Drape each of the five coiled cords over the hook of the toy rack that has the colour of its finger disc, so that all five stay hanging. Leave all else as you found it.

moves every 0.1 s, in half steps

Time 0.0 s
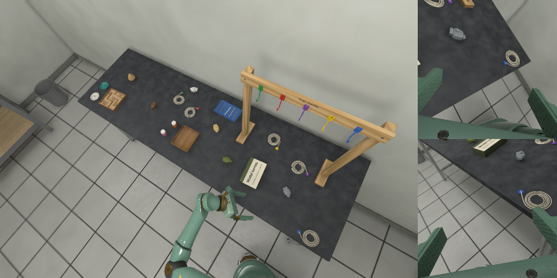C565 R571772192463549579591504540110e646718110 L509770278584554496519464408110e431748216

hold
B501502501
B504508505
B509516511
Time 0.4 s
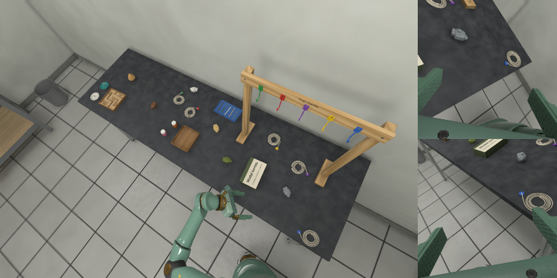C565 R571772193462548579591504541110e646718112 L508770279584554497519465408110e430748217

B513525516
B516532520
B519539524
B522546529
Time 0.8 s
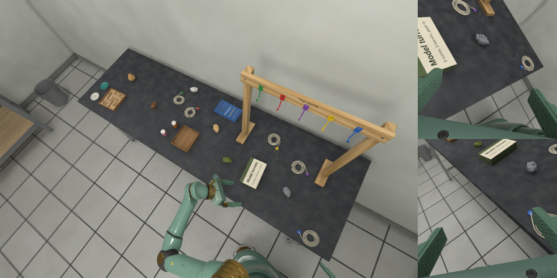C565 R563772215457549576588504547110e644718135 L494770296584554503526465410110e422748226

B525551532
B527555535
B528558537
B529560537
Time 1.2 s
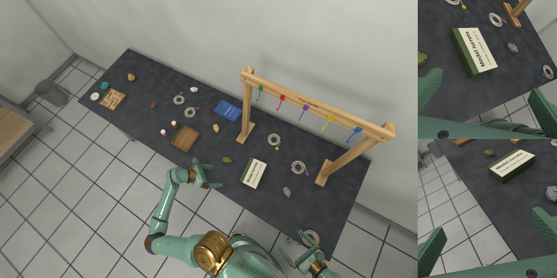C565 R548772246449549571582504557110e638718174 L470770319583554512536465414110e407748241

B530561538
B529560538
B528559537
B528557536
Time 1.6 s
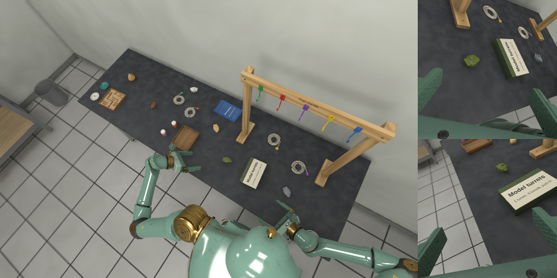C565 R528772277441549564575504566110e626718216 L442770341581554522545465418110e389748256

B526553534
B523547530
B521542527
B518535522
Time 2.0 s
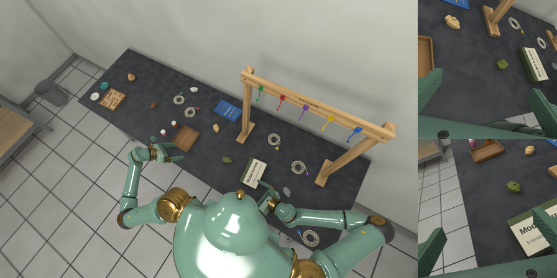C565 R511772299435549559569504572110e613718249 L420771355579554529552464423110e373748266

B514529517
B510520512
B506512508
hold
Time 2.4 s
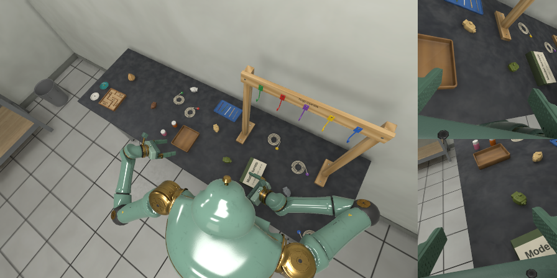C565 R503772307434549556566504575110e606718263 L411771360578554531555464424110e366748270

hold
R517510517500506500500 L505476496505500496500
R536522540499514498460 L507454495512502492500
R553530560499522496460 L511432494516502486500
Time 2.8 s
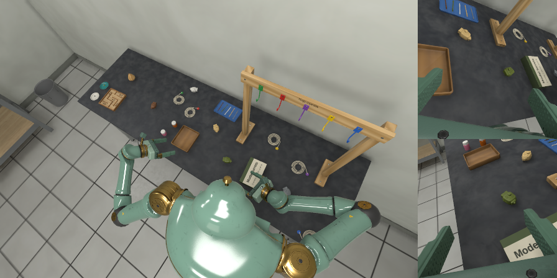C565 R507775311437549560570504571090e607719262 L412766359580550533554466423110e366748269

R566534572499526496460 L516414492521504482500
R574532576499528496467 L518408491523504481500
R576528577499530496500 L516404492525502481500
R576528577499532496500 L516402492524504479500
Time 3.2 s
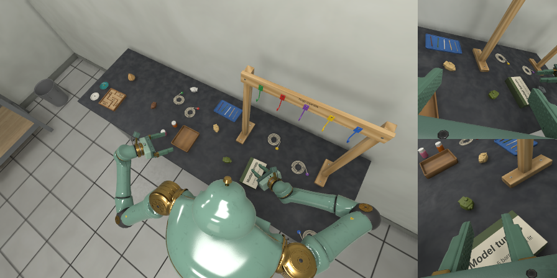C565 R525782330454552572585503552037e607720260 L415743357587530539547474416110e369752268

R577528579499532496500 L518402490524504479500
R575526580499530496500 L518402490524504479500
R575524580499530498500 L516402492524504479500
R574524576497530499500 L516404492524504479500
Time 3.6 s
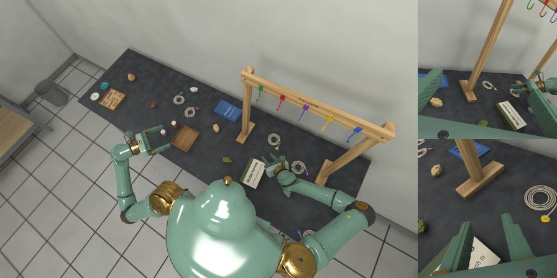C565 R541788348472553580595502532037e605723262 L419722355591510540541483411110e372756272

R574526578497530497500 L518402491526502478500e520526544
R572528578497530497500 L518402491526502478500e520522550
R572530576497530497500 L516402490524504479500e515514554
R570536573497528497500 L516402490524504479500
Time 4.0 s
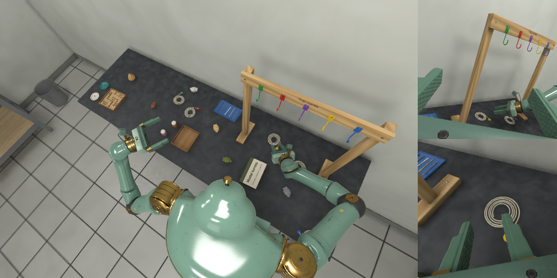C565 R558795365491556582599501510037e600725269 L423700353592488538538494408110e375760282

R564546566497528497500 L516406490524504479500
R545550548499524498500 L513424493520502484500
R526546527499518498500 L509442495514502486500
R510528509499510498500 L505468496509502490500
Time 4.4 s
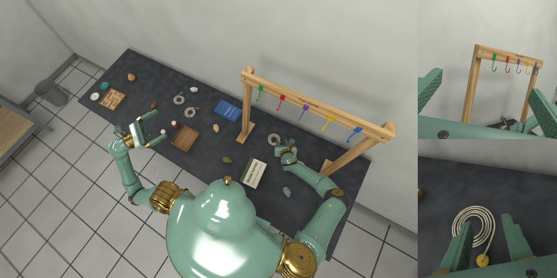C565 R566806374504557582600500495037e592732276 L425685352590474534536503407110e377760293

R501508502 L501488497
hold
hold
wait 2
R498500501
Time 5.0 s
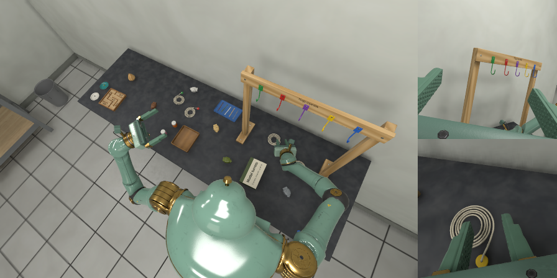C565 R566806374505557582600500494037e591733276 L425685352590473533536503407110e377760294

R496498501
R498498501
hold
hold
R498510520
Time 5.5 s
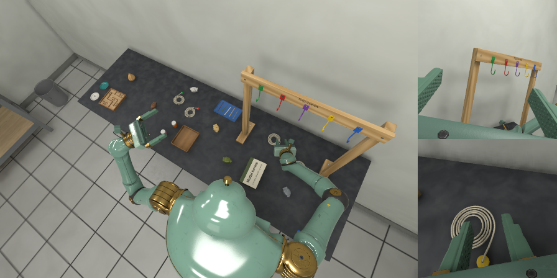C565 R566806374505557582600500494037e591733276 L425685352590473533536503407110e377760294

R498522541500498500500
R496532542500496500500
R497538529
R500536513
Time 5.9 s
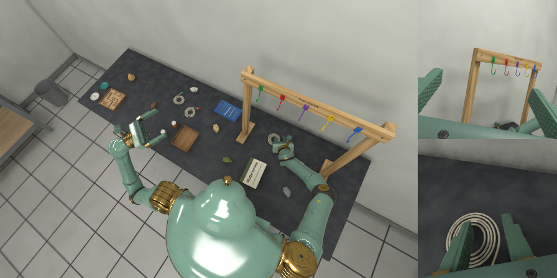C565 R565812382503557582600500496037e582739282 L425685352590473534536503407110e377760294

R501526504
R500514500
hold
hold
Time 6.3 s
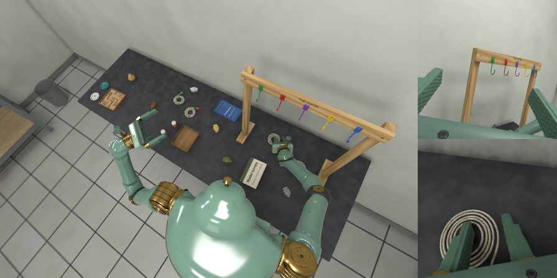C565 R565816383503557582600500496037e579742282 L425685352590473533536503407110e377760294

R500506500497500499474
hold
hold
hold
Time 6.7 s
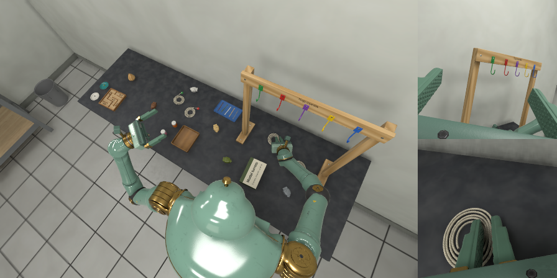C565 R564816383503557582600500496012e579741282 L425685352590472533536503407110e377760294

hold
hold
hold
hold
hold
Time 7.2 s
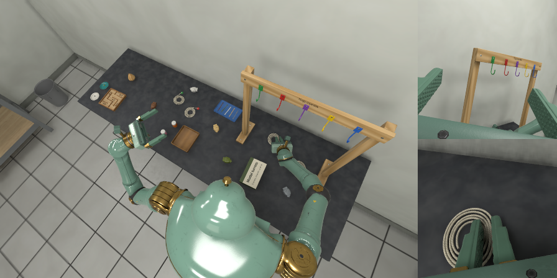C565 R564816383503557582600500497012e579741282 L425685352590473533536503407110e377760294

R506484500
R506458498
R501438496500500500500
R495428491
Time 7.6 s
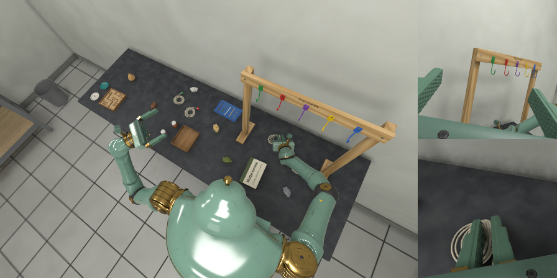C565 R565806382503557582600500496012e584735282 L425685352590473533536503407110e377760294

R489420487500496500500
R484416480500494500500
R477412470500492500500
R470412462502490499500e536430483
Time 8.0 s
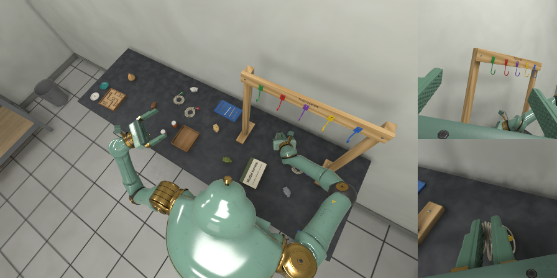C565 R561787377499557582600500501012e593721280 L425685352590473533536503407110e377760294

R462414452503490501500 L499500498
R455422446501490502500
R450426443500490500500
R448432442502490499500
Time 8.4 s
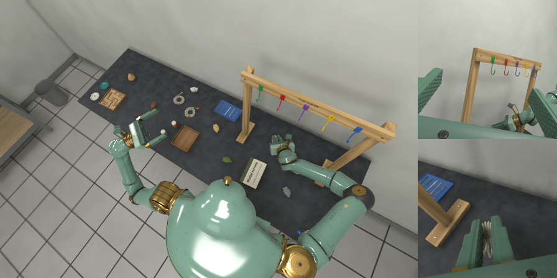C565 R552772366494556583600500507012e600708275 L425685352590473533536503407110e377760294

R445434441503490501500
R439430443501490502500
R438428450501490502500
R438426456502490499500
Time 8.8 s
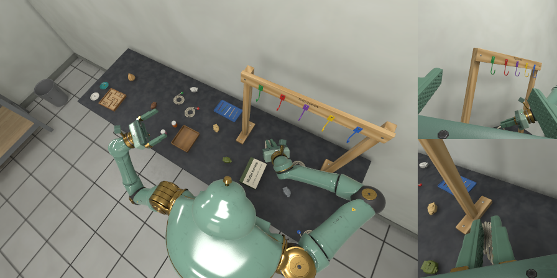C565 R538755353487555583599500515012e602699271 L425685352590473533536503407110e377760294

R439420464502488499500
R440414475501488502500
R442410485501490502500
R446408492503490501500
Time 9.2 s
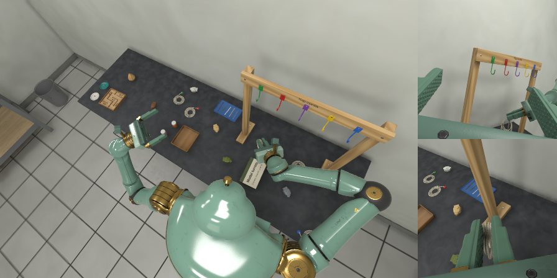C565 R526736348480554582597500523012e599685273 L425685352590473533536503407110e377760294

R449404495503490501500
R457402498502490499500
R460400501500490500500
R464398506501490502500
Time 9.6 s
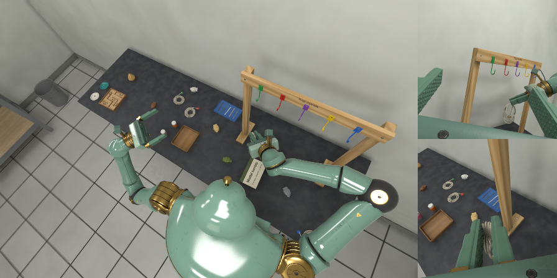C565 R516715347474553581595500530012e592669270 L425685352590473533536503407110e377760294

R467400514503490501500
R471400521503490501500
R475400524503490501500
R480402526503490501500
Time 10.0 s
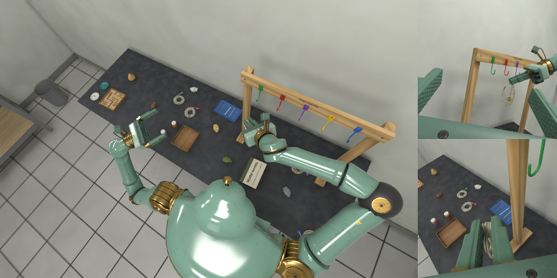C565 R510693352468552579593500537012e586656266 L425685352590473533536503407110e377760294

R483402529503490501500
R485406529503490501500
R488416526503492501500
R493440517502494499500e486494507
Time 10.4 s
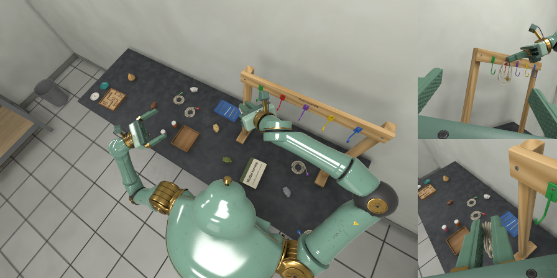C565 R507676357463551578590500543012e581653267 L425685352590473534536503407110e377760294

R496468508e492496503
Re498498501
R500498500501500502500
hold
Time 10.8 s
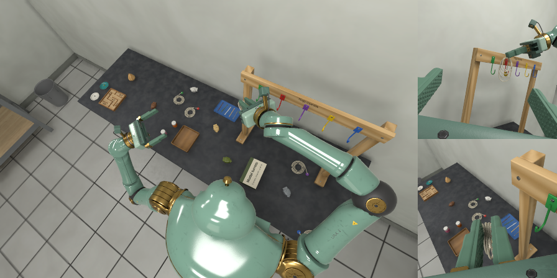C565 R506671359462550577590500544012e580652267 L425685352590473533536503407110e377760294

hold
hold
hold
hold
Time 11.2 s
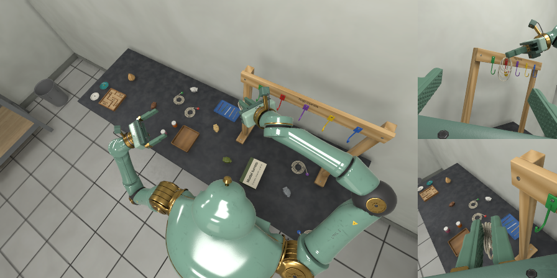C565 R506672359462550578590500544012e580652267 L425685352590473533536503407110e377760294

hold
hold
hold
hold
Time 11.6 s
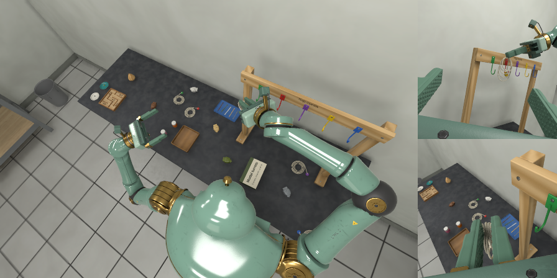C565 R506672359462550578590500544012e580652267 L425685352590473533536503407110e377760294

hold
hold
hold
hold
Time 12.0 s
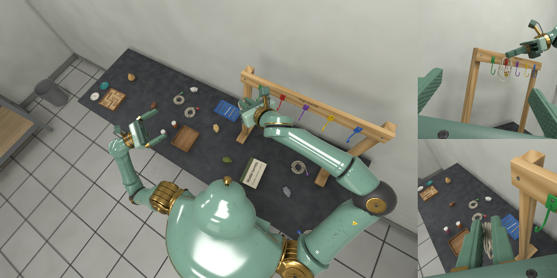C565 R506672359462550578590500544012e580652267 L425685352590473533536503407110e377760294

hold
hold
hold
hold
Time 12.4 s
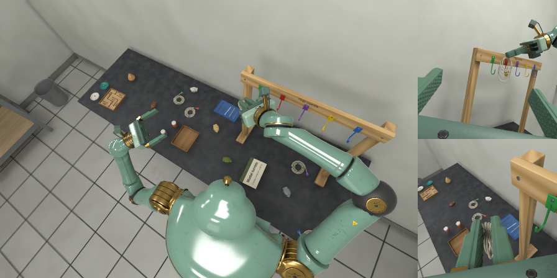C565 R506672359462550578590500544012e580652267 L425685352590473533536503407110e377760294

hold
hold
hold
hold
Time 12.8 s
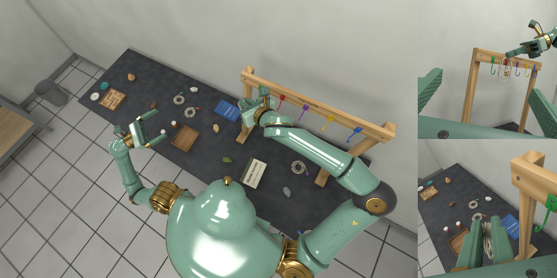C565 R506672359462550578590500544012e580652267 L425685352590473533536503407110e377760294

hold
hold
hold
hold
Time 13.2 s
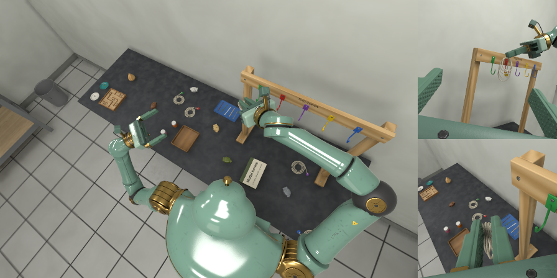C565 R506672359462550578590500544012e580652267 L425685352590473533536503407110e377760294

hold
hold
hold
hold
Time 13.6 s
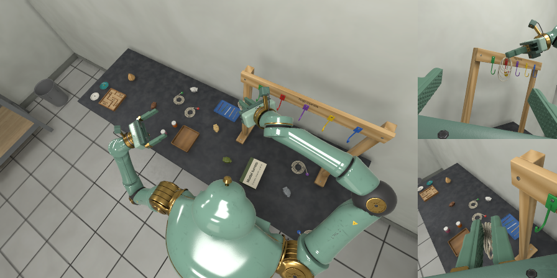C565 R506672359462550578590500544012e580652267 L425685352590473533536503407110e377760294

hold
hold
hold
hold
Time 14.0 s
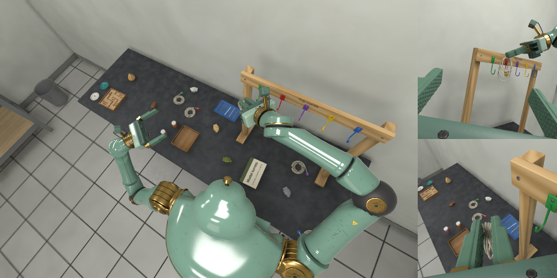C565 R506672359462550578590500544012e580652267 L425685352590473533536503407110e377760294

hold
hold
hold
hold
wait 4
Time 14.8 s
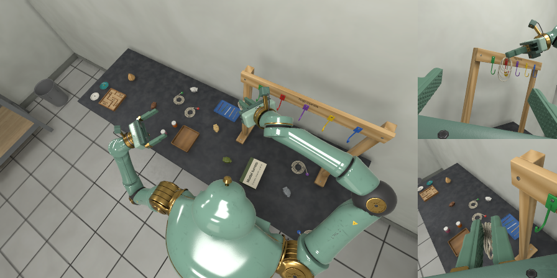C565 R506672359462550578590500544012e580652267 L425685352590473533536503407110e377760294

B499499496
B495495485
B491490469
B486486455
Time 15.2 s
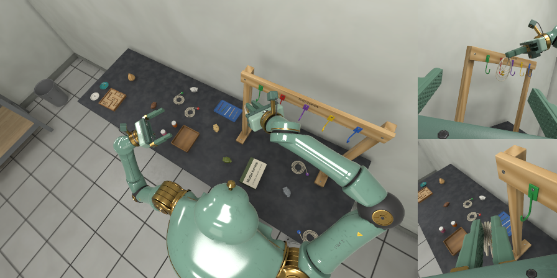C565 R515672353467550580592500538012e582652259 L434685352592473527529503404110e381760296

B482482444
B480479437
B479478432
B478478431
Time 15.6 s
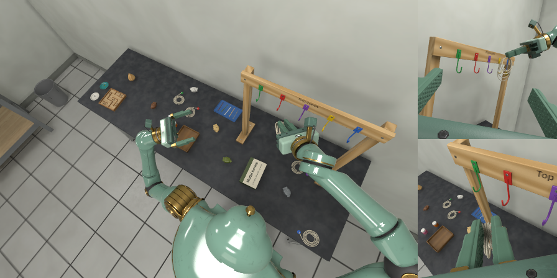C565 R540672331483550585598500519012e588652228 L461685346596473509510503401110e396760301

B478479434
B481481440
B485484450
B489488464
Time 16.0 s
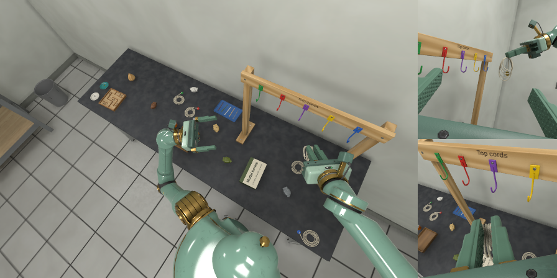C565 R556671310497550587600500504012e587652197 L480685337596473494494503400110e412760304

B493492479
hold
hold
hold
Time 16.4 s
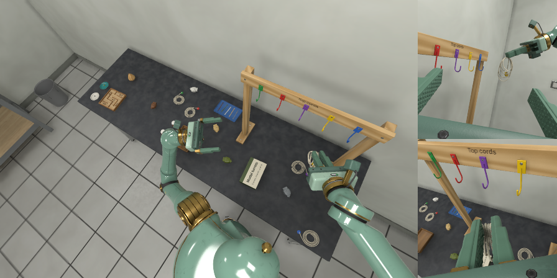C565 R560672305500550586600500500012e586652190 L484685335596473490491503400110e415760304

hold
hold
hold
hold
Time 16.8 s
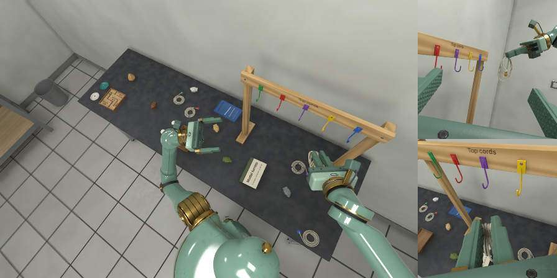C565 R560672305500550586600500500012e586652190 L484685335596473490491503400110e415760304

hold
hold
hold
L505522509501506504500
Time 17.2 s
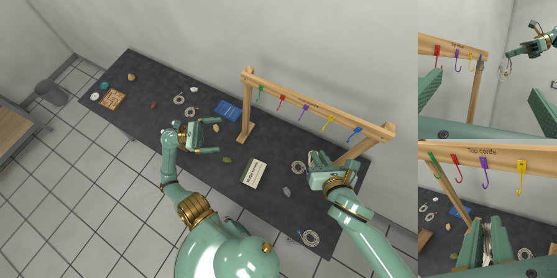C565 R560672305500550586600500500012e586652190 L484685335596473490490504401110e415760304

L514546514501514508460
L522570509501520515460
L529588498502524518460
L533594486504522518467
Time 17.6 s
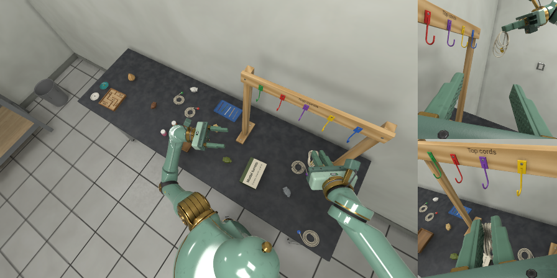C565 R560672305500550586600500500012e586652190 L490702336595483474474503403046e414760303

L536592477504520518500
L539592471505518520500
L540590469507516519500
L541588466507512519500
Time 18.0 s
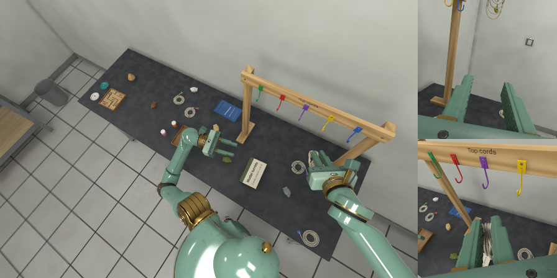C565 R560672305500550586600500500012e586652190 L499723330592497461462502408037e412760300

L545586465509510518500
L547582466508508516500
L548580468506504517500
L553580469507502519500
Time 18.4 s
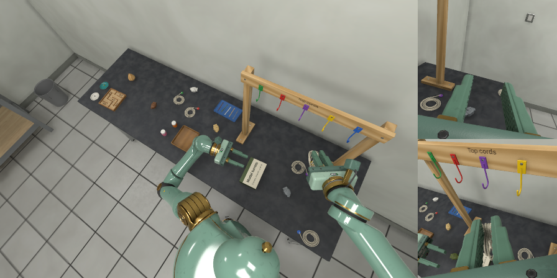C565 R560672305500550586600500500012e586652190 L510742322590511457456502410037e412761298

L556578472509500518500
L560576477508496516500
L563574480508494516500e527518505
L565572485508492516500
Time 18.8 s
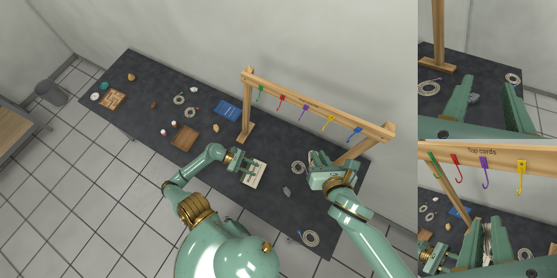C565 R560672305500550586600500500012e586652190 L524759317588524459458502409037e416763300

L571570492506488517500
L576566499506486517500
L576562505506484517500
L579560514506480517500e566526506
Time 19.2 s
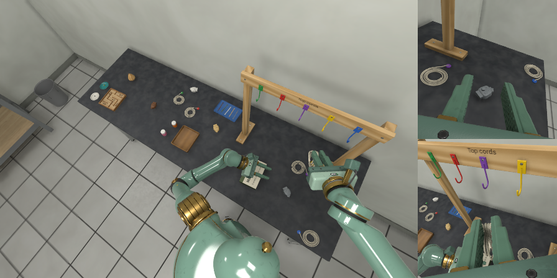C565 R560672305500550586600500500012e586652190 L538773316587536467465501406037e426767303

L585554523506478517500e575526503
L583548532504476518500e579522506
L584546540504474518500e583518507
L581542548504470518500e586514503
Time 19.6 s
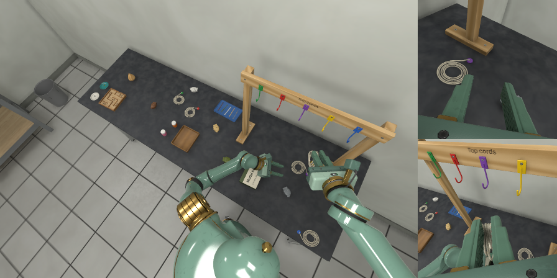C565 R560672305500550586600500500012e586652190 L559787323585550485482500402037e444772304

L579538555502468516500e589510500
L574536559502468516500e589504498
L564538560502466516500e585500495
L553542560499466515500
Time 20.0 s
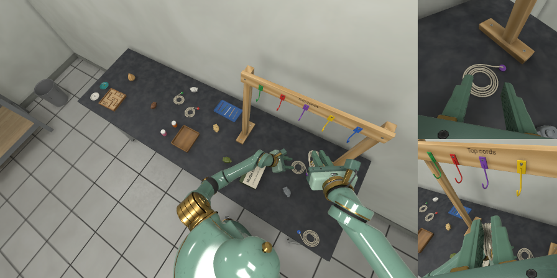C565 R560672305500550586600500500012e586652190 L573795334580560502502500400037e463774304

L545548550498468513500e559488505
L530546532498472511500e529476534
L512538517498478507500e501466557
L501520510499486503500e494474542
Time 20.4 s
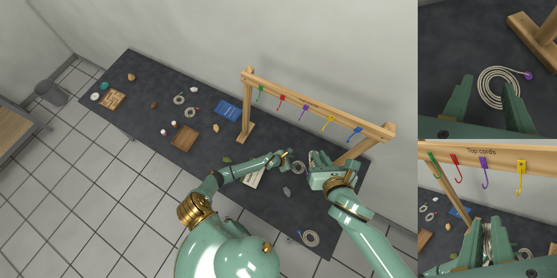C565 R560672305500550586600500500012e586652190 L579806341572567517523500403037e470769310

Le497490516
L501498502
L501498502
hold
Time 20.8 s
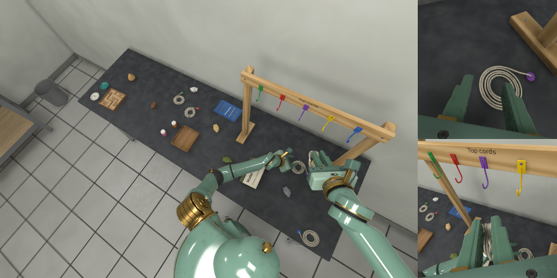C565 R560672305500550586600500500012e586652190 L579806342572567518524500403037e470768312

hold
hold
hold
hold
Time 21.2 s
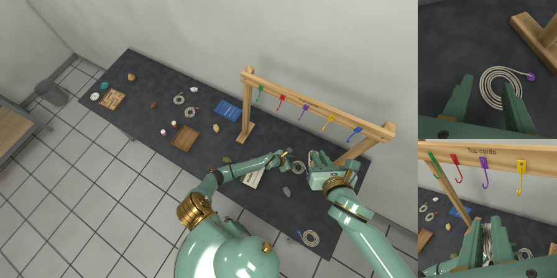C565 R560672305500550586600500500012e586652190 L579806342572567518524500403037e470768312

L518512504
L537528508
L534540505501498502500
L522544503
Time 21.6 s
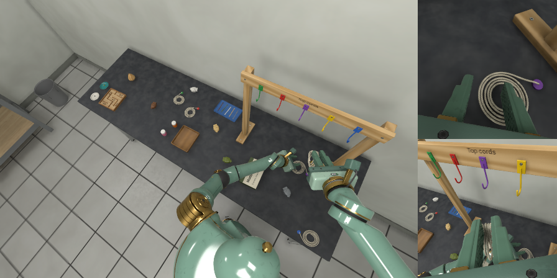C565 R560672305500550586600500500012e586652190 L586813343572567518525500403037e477767310

L509538501
L503528501
L500514500
L499504498
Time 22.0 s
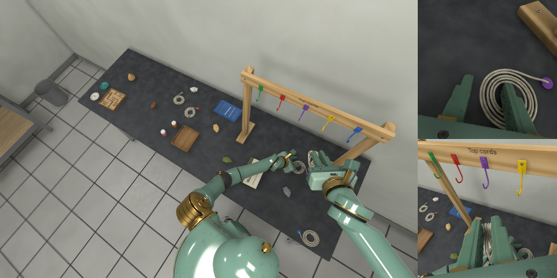C565 R559671305500550586600500500012e586652190 L586818343572567519525500403037e480767308

hold
hold
hold
L499504498500500500474
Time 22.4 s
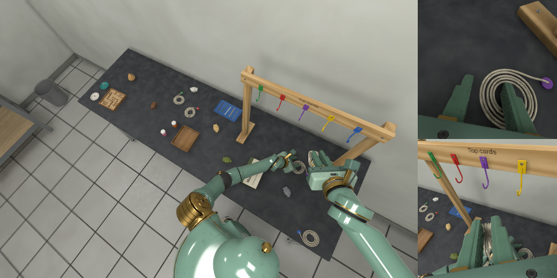C565 R560672305500550586600500500012e586652190 L586818343572567519525500403037e480767308

hold
hold
hold
hold
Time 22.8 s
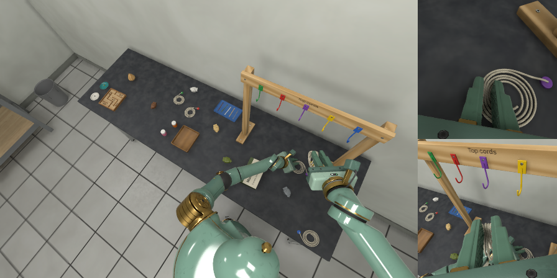C565 R559672305500550586600500500012e586652190 L586818343572567519525500403012e480767308

hold
hold
hold
L500482500
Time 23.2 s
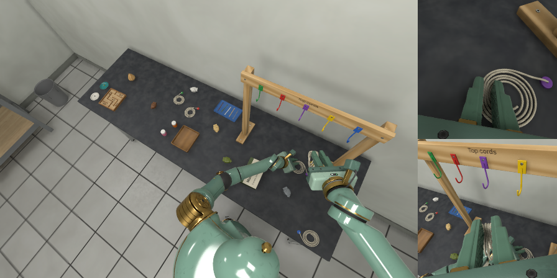C565 R559672305500550586600500500012e586652190 L586818343572567519525500403012e480767308

L499456498
L499436496
L493428492500502500500e480484533
L488420483499512498500e470476547
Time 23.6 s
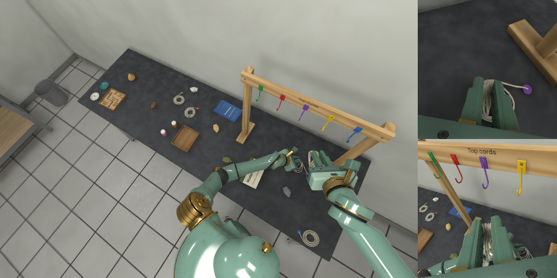C565 R560671305500550587600500500012e586652190 L585803342572567518523500403012e476765313

L483416476499524498500
L473412467501530497500
L464412458501530496500
L455416450499528496500
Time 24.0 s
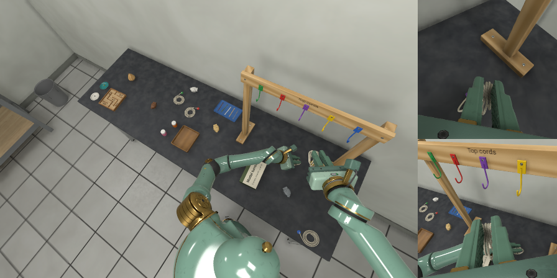C565 R560672305500550586600500500012e586652190 L580787336576565505506501400012e467759323

L448422448499526496500
L441428447499524496500
L437432448499522496500
L434432451499518496500
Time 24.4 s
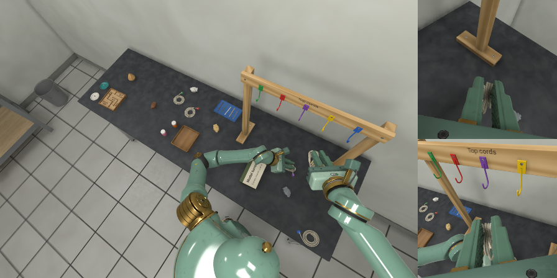C565 R560672305500550586600500500012e586652190 L566769323578562491487501401012e454753329

L431430456499514496500
L433426466499512496500
L438418482498510494500
L449414501e462458518
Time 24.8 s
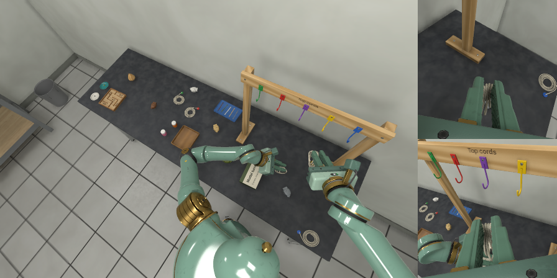C565 R560672305500550586600500500012e586652190 L552752318579560485481500402012e442745334

L459408517497502497500
L469406526499498496500
L473402531499496496500
L475402530499492496500
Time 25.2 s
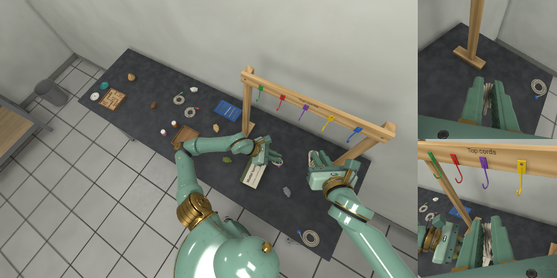C565 R560672305500550586600500500012e586652190 L545730324581557486483500401012e437735338

L476402528499490496500
L478400521501488496500
L480400516501486496500
L481398511501480496500
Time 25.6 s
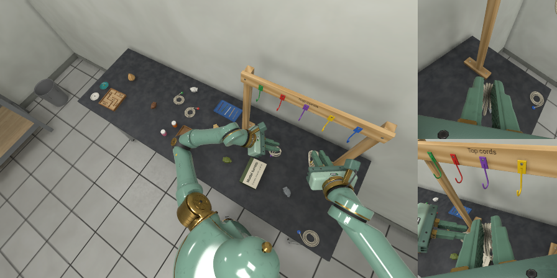C565 R560672305500550586600500500012e586652190 L540711328583555493492500400012e437724342

L483398506499476496500
L485398499501474496500
L489396493501470496500
L495400485501468496500
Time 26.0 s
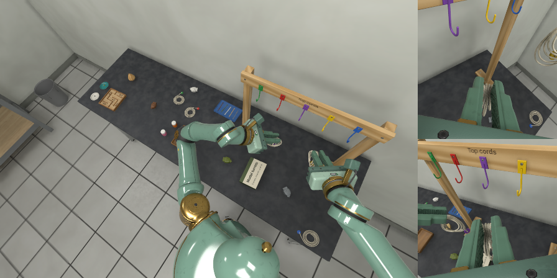C565 R560672305500550586600500500012e586652190 L537686328584553513516500401012e445711346

L498404477502466495500
L501424472502470495500
L501446472501478496500
L500470483501488497500
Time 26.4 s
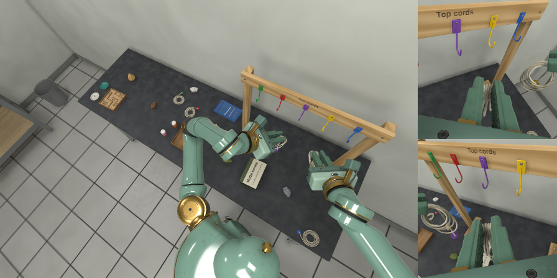C565 R560672305500550586600500500012e586652190 L537672322581551529534500406012e456693346

hold
hold
hold
hold
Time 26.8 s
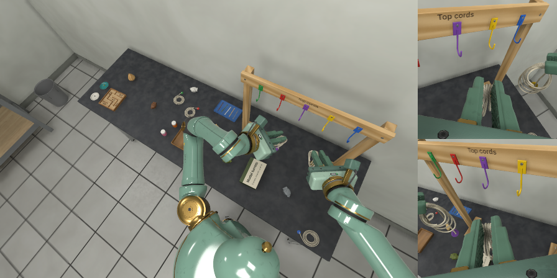C565 R560672305500550586600500500012e586652190 L537671322581550531535500406012e457692346

hold
hold
hold
hold
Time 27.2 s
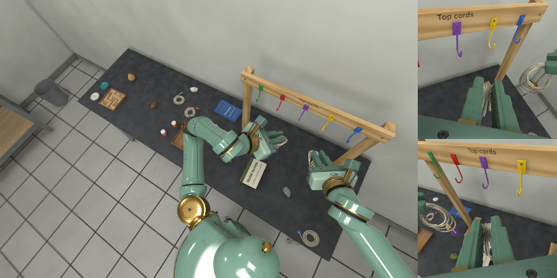C565 R560672305500550586600500500012e586652190 L537671322581550531535500406012e457692346

hold
hold
hold
hold
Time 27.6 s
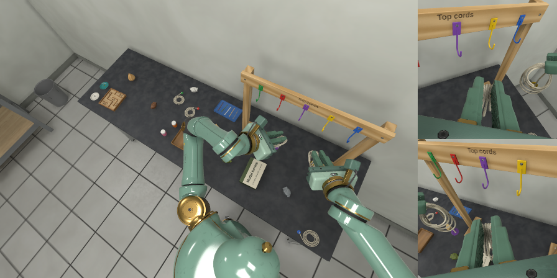C565 R560672305500550586600500500012e586652190 L537671322581550531535500406012e457692346

hold
hold
hold
hold
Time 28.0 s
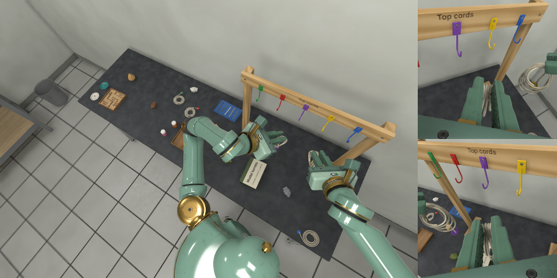C565 R560672305500550586600500500012e586652190 L537671322581550531535500406012e457692346

hold
L502502499
L517510507499500503500
L537520514498500505500
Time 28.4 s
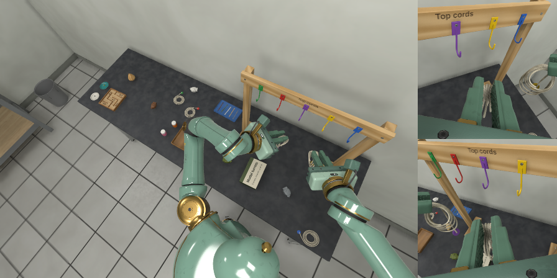C565 R559672305500550586600500500012e586652190 L539672323580551530535500406012e458692346

L553528524496500508500
R501502502 L562532531496500508500e536520500
R502510518498500501500 L562532537496500508500e538524499
R505518538494498500500 L562532542498500507500e535524498
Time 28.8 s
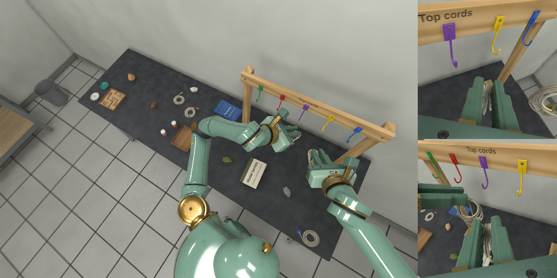C565 R560673307500551586600500500012e586653192 L551679329577557529535499406012e466696346

R510526558491498499500 L558528543
R516532569491498499500 L549522542
R520532569494498500500 L527514541
R523528566496500499500 L508506542
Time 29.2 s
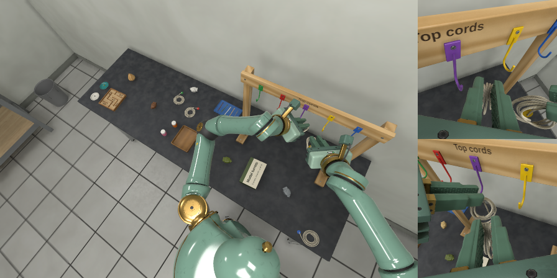C565 R564680323498557582600500502012e584659207 L562684340576558528535500406012e470700345

R524524562 L495500540
R524518555 L487500536
R530512538e491524533 L485500535
R537504521e497516516 L486500533
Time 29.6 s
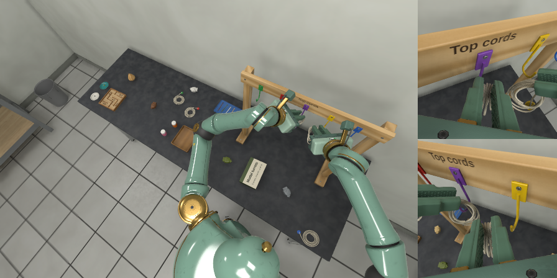C565 R570684334498558582600500502012e581666218 L559685349576558528535500406012e467702346

R541500507 L485506524
R540498499 L483514519
R537500497 L487522511
R534500499 L492522503
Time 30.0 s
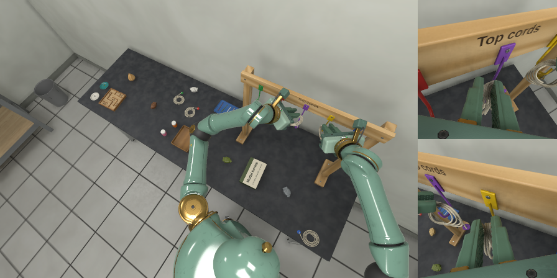C565 R578684334498557582600500502012e583670219 L557688352577558529535500406012e462705347

R530508496 L497514499
R525516491
R514520493
R505522496
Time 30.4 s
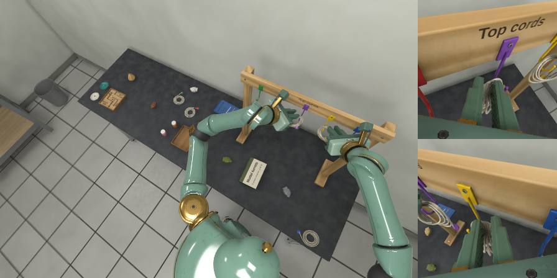C565 R583688333498557582600500502012e586672217 L557690352577558529535500406012e461706347

R499514498
R499504498
hold
hold
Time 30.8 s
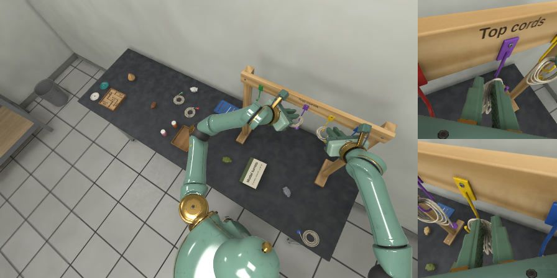C565 R583689333498557582600500502012e587673217 L556690352577558529535500406012e461706347

hold
hold
R501498497
R501498496
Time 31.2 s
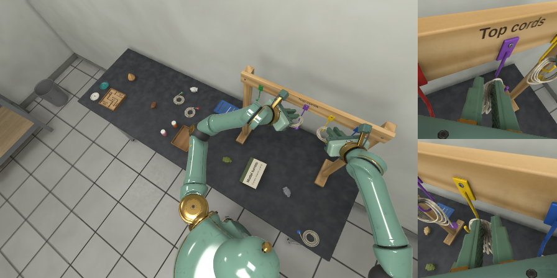C565 R583689333498557582600500502012e587673217 L556690352577558529535500406012e461706347

hold
R499498498
hold
hold
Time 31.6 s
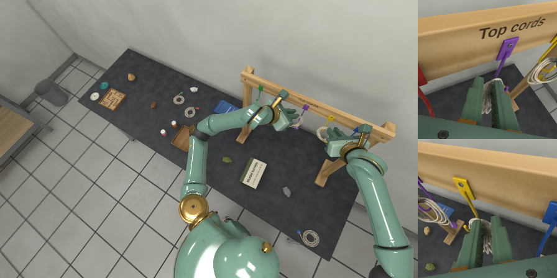C565 R583689332498557582600500502012e587673217 L556690352577558529535500406012e461706347

hold
hold
hold
hold
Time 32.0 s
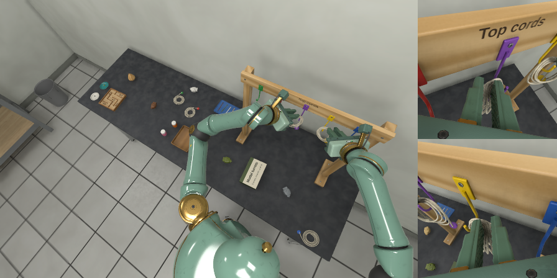C565 R583689332498557582600500502012e587673217 L556690352577558529535500406012e461706347

hold
hold
hold
hold
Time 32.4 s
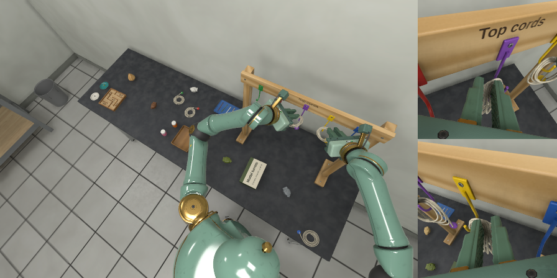C565 R583689332498557582600500502012e587673217 L556690352577558529535500406012e461706347

hold
R499498498500500500509 L499498498500502500509
hold
L498500501500500500500
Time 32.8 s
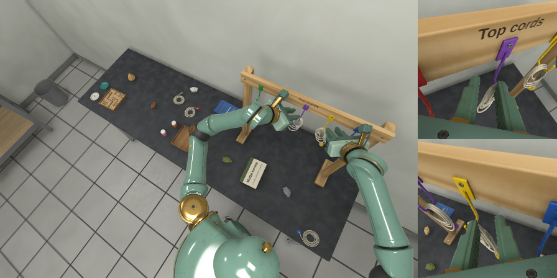C565 R583689332498557582600500502021e587673217 L557689352577558528534500406021e461706347

hold
R502494493 L493494498
R507484483 L481484500
R508476469e508480476 L469474496
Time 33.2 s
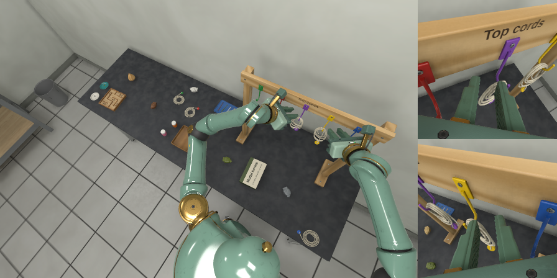C565 R584687330498557582600500502021e588673215 L554687353577558528535500406021e460706347

R505470460 L460470489
R501468449502500499500 L450470484501500497500
R501466436506500500500 L440468479502500493500
R499464424509498501516 L431466472503500490516
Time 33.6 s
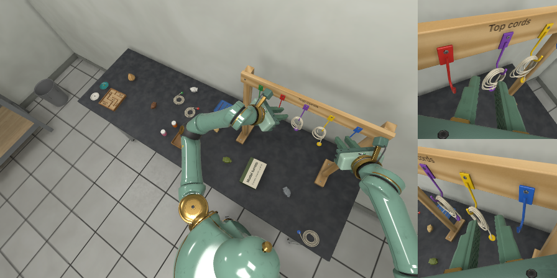C565 R585681320499555584600500502021e592668204 L544681349578555529535500406021e452703347

R493464413511498500500 L425464461505500490500
R487464409511498500500e519480404 L422466453505500490500
R478466408509498501500e512482407 L422468447504500492500
R473472418505500502500 L433474448501500496500
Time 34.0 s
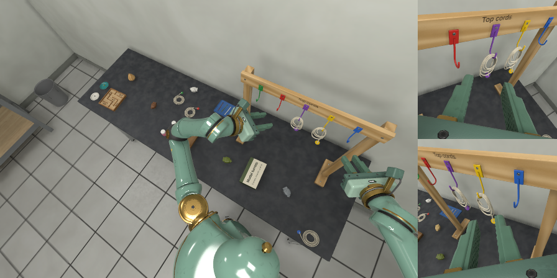C565 R582672298498547588600500502034e597664183 L525673338583547531535500406037e438701345

R475480437 L448482455
R484490461 L468492471
R492496484 L488496489
hold
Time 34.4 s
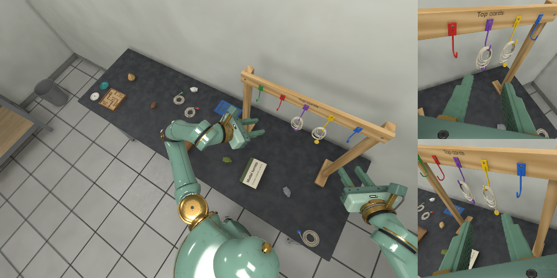C565 R579670291498547588600500502037e597663174 L519671333583547531535500406037e434699343

L502500499
hold
R499500498
hold
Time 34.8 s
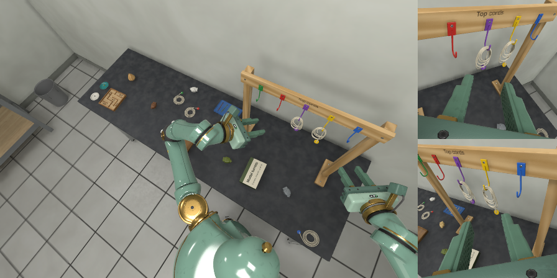C565 R579670291498547588600500502037e597663175 L519671333583547530535500406037e434699343

R499500498 L499498498
hold
hold
hold
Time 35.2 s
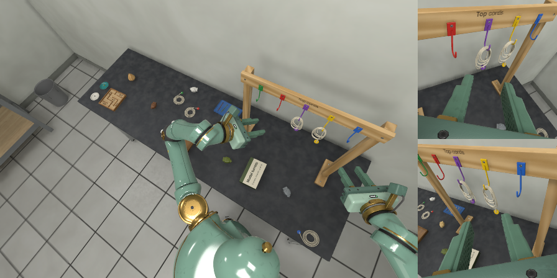C565 R579671291498547588600500502037e597663174 L519671333583547530535500406037e435699344

B499503500
B498509500
B498515500
L492500503 B497521500
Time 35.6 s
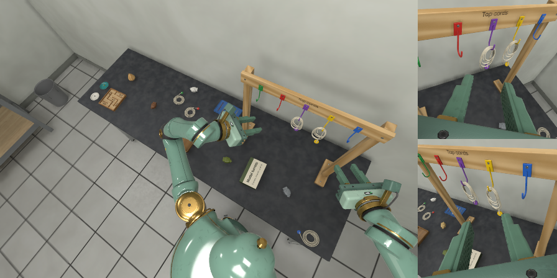C565 R576670293498547588600500502037e594663177 L517671335583547530535500406037e432699346

B495527499
B494532499
B494537500
B493541500
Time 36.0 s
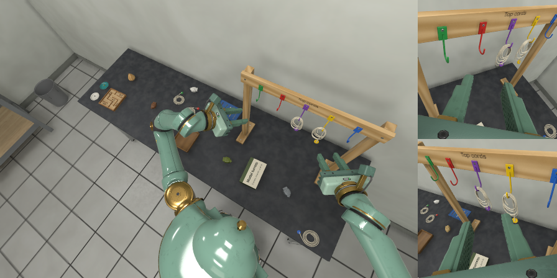C565 R564670304498547588600500502037e584663186 L505671346583547530535500406037e421699356

B493543499
B493546499
B492547500
B492547500
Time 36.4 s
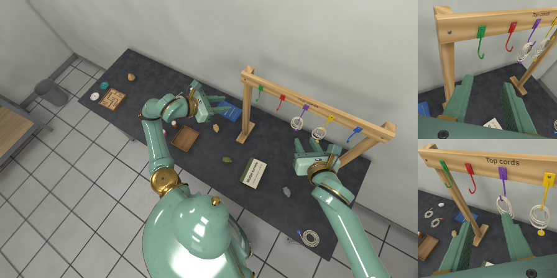C565 R551671317498547588600500502037e569663200 L492671359583547530534500406037e407699370

B492547499
B492546499
B493544500
B493540500
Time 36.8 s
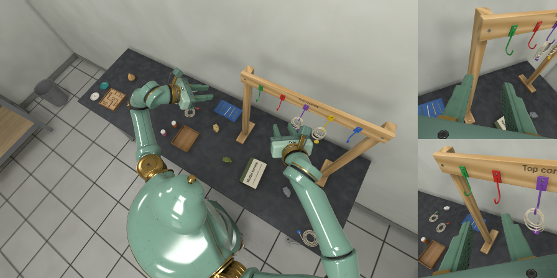C565 R535670332498547588600500502037e554663214 L475671374583547530534500406037e392699384

B494536499
B495531499
B495527500
B496521500
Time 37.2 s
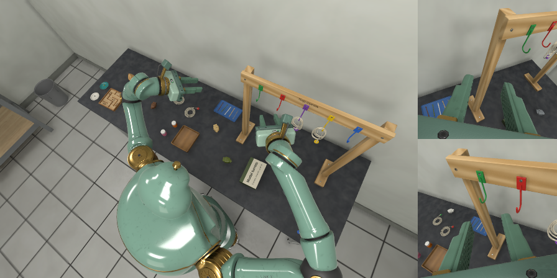C565 R526671340498547588600500502037e543663224 L467671382583547530534500406037e382699394

B498514500
B499508500
hold
hold
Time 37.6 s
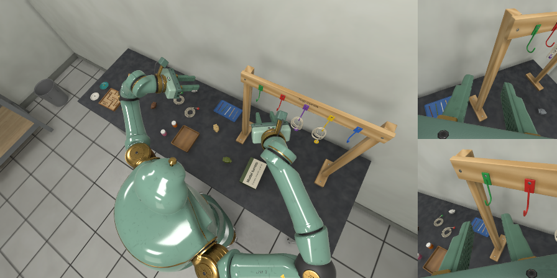C565 R523671343498547588600500502037e540663227 L464671385583547530534500406037e379699397

hold
hold
hold
hold
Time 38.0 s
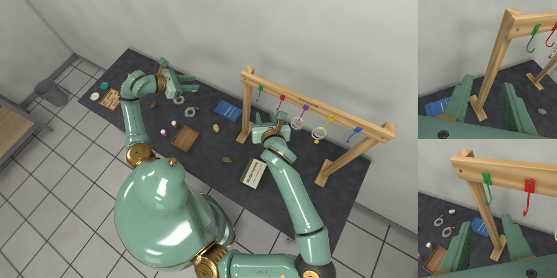C565 R523671343498547588600500502037e540663227 L464671385583547530534500406037e379699397

hold
R507502478498504501500 L514514510499508503500
R519504457498510501500 L530534523496518508500
R530506436496516499500 L542550534493524509500
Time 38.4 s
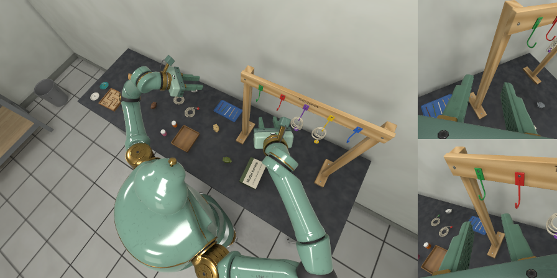C565 R525671338502548588600501498037e540664222 L467675388583550524528499404037e379702397

R536510422494520500500 L546560541492528507500
R538510415494520500500e490504423 L545568548491526503500
R539510412492520501500e486506424 L540572552490522501500
R539510412492522501500e487514426 L531574557489518500500
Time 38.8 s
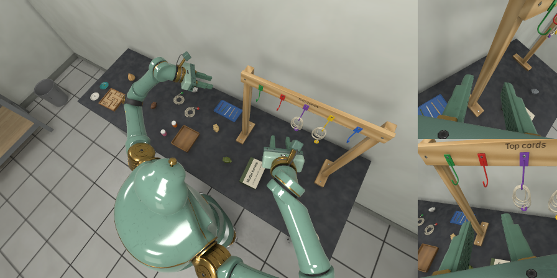C565 R535674318516552584598500481037e539665206 L478692400584554501507492401037e379710396

R541512411492522503500e486520431 L524578557489514498500
R539510414492522503500e485522435 L516578556490510495500
R538510416492522503500e483522440 L506578557492506494500
R530508430494518502500 L495578559494500494500
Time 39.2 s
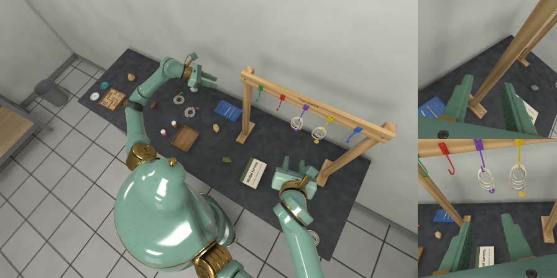C565 R543676301527555579594501467037e535670191 L481707411586551492500485401037e376718394

R522506448494512500500 L488580557494496496500
R511502473496506499500 L481582554495494498500e478528485
R504500492 L473584550497492499500
R500500500 L466584548500490500500
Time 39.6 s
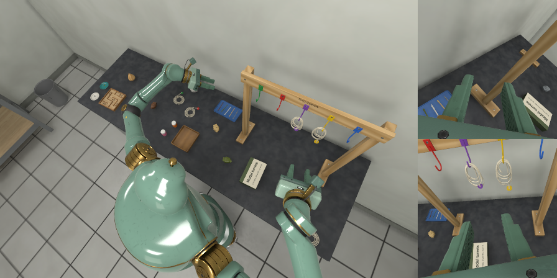C565 R546677294532557576592500461037e534673186 L477726423587548493503481402037e371724391

L460582544500490500500
L456582539501488502500
L451584536501488504500e472526476
L447582531502488506500e474528473
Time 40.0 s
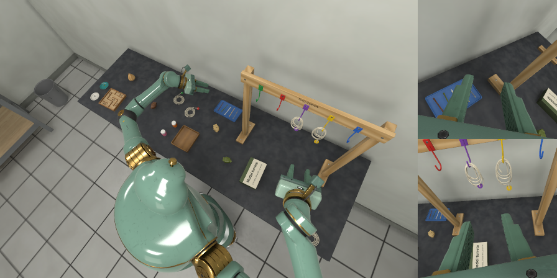C565 R546677294532557576592500461037e534673186 L465747434587550502512482402037e364729386

L445582530502486506500
L442580527503488508500
L438580524503488509500
L438580522505488509500
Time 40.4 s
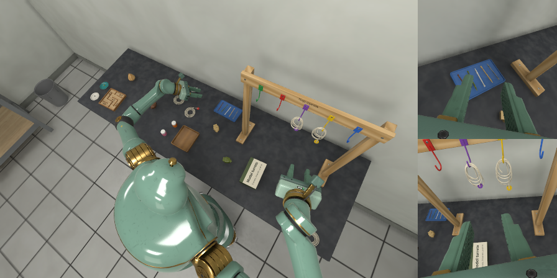C565 R546677294532557576592500461037e534673186 L452765439583554511523485404037e358735380

L435580519505488509500
L433580515505488509500
L433578515504490511500
L433576513504490511500
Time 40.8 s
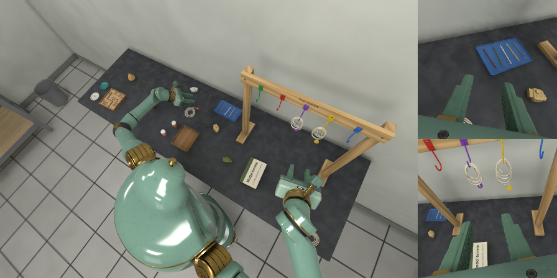C565 R546677294532557576592500461037e534673186 L437783443578559520531491405037e354740373

L432578511506490511500
L429578510506490511500
L431576508505490513500
L438566505504492511500
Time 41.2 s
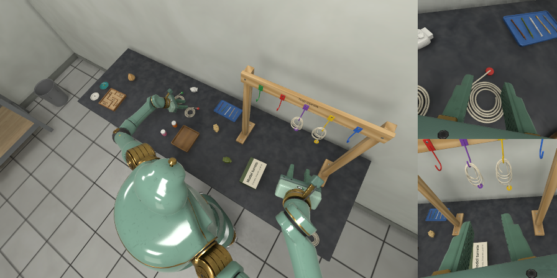C565 R546677294532557576592500461037e534673186 L422800445571565528538497408037e352744367

L446556502503494509500
L469532502502496506500
hold
L500500500
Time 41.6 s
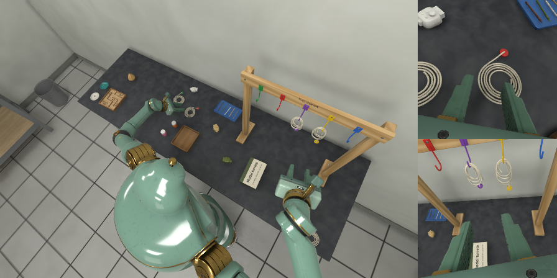C565 R546677294532557575592500461037e534673186 L416806445568567530540500409037e352746365

hold
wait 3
R499498503 L501498502
hold
R500500500
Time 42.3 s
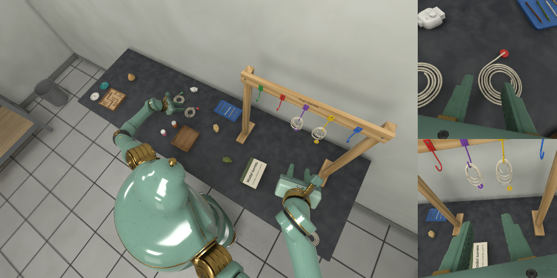C565 R546677295532557575592500461037e534673187 L416806445568567530540500409037e352746365

L500500500
hold
L508504504
L520510510502498499500e519516506
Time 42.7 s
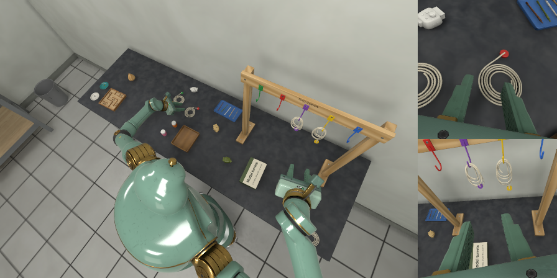C565 R546677295532557575592500461037e534673187 L417806446568567530540500409037e353747366

L530520513e529522509
L533532514501498502500e536522513
L527538511
L515534507500498500500
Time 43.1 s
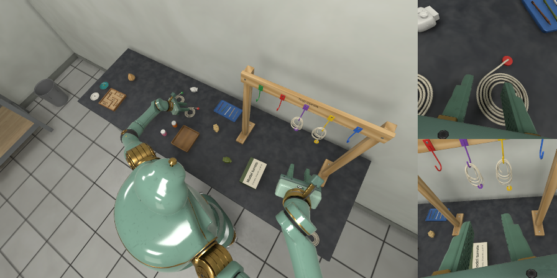C565 R546677295532557575592500461037e534673187 L424813449568567531541500409037e360752368

L506528504
L501524502
L500516500
hold
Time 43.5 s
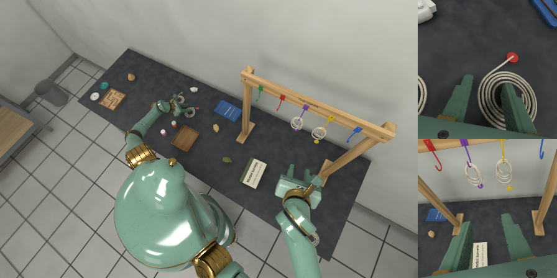C565 R546677295532557576592500461037e534673187 L425817449568566531542500409037e364754369

hold
L499508498501500502474
hold
hold
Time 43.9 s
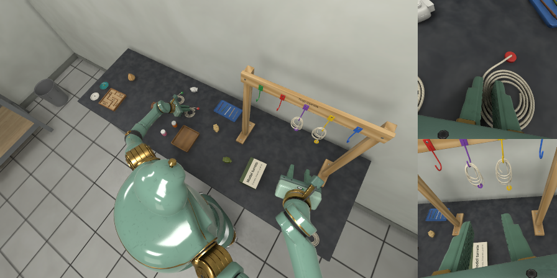C565 R546677294532557576592500461037e534673186 L425817448568566532542501409012e364754368

L498508505
hold
hold
L499486504501498502496
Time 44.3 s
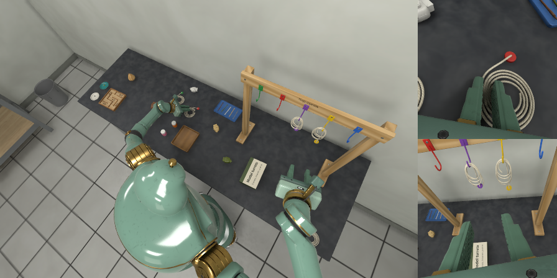C565 R546677294532557576592500461037e534673186 L425817448568566531542500409013e364754368

L501462502501498502509
L506438494500500500497
L511430483500504500497
L518428479500516500497
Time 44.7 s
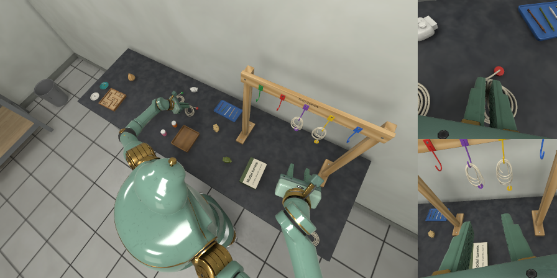C565 R546677295532557575592500461037e534673187 L425808448567567532542501409008e356748369

L523432475499526498500
L528436471499534498500
L530434466499538498500
L535432460499538496500e501472521
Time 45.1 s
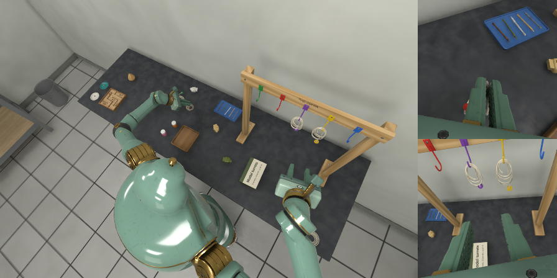C565 R546677295532557575592500461037e534673187 L432792441573566515520501402006e354739373

L538434457499536496500
L545432452499538496500
L549432447499538496500
L553430441499536496500
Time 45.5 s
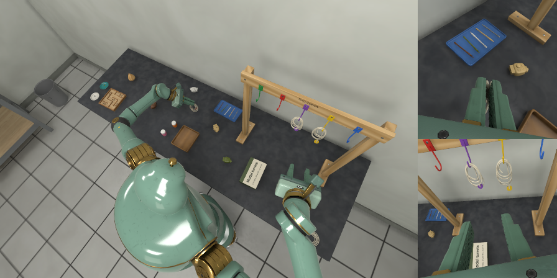C565 R546677295532557575592500461037e534673187 L441777431576565495493500400006e355733378

L556430438499534496500
L556434436499530496500
L556434436499528496500
L556434438499524496500
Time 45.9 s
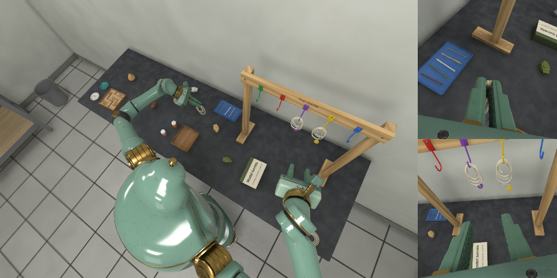C565 R546677295532557575592500461037e534673187 L452764419575563479473500404006e358726383

L558436437499520496500e526490520
L558438437499518496500
L559438434498516494500
L560438436498512494500
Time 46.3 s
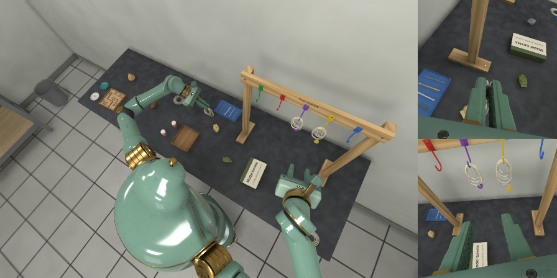C565 R546677295532557575592500461037e534673187 L467749404572561467458500409006e364724388

L559440439499508496500
L560438436499504496500
L558438437497500497500
L559438439498498494500
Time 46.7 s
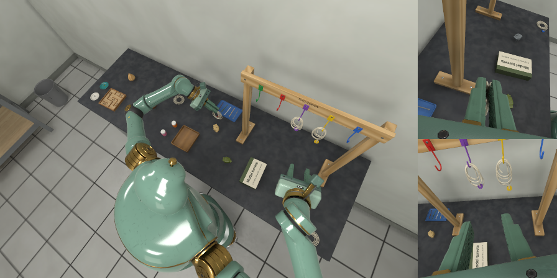C565 R546677295532557575592500461037e534673187 L480736390572560464456499410006e375727392

L559438439498496494500
L559438439499492496500
L558438441499488496500
L556436442498486494500e580502510
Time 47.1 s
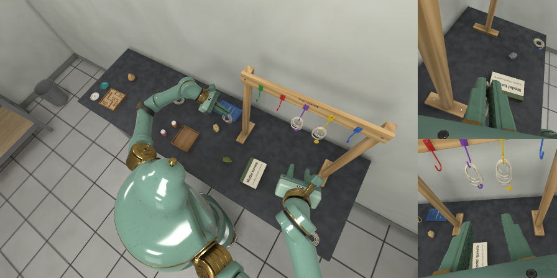C565 R546677295532557575592500461037e534673187 L494723377575558468461500408006e390728395

L555436440498482494500
L555436440499480496500
L556434442499478496500
L555434445501474496500
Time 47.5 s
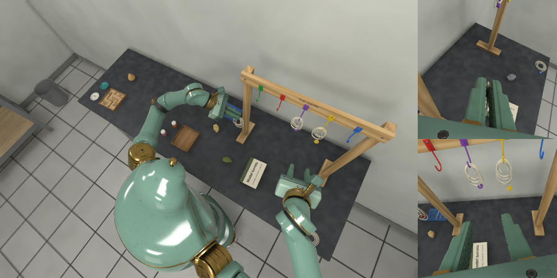C565 R546677295532557575592500461037e534673187 L506708364581555479475500403006e410724397

L553434445501470496500
L551434446499468496500
L550436448499466496500
L548436451501466496500e580402469
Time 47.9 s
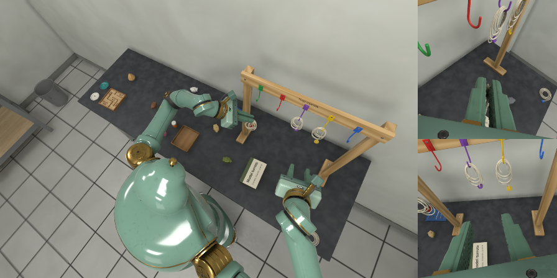C565 R546677295532557575592500461037e534673187 L518694352584554499499500400006e431709393

L545438452501464496500e562382465
L542444456501464497509e550374457
L537448461501466497500e540378445
L531456468501470497509e531400444
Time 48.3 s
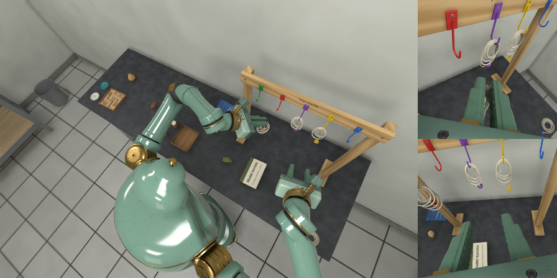C565 R546677295532557575592500461037e534673187 L527683343583552520523501403008e444683383

L522468477499478498500e521428452
L511484490500488500509
hold
hold
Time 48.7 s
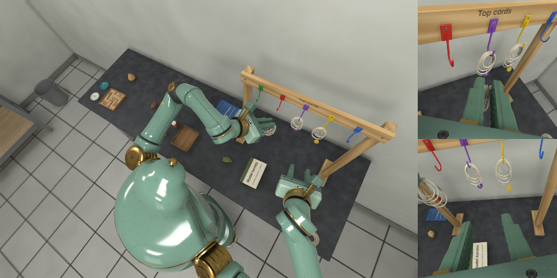C565 R546677295532557575592500461037e534673187 L531677339580551532536501407009e446673377

hold
hold
hold
hold
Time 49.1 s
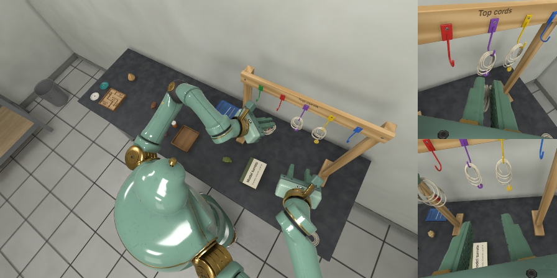C565 R546677295532557576592500461037e534673187 L531677339580551532536501407009e446673377

hold
hold
hold
hold
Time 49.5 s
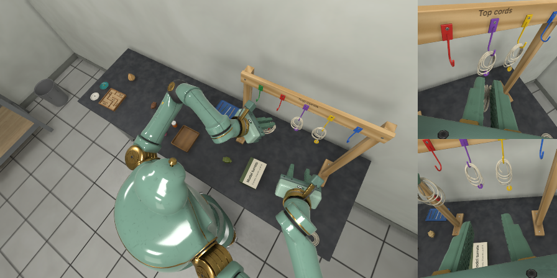C565 R546677295532557575592500461037e534673187 L531677339580551532536501407009e446673377

hold
hold
hold
hold
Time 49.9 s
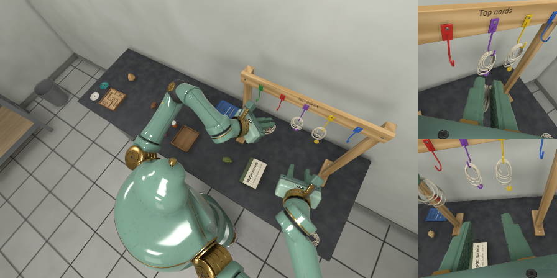C565 R546677295532557575592500461037e534673187 L531677339580551532536501407009e446673377

hold
hold
hold
hold
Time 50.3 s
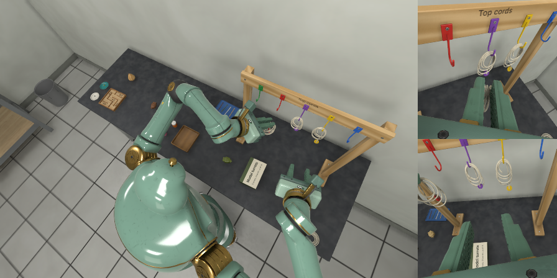C565 R546677295532557575592500461037e534673187 L531677339580551532536501407009e446673377

hold
hold
hold
hold
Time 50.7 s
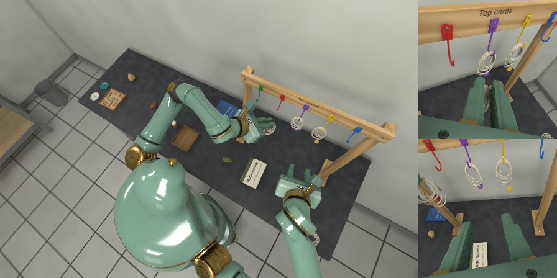C565 R546677295532557575592500461037e534673187 L531677339580551532536501407009e446673377

hold
hold
hold
hold
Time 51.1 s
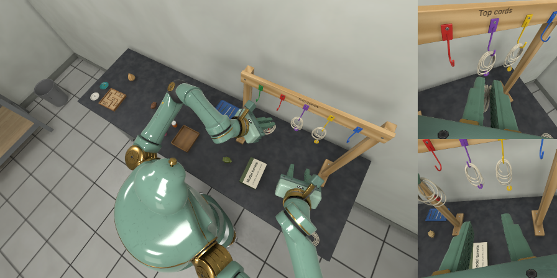C565 R546677295532557575592500461037e534673187 L531677339580551532536501407009e446673377

hold
hold
hold
hold
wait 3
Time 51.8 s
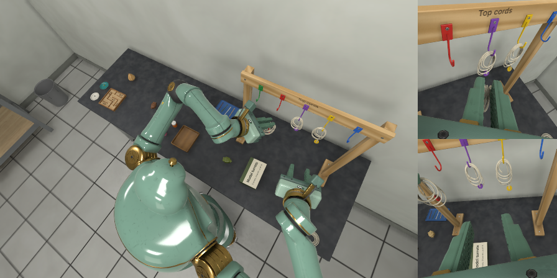C565 R546677295532557575592500461037e534673187 L531677339580551532536501407009e446673377

hold
hold
hold
hold
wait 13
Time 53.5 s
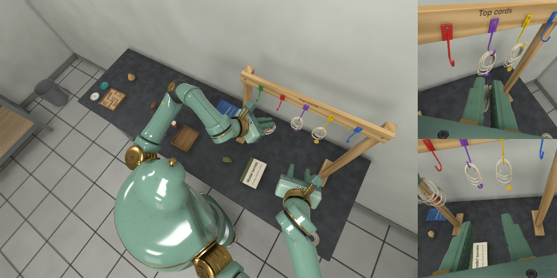C565 R546677295532557575592500461037e534673187 L531677339580551532536501407009e446673377

hold
hold
hold
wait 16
L517508513499500503500e499496498
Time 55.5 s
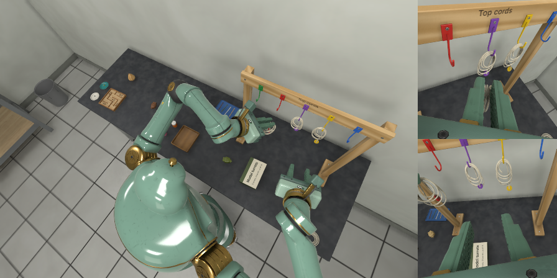C565 R546677295532557575592500461037e534673187 L531677339580551532536501407009e446673377

L536518530496500508500e497494499
L547524543494502508500e499502503
L548524551494502508500
L535516551
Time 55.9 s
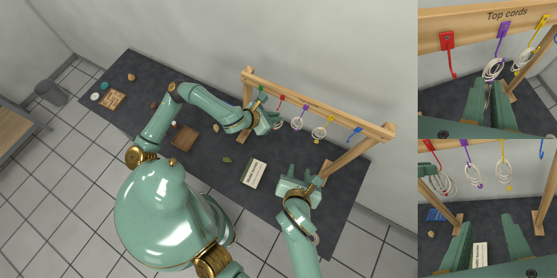C565 R546677295532557575592500461037e534673186 L541682348577557529536500407009e447674377

L519510548
L503504544500500500500
L489500540
L484498540
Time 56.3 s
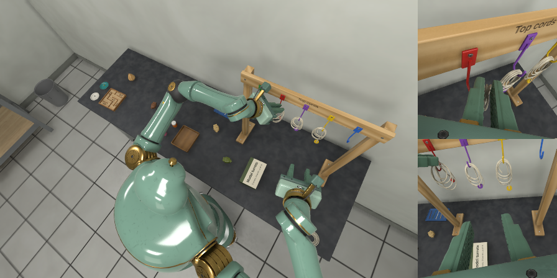C565 R546677295532557575592500461037e534673186 L543684357576558529536500407009e444677381

L485500535
L485508529
L483516523
L486522514
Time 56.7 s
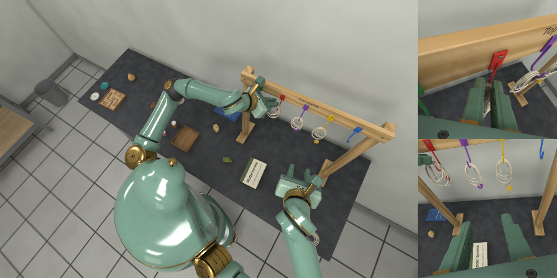C565 R546677295532557576592500461037e534673186 L539686365577557529536500407009e439680385

L491522505
L496514501
hold
hold
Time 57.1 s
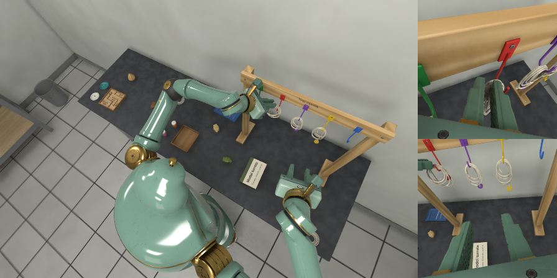C565 R546677295532557575592500461037e534673186 L538689366577558529536500407009e438682387

hold
hold
hold
hold
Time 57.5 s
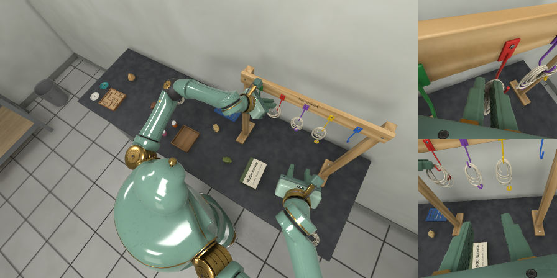C565 R546677295532557575592500461037e534673186 L538689366576558529536500407009e438682386

hold
hold
L500500500
hold
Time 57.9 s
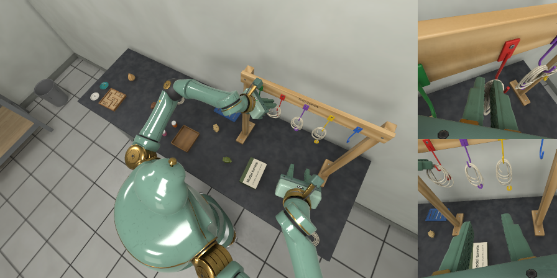C565 R546677295532557575592500461037e534673186 L538689366576558529536500407009e438682386

L500500500500500500511
hold
L497498499
hold
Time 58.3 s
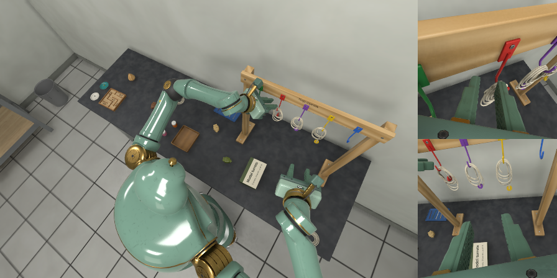C565 R546677295532557575592500461037e534673186 L538689366576558529536500407020e438682386

L496498499
L487490500
L475480500
L462472494
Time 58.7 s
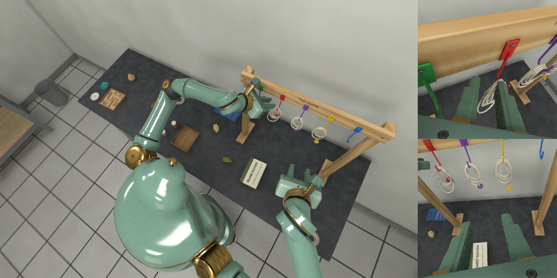C565 R546677295532557575592500461037e534673186 L535687366577558529536500407020e436680387

L455470488502500499500
L446468481502500495500
L436468476504500492517
L425466467503500490500
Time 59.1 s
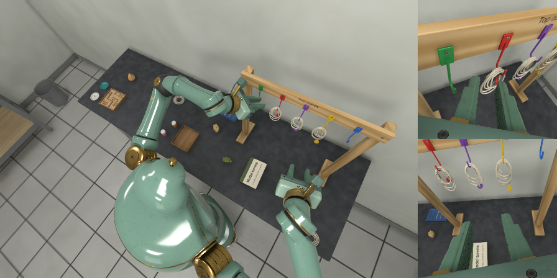C565 R546677295532557576592500461037e534673186 L523680362579554530535500406034e429676389

L420464459503500490500
L423468451505500490500
L427472445504500492500
L440478451
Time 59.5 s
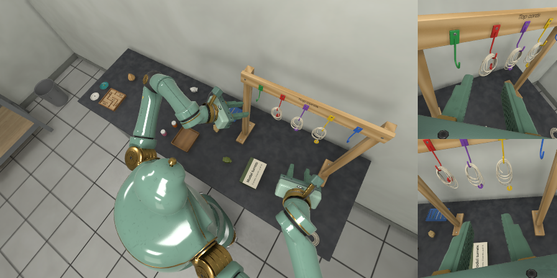C565 R546677295532557576592500461037e534673186 L508674353582547531535500406037e421670389

L459486462500500500500
L479494478
L493496492
hold
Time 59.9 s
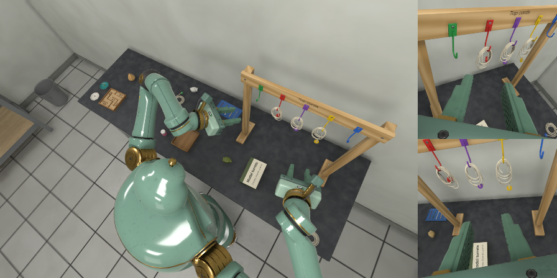C565 R546677295532557576592500461037e534673186 L501671346583546531535500406037e420667388

hold
L500500500
hold
hold
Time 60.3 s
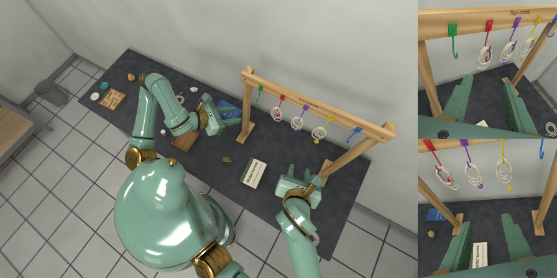C565 R546677295532557575592500461037e534673186 L501671346583547531535500406037e420667388

hold
hold
hold
hold
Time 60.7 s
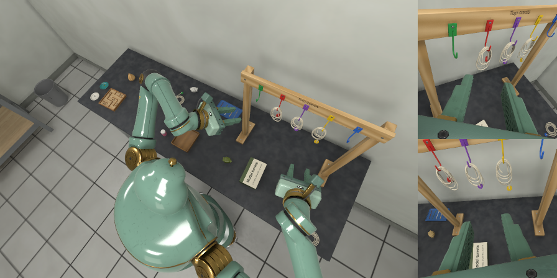C565 R546677295532557575592500461037e534673186 L501671346583547531535500406037e420667388

hold
B499504494
B496512479
B493521463
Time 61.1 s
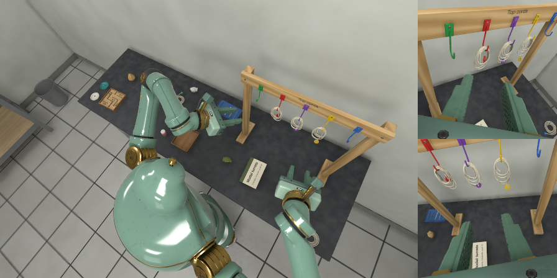C565 R545677292534557575591500459037e530673185 L502671345583547529533500405037e421667389

B491526456
B492524459
B494516471
B497507487
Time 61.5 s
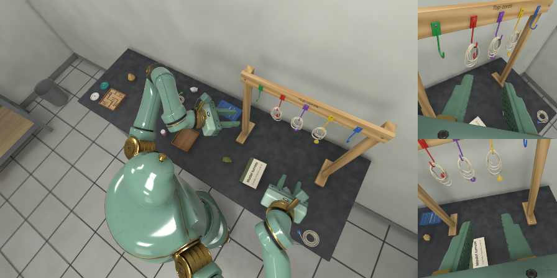C565 R538676285543557570586499448037e511673179 L501671342586547519522500402037e427667395

hold
hold
hold
hold
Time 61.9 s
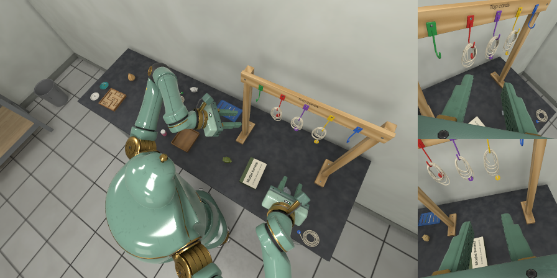C565 R538677284543557570585500448037e511673179 L502671342586547519521500402037e428667395

hold
hold
hold
hold
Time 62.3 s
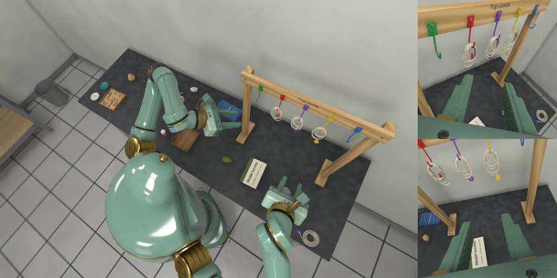C565 R538677284543557570585500448037e511673179 L502671342586547519521500402037e427667395

R500502500500506500500 L493508524500502500500
R505508496500514500500 L490516550499506503500
R509518495500520500500 L486524575499508504500
R516528490500522500500 L485528590499506504500
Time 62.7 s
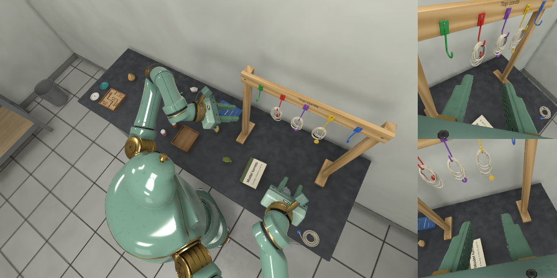C565 R539678284547557567582500442037e511672179 L500673349586548516518500402037e420675402

R526542484500524500500 L483532595499506503500
R538552480498524501500 L480532594501504502500
R544554480498522501500 L475536592501502504500
R546554481499520498500 L470538589499502504500
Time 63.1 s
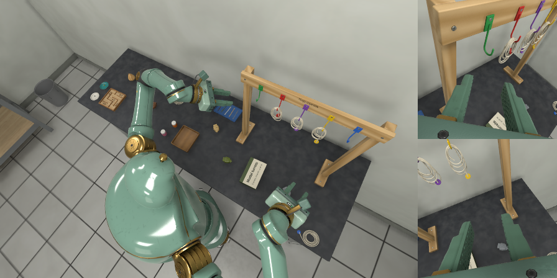C565 R547689280559558556569500427037e512675179 L495682373586550512514500401037e402689409

R550556480499518498500 L466542589
R548554481500516500500 L462546584499498503500
R546556480500516500500e506518498 L456552579499498504500
R543558478500514500500 L452554574
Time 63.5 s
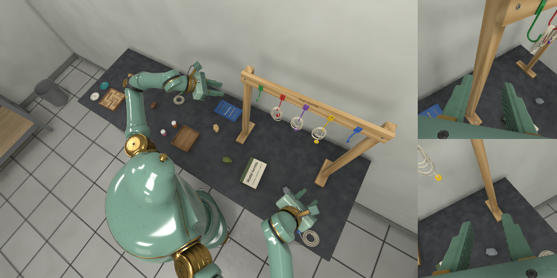C565 R557700277565557549560500420037e514680178 L488691389585552512514500401037e381698409

R539558478500512500500 L449556571501496502500
R536560477500512500500 L446558568499496503500
R533562473499512498500 L445560560499496504500
R529564473500510500500 L440564557499494504500
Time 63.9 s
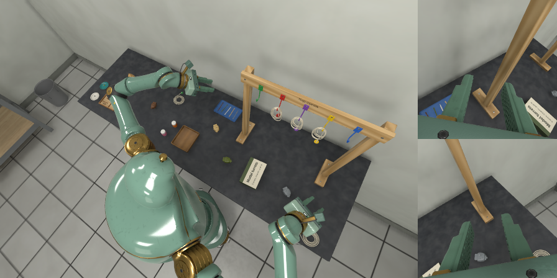C565 R566714272570557543552500415037e515687177 L477704405584553513516500401037e361700401

R522564473500510500500 L437564550499494503500e429504455
R519566470500510500500 L436566546499494503500e433508454
R516566469500510500500 L432568543499492503500
R514564467497510499500 L430570537499490504500
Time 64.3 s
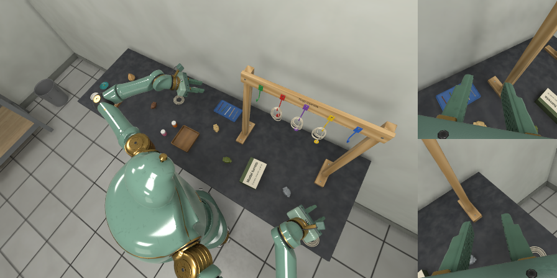C565 R572730265573557537545500411037e514693174 L461720418582555518521500402037e346701391

R507566466497508499500 L430572531499490504500
R504568464500508500500 L430572529499488504500
R500564464500510500500 L428570525499486504500
R497564463500510500500 L425570522499484503500e464504451
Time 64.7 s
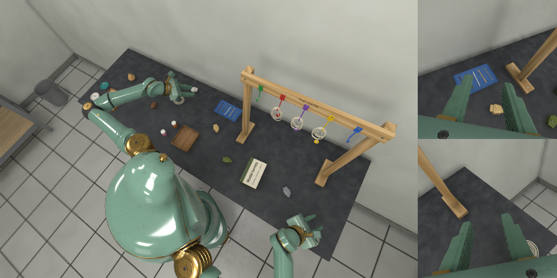C565 R573745257576557531538500408037e512699172 L445737424578558525530500405037e336700380

R496564463500510500500 L428570524497480503500e468504456
R495564462500510500500 L429570527498478505500e477504466
R497564461500510500500 L430572535498476505500
R500564464500508500500 L431570544498474505500
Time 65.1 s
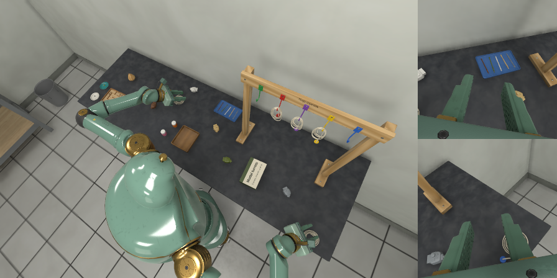C565 R573759249578557526531500405037e510703169 L429753430571560536545499411037e331701372

R505566466500508500500e499524503 L433568551498472505500
R510568469500510500500 L436566559499472503500
R513566470498510501500 L439566562499472503500
R516566473498508501500 L442566563498470505500
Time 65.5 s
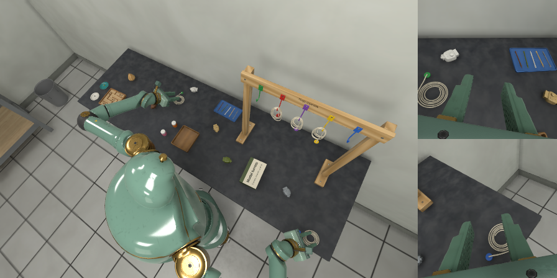C565 R575774242579557520525500403037e511708171 L414768443561562549563500422037e331706371

R517568475500508500500 L444568564498468505500
R515568478500508500500 L446570564497466503500
R514568480500508500500 L447572561497466503500
R511568483500508500500 L450576558499464503500
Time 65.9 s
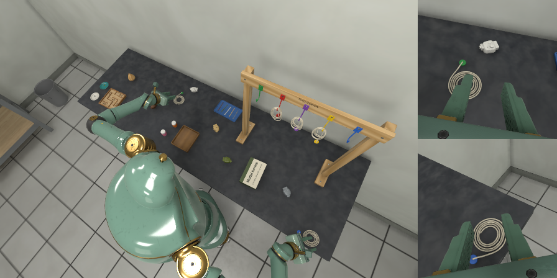C565 R579790237581557515519500402037e516713176 L402784456546565561580499440037e333720372

R508566487500506500500 L457580551499464503500
R507562489500506500500 L464582542499464503500
R504552494500506500500 L478572527498468501500
R501538497 L488556515498476501500e536578481
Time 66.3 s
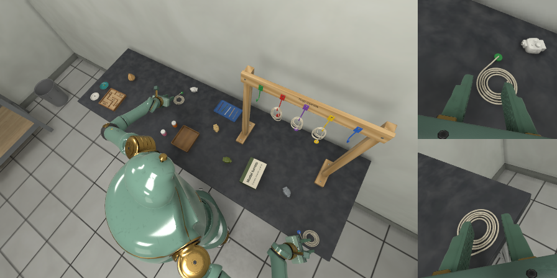C565 R581803235581557511514500401037e519719182 L395803465529566569592500462037e341739371

R499520498500502500500 L496528506498486501500e524550485
L498508501
hold
hold
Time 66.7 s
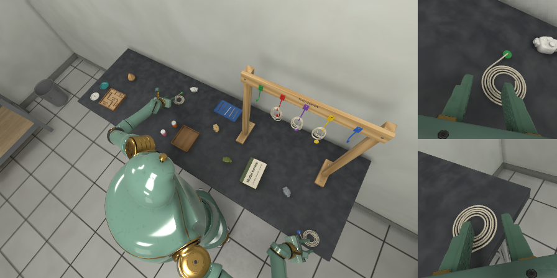C565 R580806235581557511513500401037e520721183 L394807465524567570595500467037e344746369

R513504502 L507504514501498502500e519524500
R527512503 L514512529e542550498
R534522505498500501500 L516526533502496499500e556562497
R531528504 L513534529502496499500e561558498
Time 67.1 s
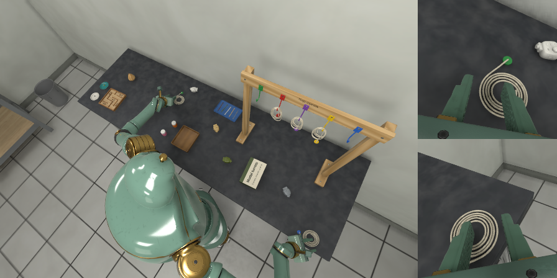C565 R584808235581557511513500401037e521722187 L396809469523567570595500468037e351754369

R519528500 L509536520e552544498
R508526499 L505532509500498500500e537528497
R503520501 L501524502e525518498
R500516500 L501518502e516514497
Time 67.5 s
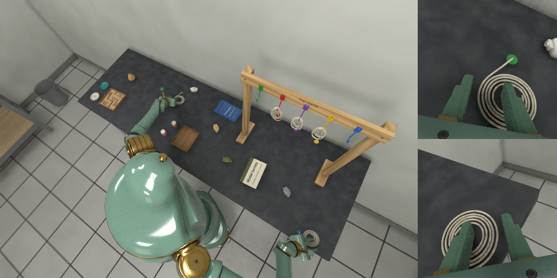C565 R588814236581557510513500401037e523726191 L398816473522567571595500470037e360761369

R500510500 L500510500
hold
hold
hold
R499500498500500500474 L498502501498500501474
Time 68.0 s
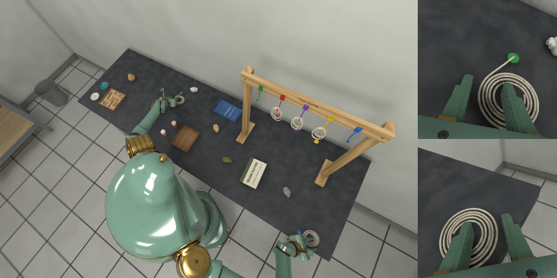C565 R588816236581557510513500401037e523727192 L399818473522566571595500470037e361762368

hold
L500502500500500500500
R500500500
hold
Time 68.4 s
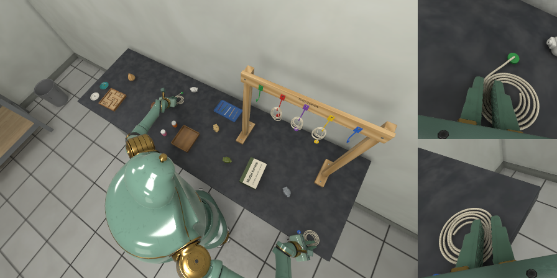C565 R588816236581557511513500401012e523727191 L398818473522567571595500470012e361762369

hold
R500486500 L500480500e486488503
R501472502 L503456497e470474506
R501460502 L507436491e458462508
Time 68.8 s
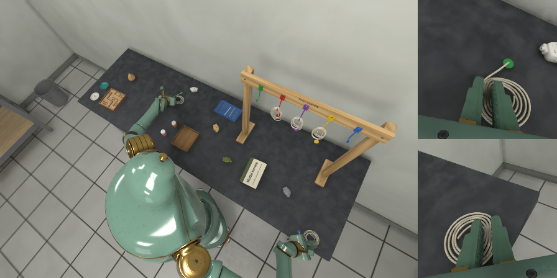C565 R588812236581557510513500401012e522725190 L399812473522567571595500470012e358759369

R499456503 L512430485500504500500e452452513
R500452506 L519434483500516500500e447436519
R501448508 L522440479500528500500e450430520
R501444510 L524446477502534499500e457432515
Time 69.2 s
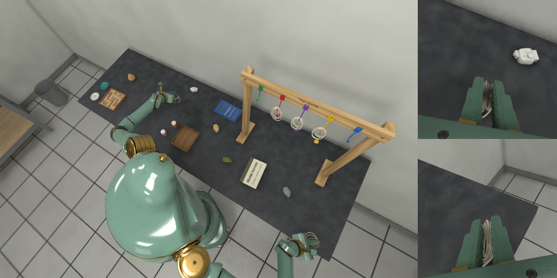C565 R588801237581557510513499401012e522719186 L402798469532567568590501457012e347747372

R500442511500498500500 L527448474502538499500e464432517
R501438515500496500500 L532446470501538497500
R500436519 L535446466501538497500
R500434523501498497500 L536446464501538497500
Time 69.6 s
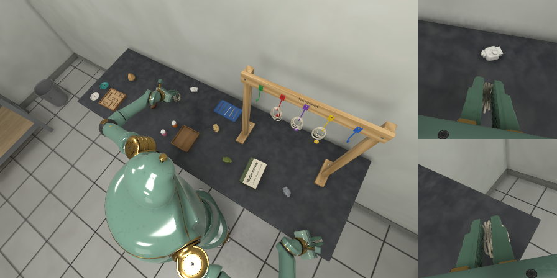C565 R588787241581557512515500401012e520713182 L409786462550565557575501434012e340732375

R501434527501496497500 L537448461501538497500e483450506
R502434529 L538446459501538497500e491470503
R501436532500496500500 L542446456501538497500e494480502
R499436532 L547444452501538497500e496486501
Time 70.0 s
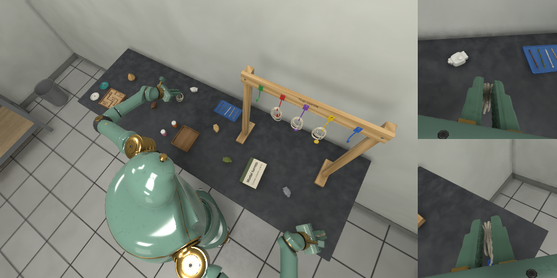C565 R588774247581557514518499402012e520708180 L417776454563564543557500418012e337724376

R499436534501498497500 L550442448501538497500e499488504
R500438536501496497500 L551442446501536497500e500486506
R500438536 L555440440501536497500e503492508
R500440536499498498500 L558440437501536497500
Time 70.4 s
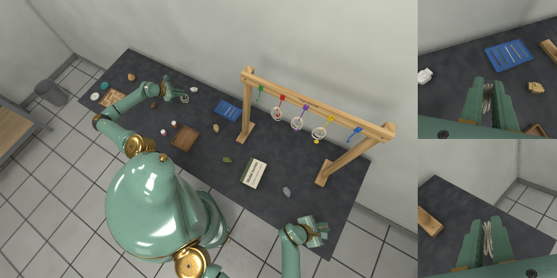C565 R588760254581556516520500402012e521704182 L428763442573563525532500405012e337722377

R500440540501496497500 L561438434501536496500
R500440540 L563438433501534496500
R499440539500498500500 L563438431501530496500e517492524
R499438539500496500500 L563438431499526496500
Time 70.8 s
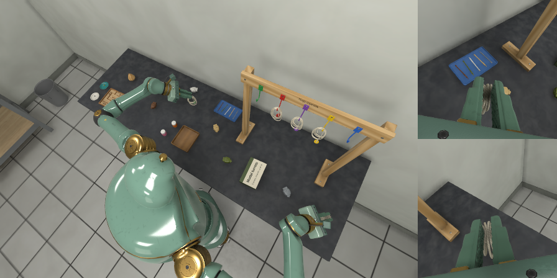C565 R587747263582555518522500402012e523699186 L442750427579561507508500400012e340719382

R500440540501496497500 L561438434499522496500
R500440540 L561440434501520496500
R500440540502496499500 L562442436501516496500e531488534
R498438541 L562440436499512496500
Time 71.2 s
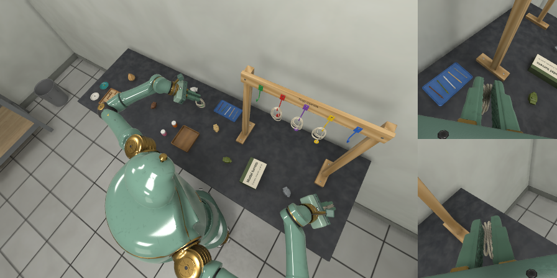C565 R587732273581554521525500403012e525694191 L458735411581559494493500400012e345715389

R499440539499496498500 L561438438499510496500
R499438539 L561438440499508496500
R498438537502496499500 L563438444501504496500
R498438537502496499500e504468530 L563436446501500496500
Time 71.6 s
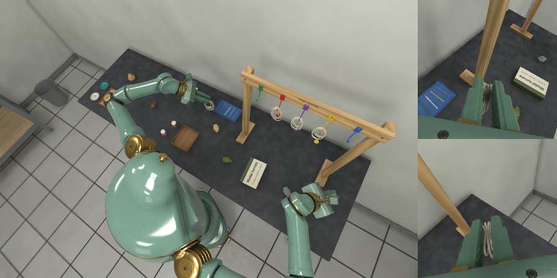C565 R587719282581553524528500404012e527688197 L472721398582557491489500401012e355709398

R498438537e502462531 L564434448499498496500
R498438537501498497500 L562434448499494496500
R499438534501496497500 L560436449501492496500
R499436534 L559434445500490494500
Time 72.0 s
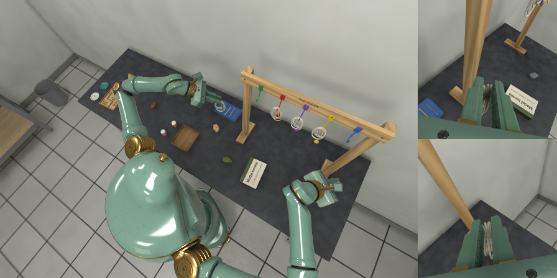C565 R587705290581552526530500405012e528680204 L486707387583555495493500400012e371699406

R497436533500496500500 L556436442499486496500e578438517
R497436533501496497500 L553436439499484496500
R499436532501496497500 L550436438501482496500
R499436532 L548438436501478496500
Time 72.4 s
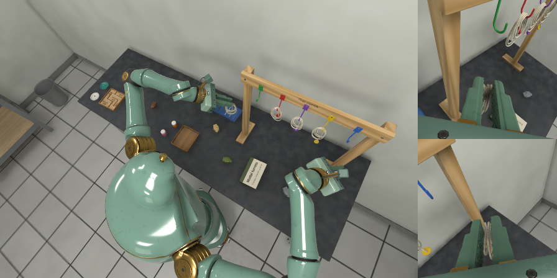C565 R586693296581552528532500405012e527674211 L497695375584554504504500400012e390684408

R499436532501496497500 L545438435501474496500
R497438529501496497500 L543438436501472496500
R499442526 L544438438501470496500
R499452522500498500500 L537448449501472497500
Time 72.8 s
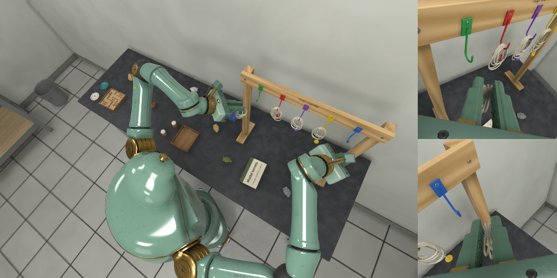C565 R586680303581551529534500406012e526669218 L507681361583551522526500403012e411665399

R497464516e491480518 L527460463501478497500
R497480510501498497500 L515478482
L502492495
L498500501500500500500
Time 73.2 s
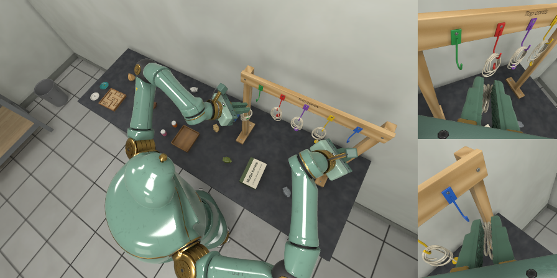C565 R586675305581550531535500406012e525666221 L511675356581550530535500406012e418657392

hold
hold
hold
L498498501
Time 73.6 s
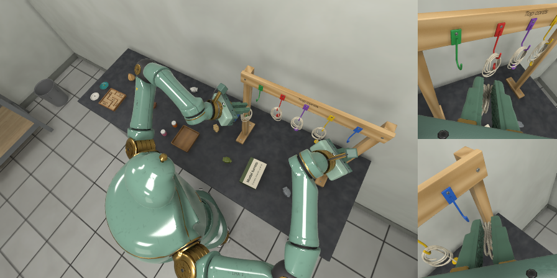C565 R586675305581550531535500406012e525666220 L511675356581550530535500406012e419657392

hold
hold
hold
hold
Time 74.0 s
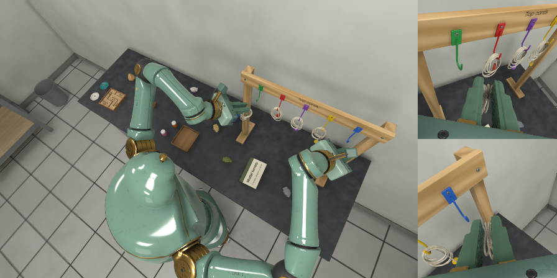C565 R586675305581550531535500406012e525666220 L511675356581550530535500406012e418657392

hold
hold
hold
hold
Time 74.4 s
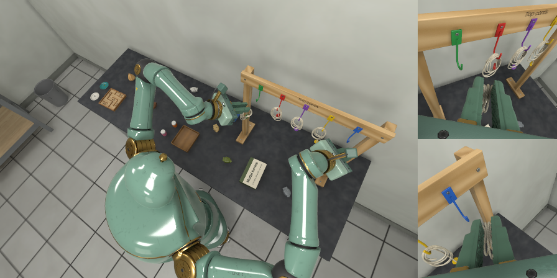C565 R586675305581550531535500406012e525666220 L511675356581550530535500406012e418657392

hold
hold
R517514505499500504500 L520512508499498504500
R537528514496502508500 L540524518498498507500
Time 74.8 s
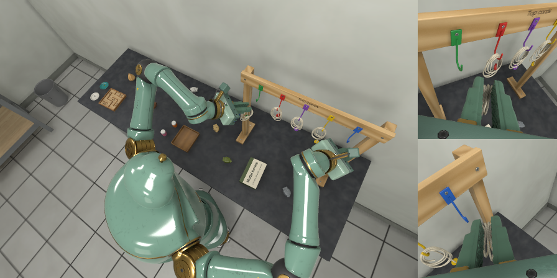C565 R588677306580552530535500406012e525667221 L514677357580552531536500407012e420658392

R551536524495502510500 L557530524497500510500e532510495
R552534533497500510500 L560530532495500510500
R535522539498500505500 L541520538
R513508542 L518510545
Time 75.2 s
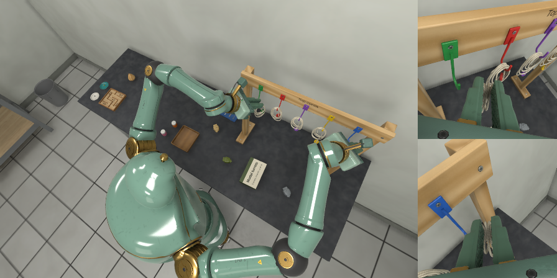C565 R598684314576558528534500406012e527671233 L525683365576557530536500407012e426661392

R495500544 L497502546
R485498541 L487500541500500500500
R486498537 L484500538
R487500534 L484500533
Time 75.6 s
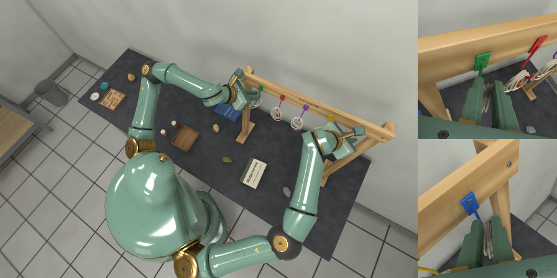C565 R596683322577558528534500406012e526671242 L523683373576557529536500407012e422665396

R483508529 L483506529
R482514521 L483516523
R487520511 L488522513
R493524505e501500496 L492522503
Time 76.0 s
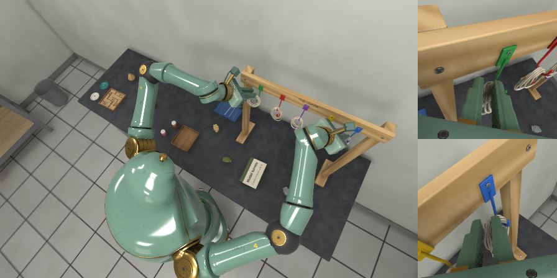C565 R592687327577558528534499406012e525672246 L519687379576557529536500407012e417668400

R498516501e499496496 L497514499
Re500500500
hold
hold
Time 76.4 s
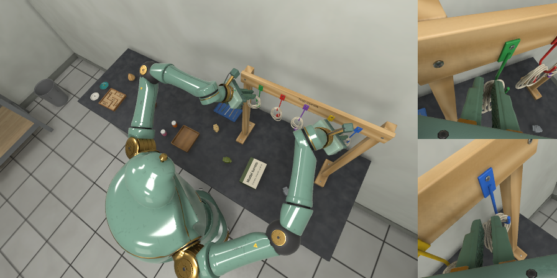C565 R592689327577557528534500406012e525672245 L519688378576557529536500407012e417669400

hold
hold
hold
hold
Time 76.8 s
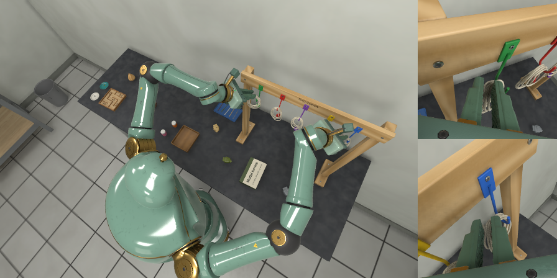C565 R592689327577558528534500406012e525672245 L519688378576557529536500407012e417669400

hold
hold
hold
hold
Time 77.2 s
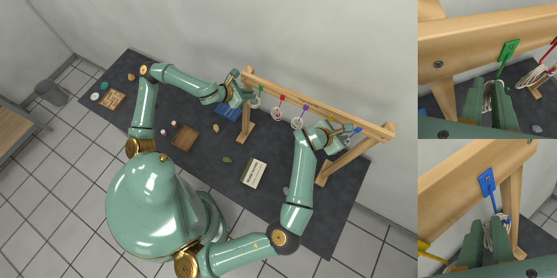C565 R592689327577558528534500406012e525672245 L519688378576557529536500407012e417669400

hold
R499498498500500500509 L498498501500500500508
hold
hold
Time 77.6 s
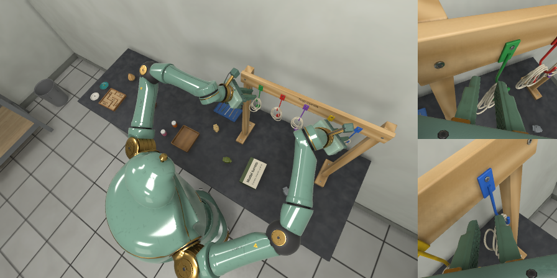C565 R593689327577558528534500406021e525672245 L519688379576557529536500407020e417669400

hold
R492494501 L493494498
R479484501 L480484498
R467474497 L467476497
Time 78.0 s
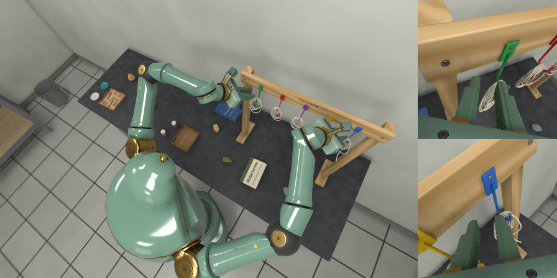C565 R590687327577558528535500406021e525671245 L517686378576557529536500407020e415668400

R460470489 L459472491
R452468483501500497500 L450470484501500497500
R441468478502500495500 L441466476504500494500
R431466472504500492516 L432466469505500490517e451486498
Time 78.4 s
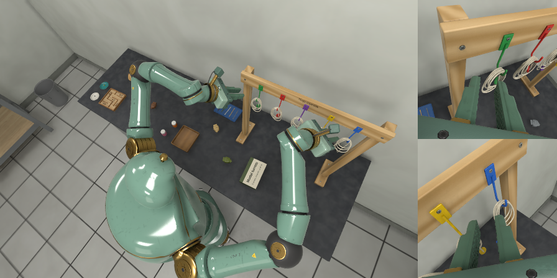C565 R580681324578555529535500406021e523665238 L507680375578555530536500407020e408667401

R423464462505500490500 L425466461503500490500
R421466452505500490540 L421468452503500490540
R425470444504500492540 L425470444503500490540
R427472439502500495540e474466437 L428472441502498495540
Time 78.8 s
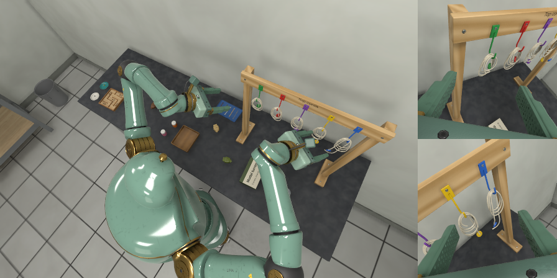C565 R563673314582548531535501406077e520659225 L490673365582547531536500407077e398664400

R428472441499500498533 L428472441502498499533
R433474448 L434474447e490476484
R445478458 L447478457e498482488
R465486474 L467488473e502490493
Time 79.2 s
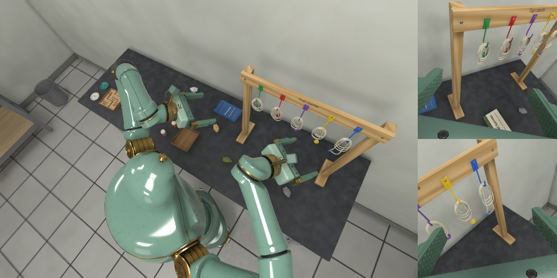C565 R549668302583546531535500406110e514652214 L476668353583546532536500407110e394658396

L485496488
R497498499
hold
L500498500
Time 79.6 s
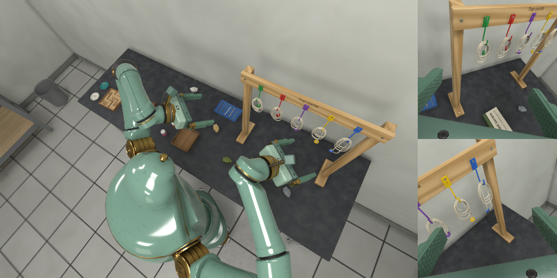C565 R547667301583547531535500406110e513652213 L474667352582547532536500407110e395658396

hold
hold
hold
R500500500
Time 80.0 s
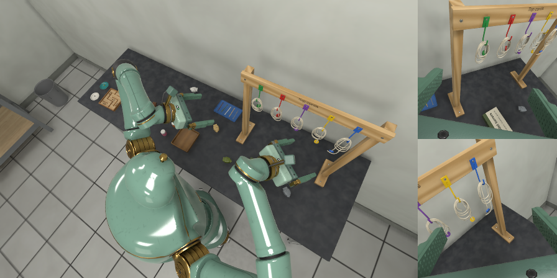C565 R547667301583547531535500406110e513652213 L474667352582547532536500407110e395658396

hold
hold
hold
hold
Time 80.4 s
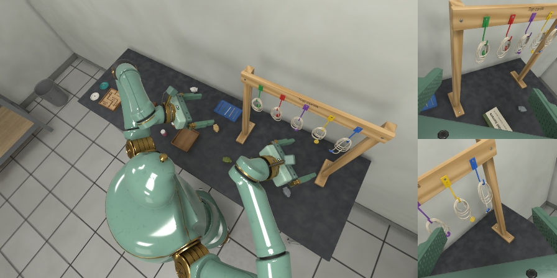C565 R547667301583547531535500406110e513652213 L474667352582547532536500407110e395658396

hold
hold
hold
hold
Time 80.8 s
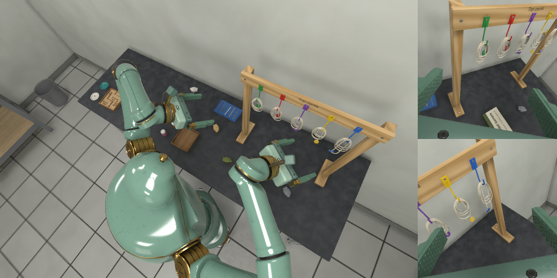C565 R547667301583547531535500406110e513652213 L474667352582547532536500407110e395658396

hold
hold
hold
hold
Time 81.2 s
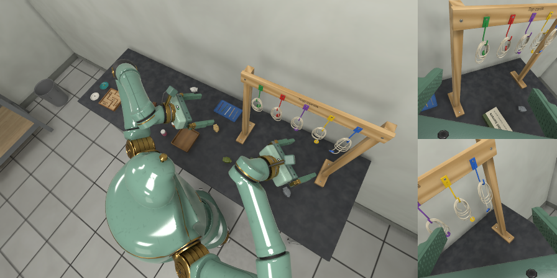C565 R547667301583547531535500406110e513652213 L474667352582547532536500407110e395658396

hold
hold
hold
hold
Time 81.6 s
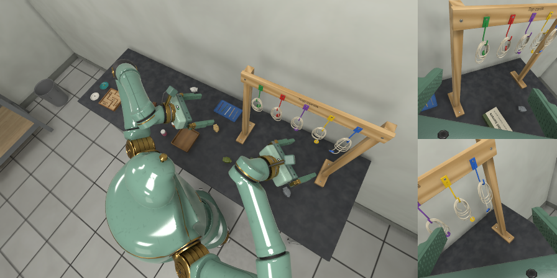C565 R547667301583547531535500406110e513652213 L474667352582547532536500407110e395658396

hold
hold
hold
hold
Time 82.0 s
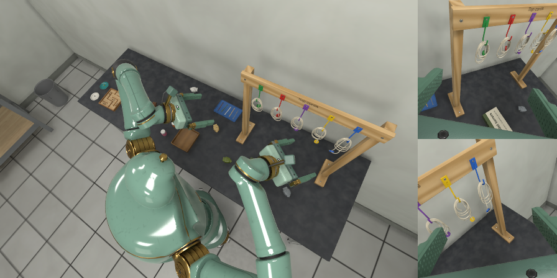C565 R547667301583547531535500406110e513652213 L474667352582547532536500407110e395658396

done
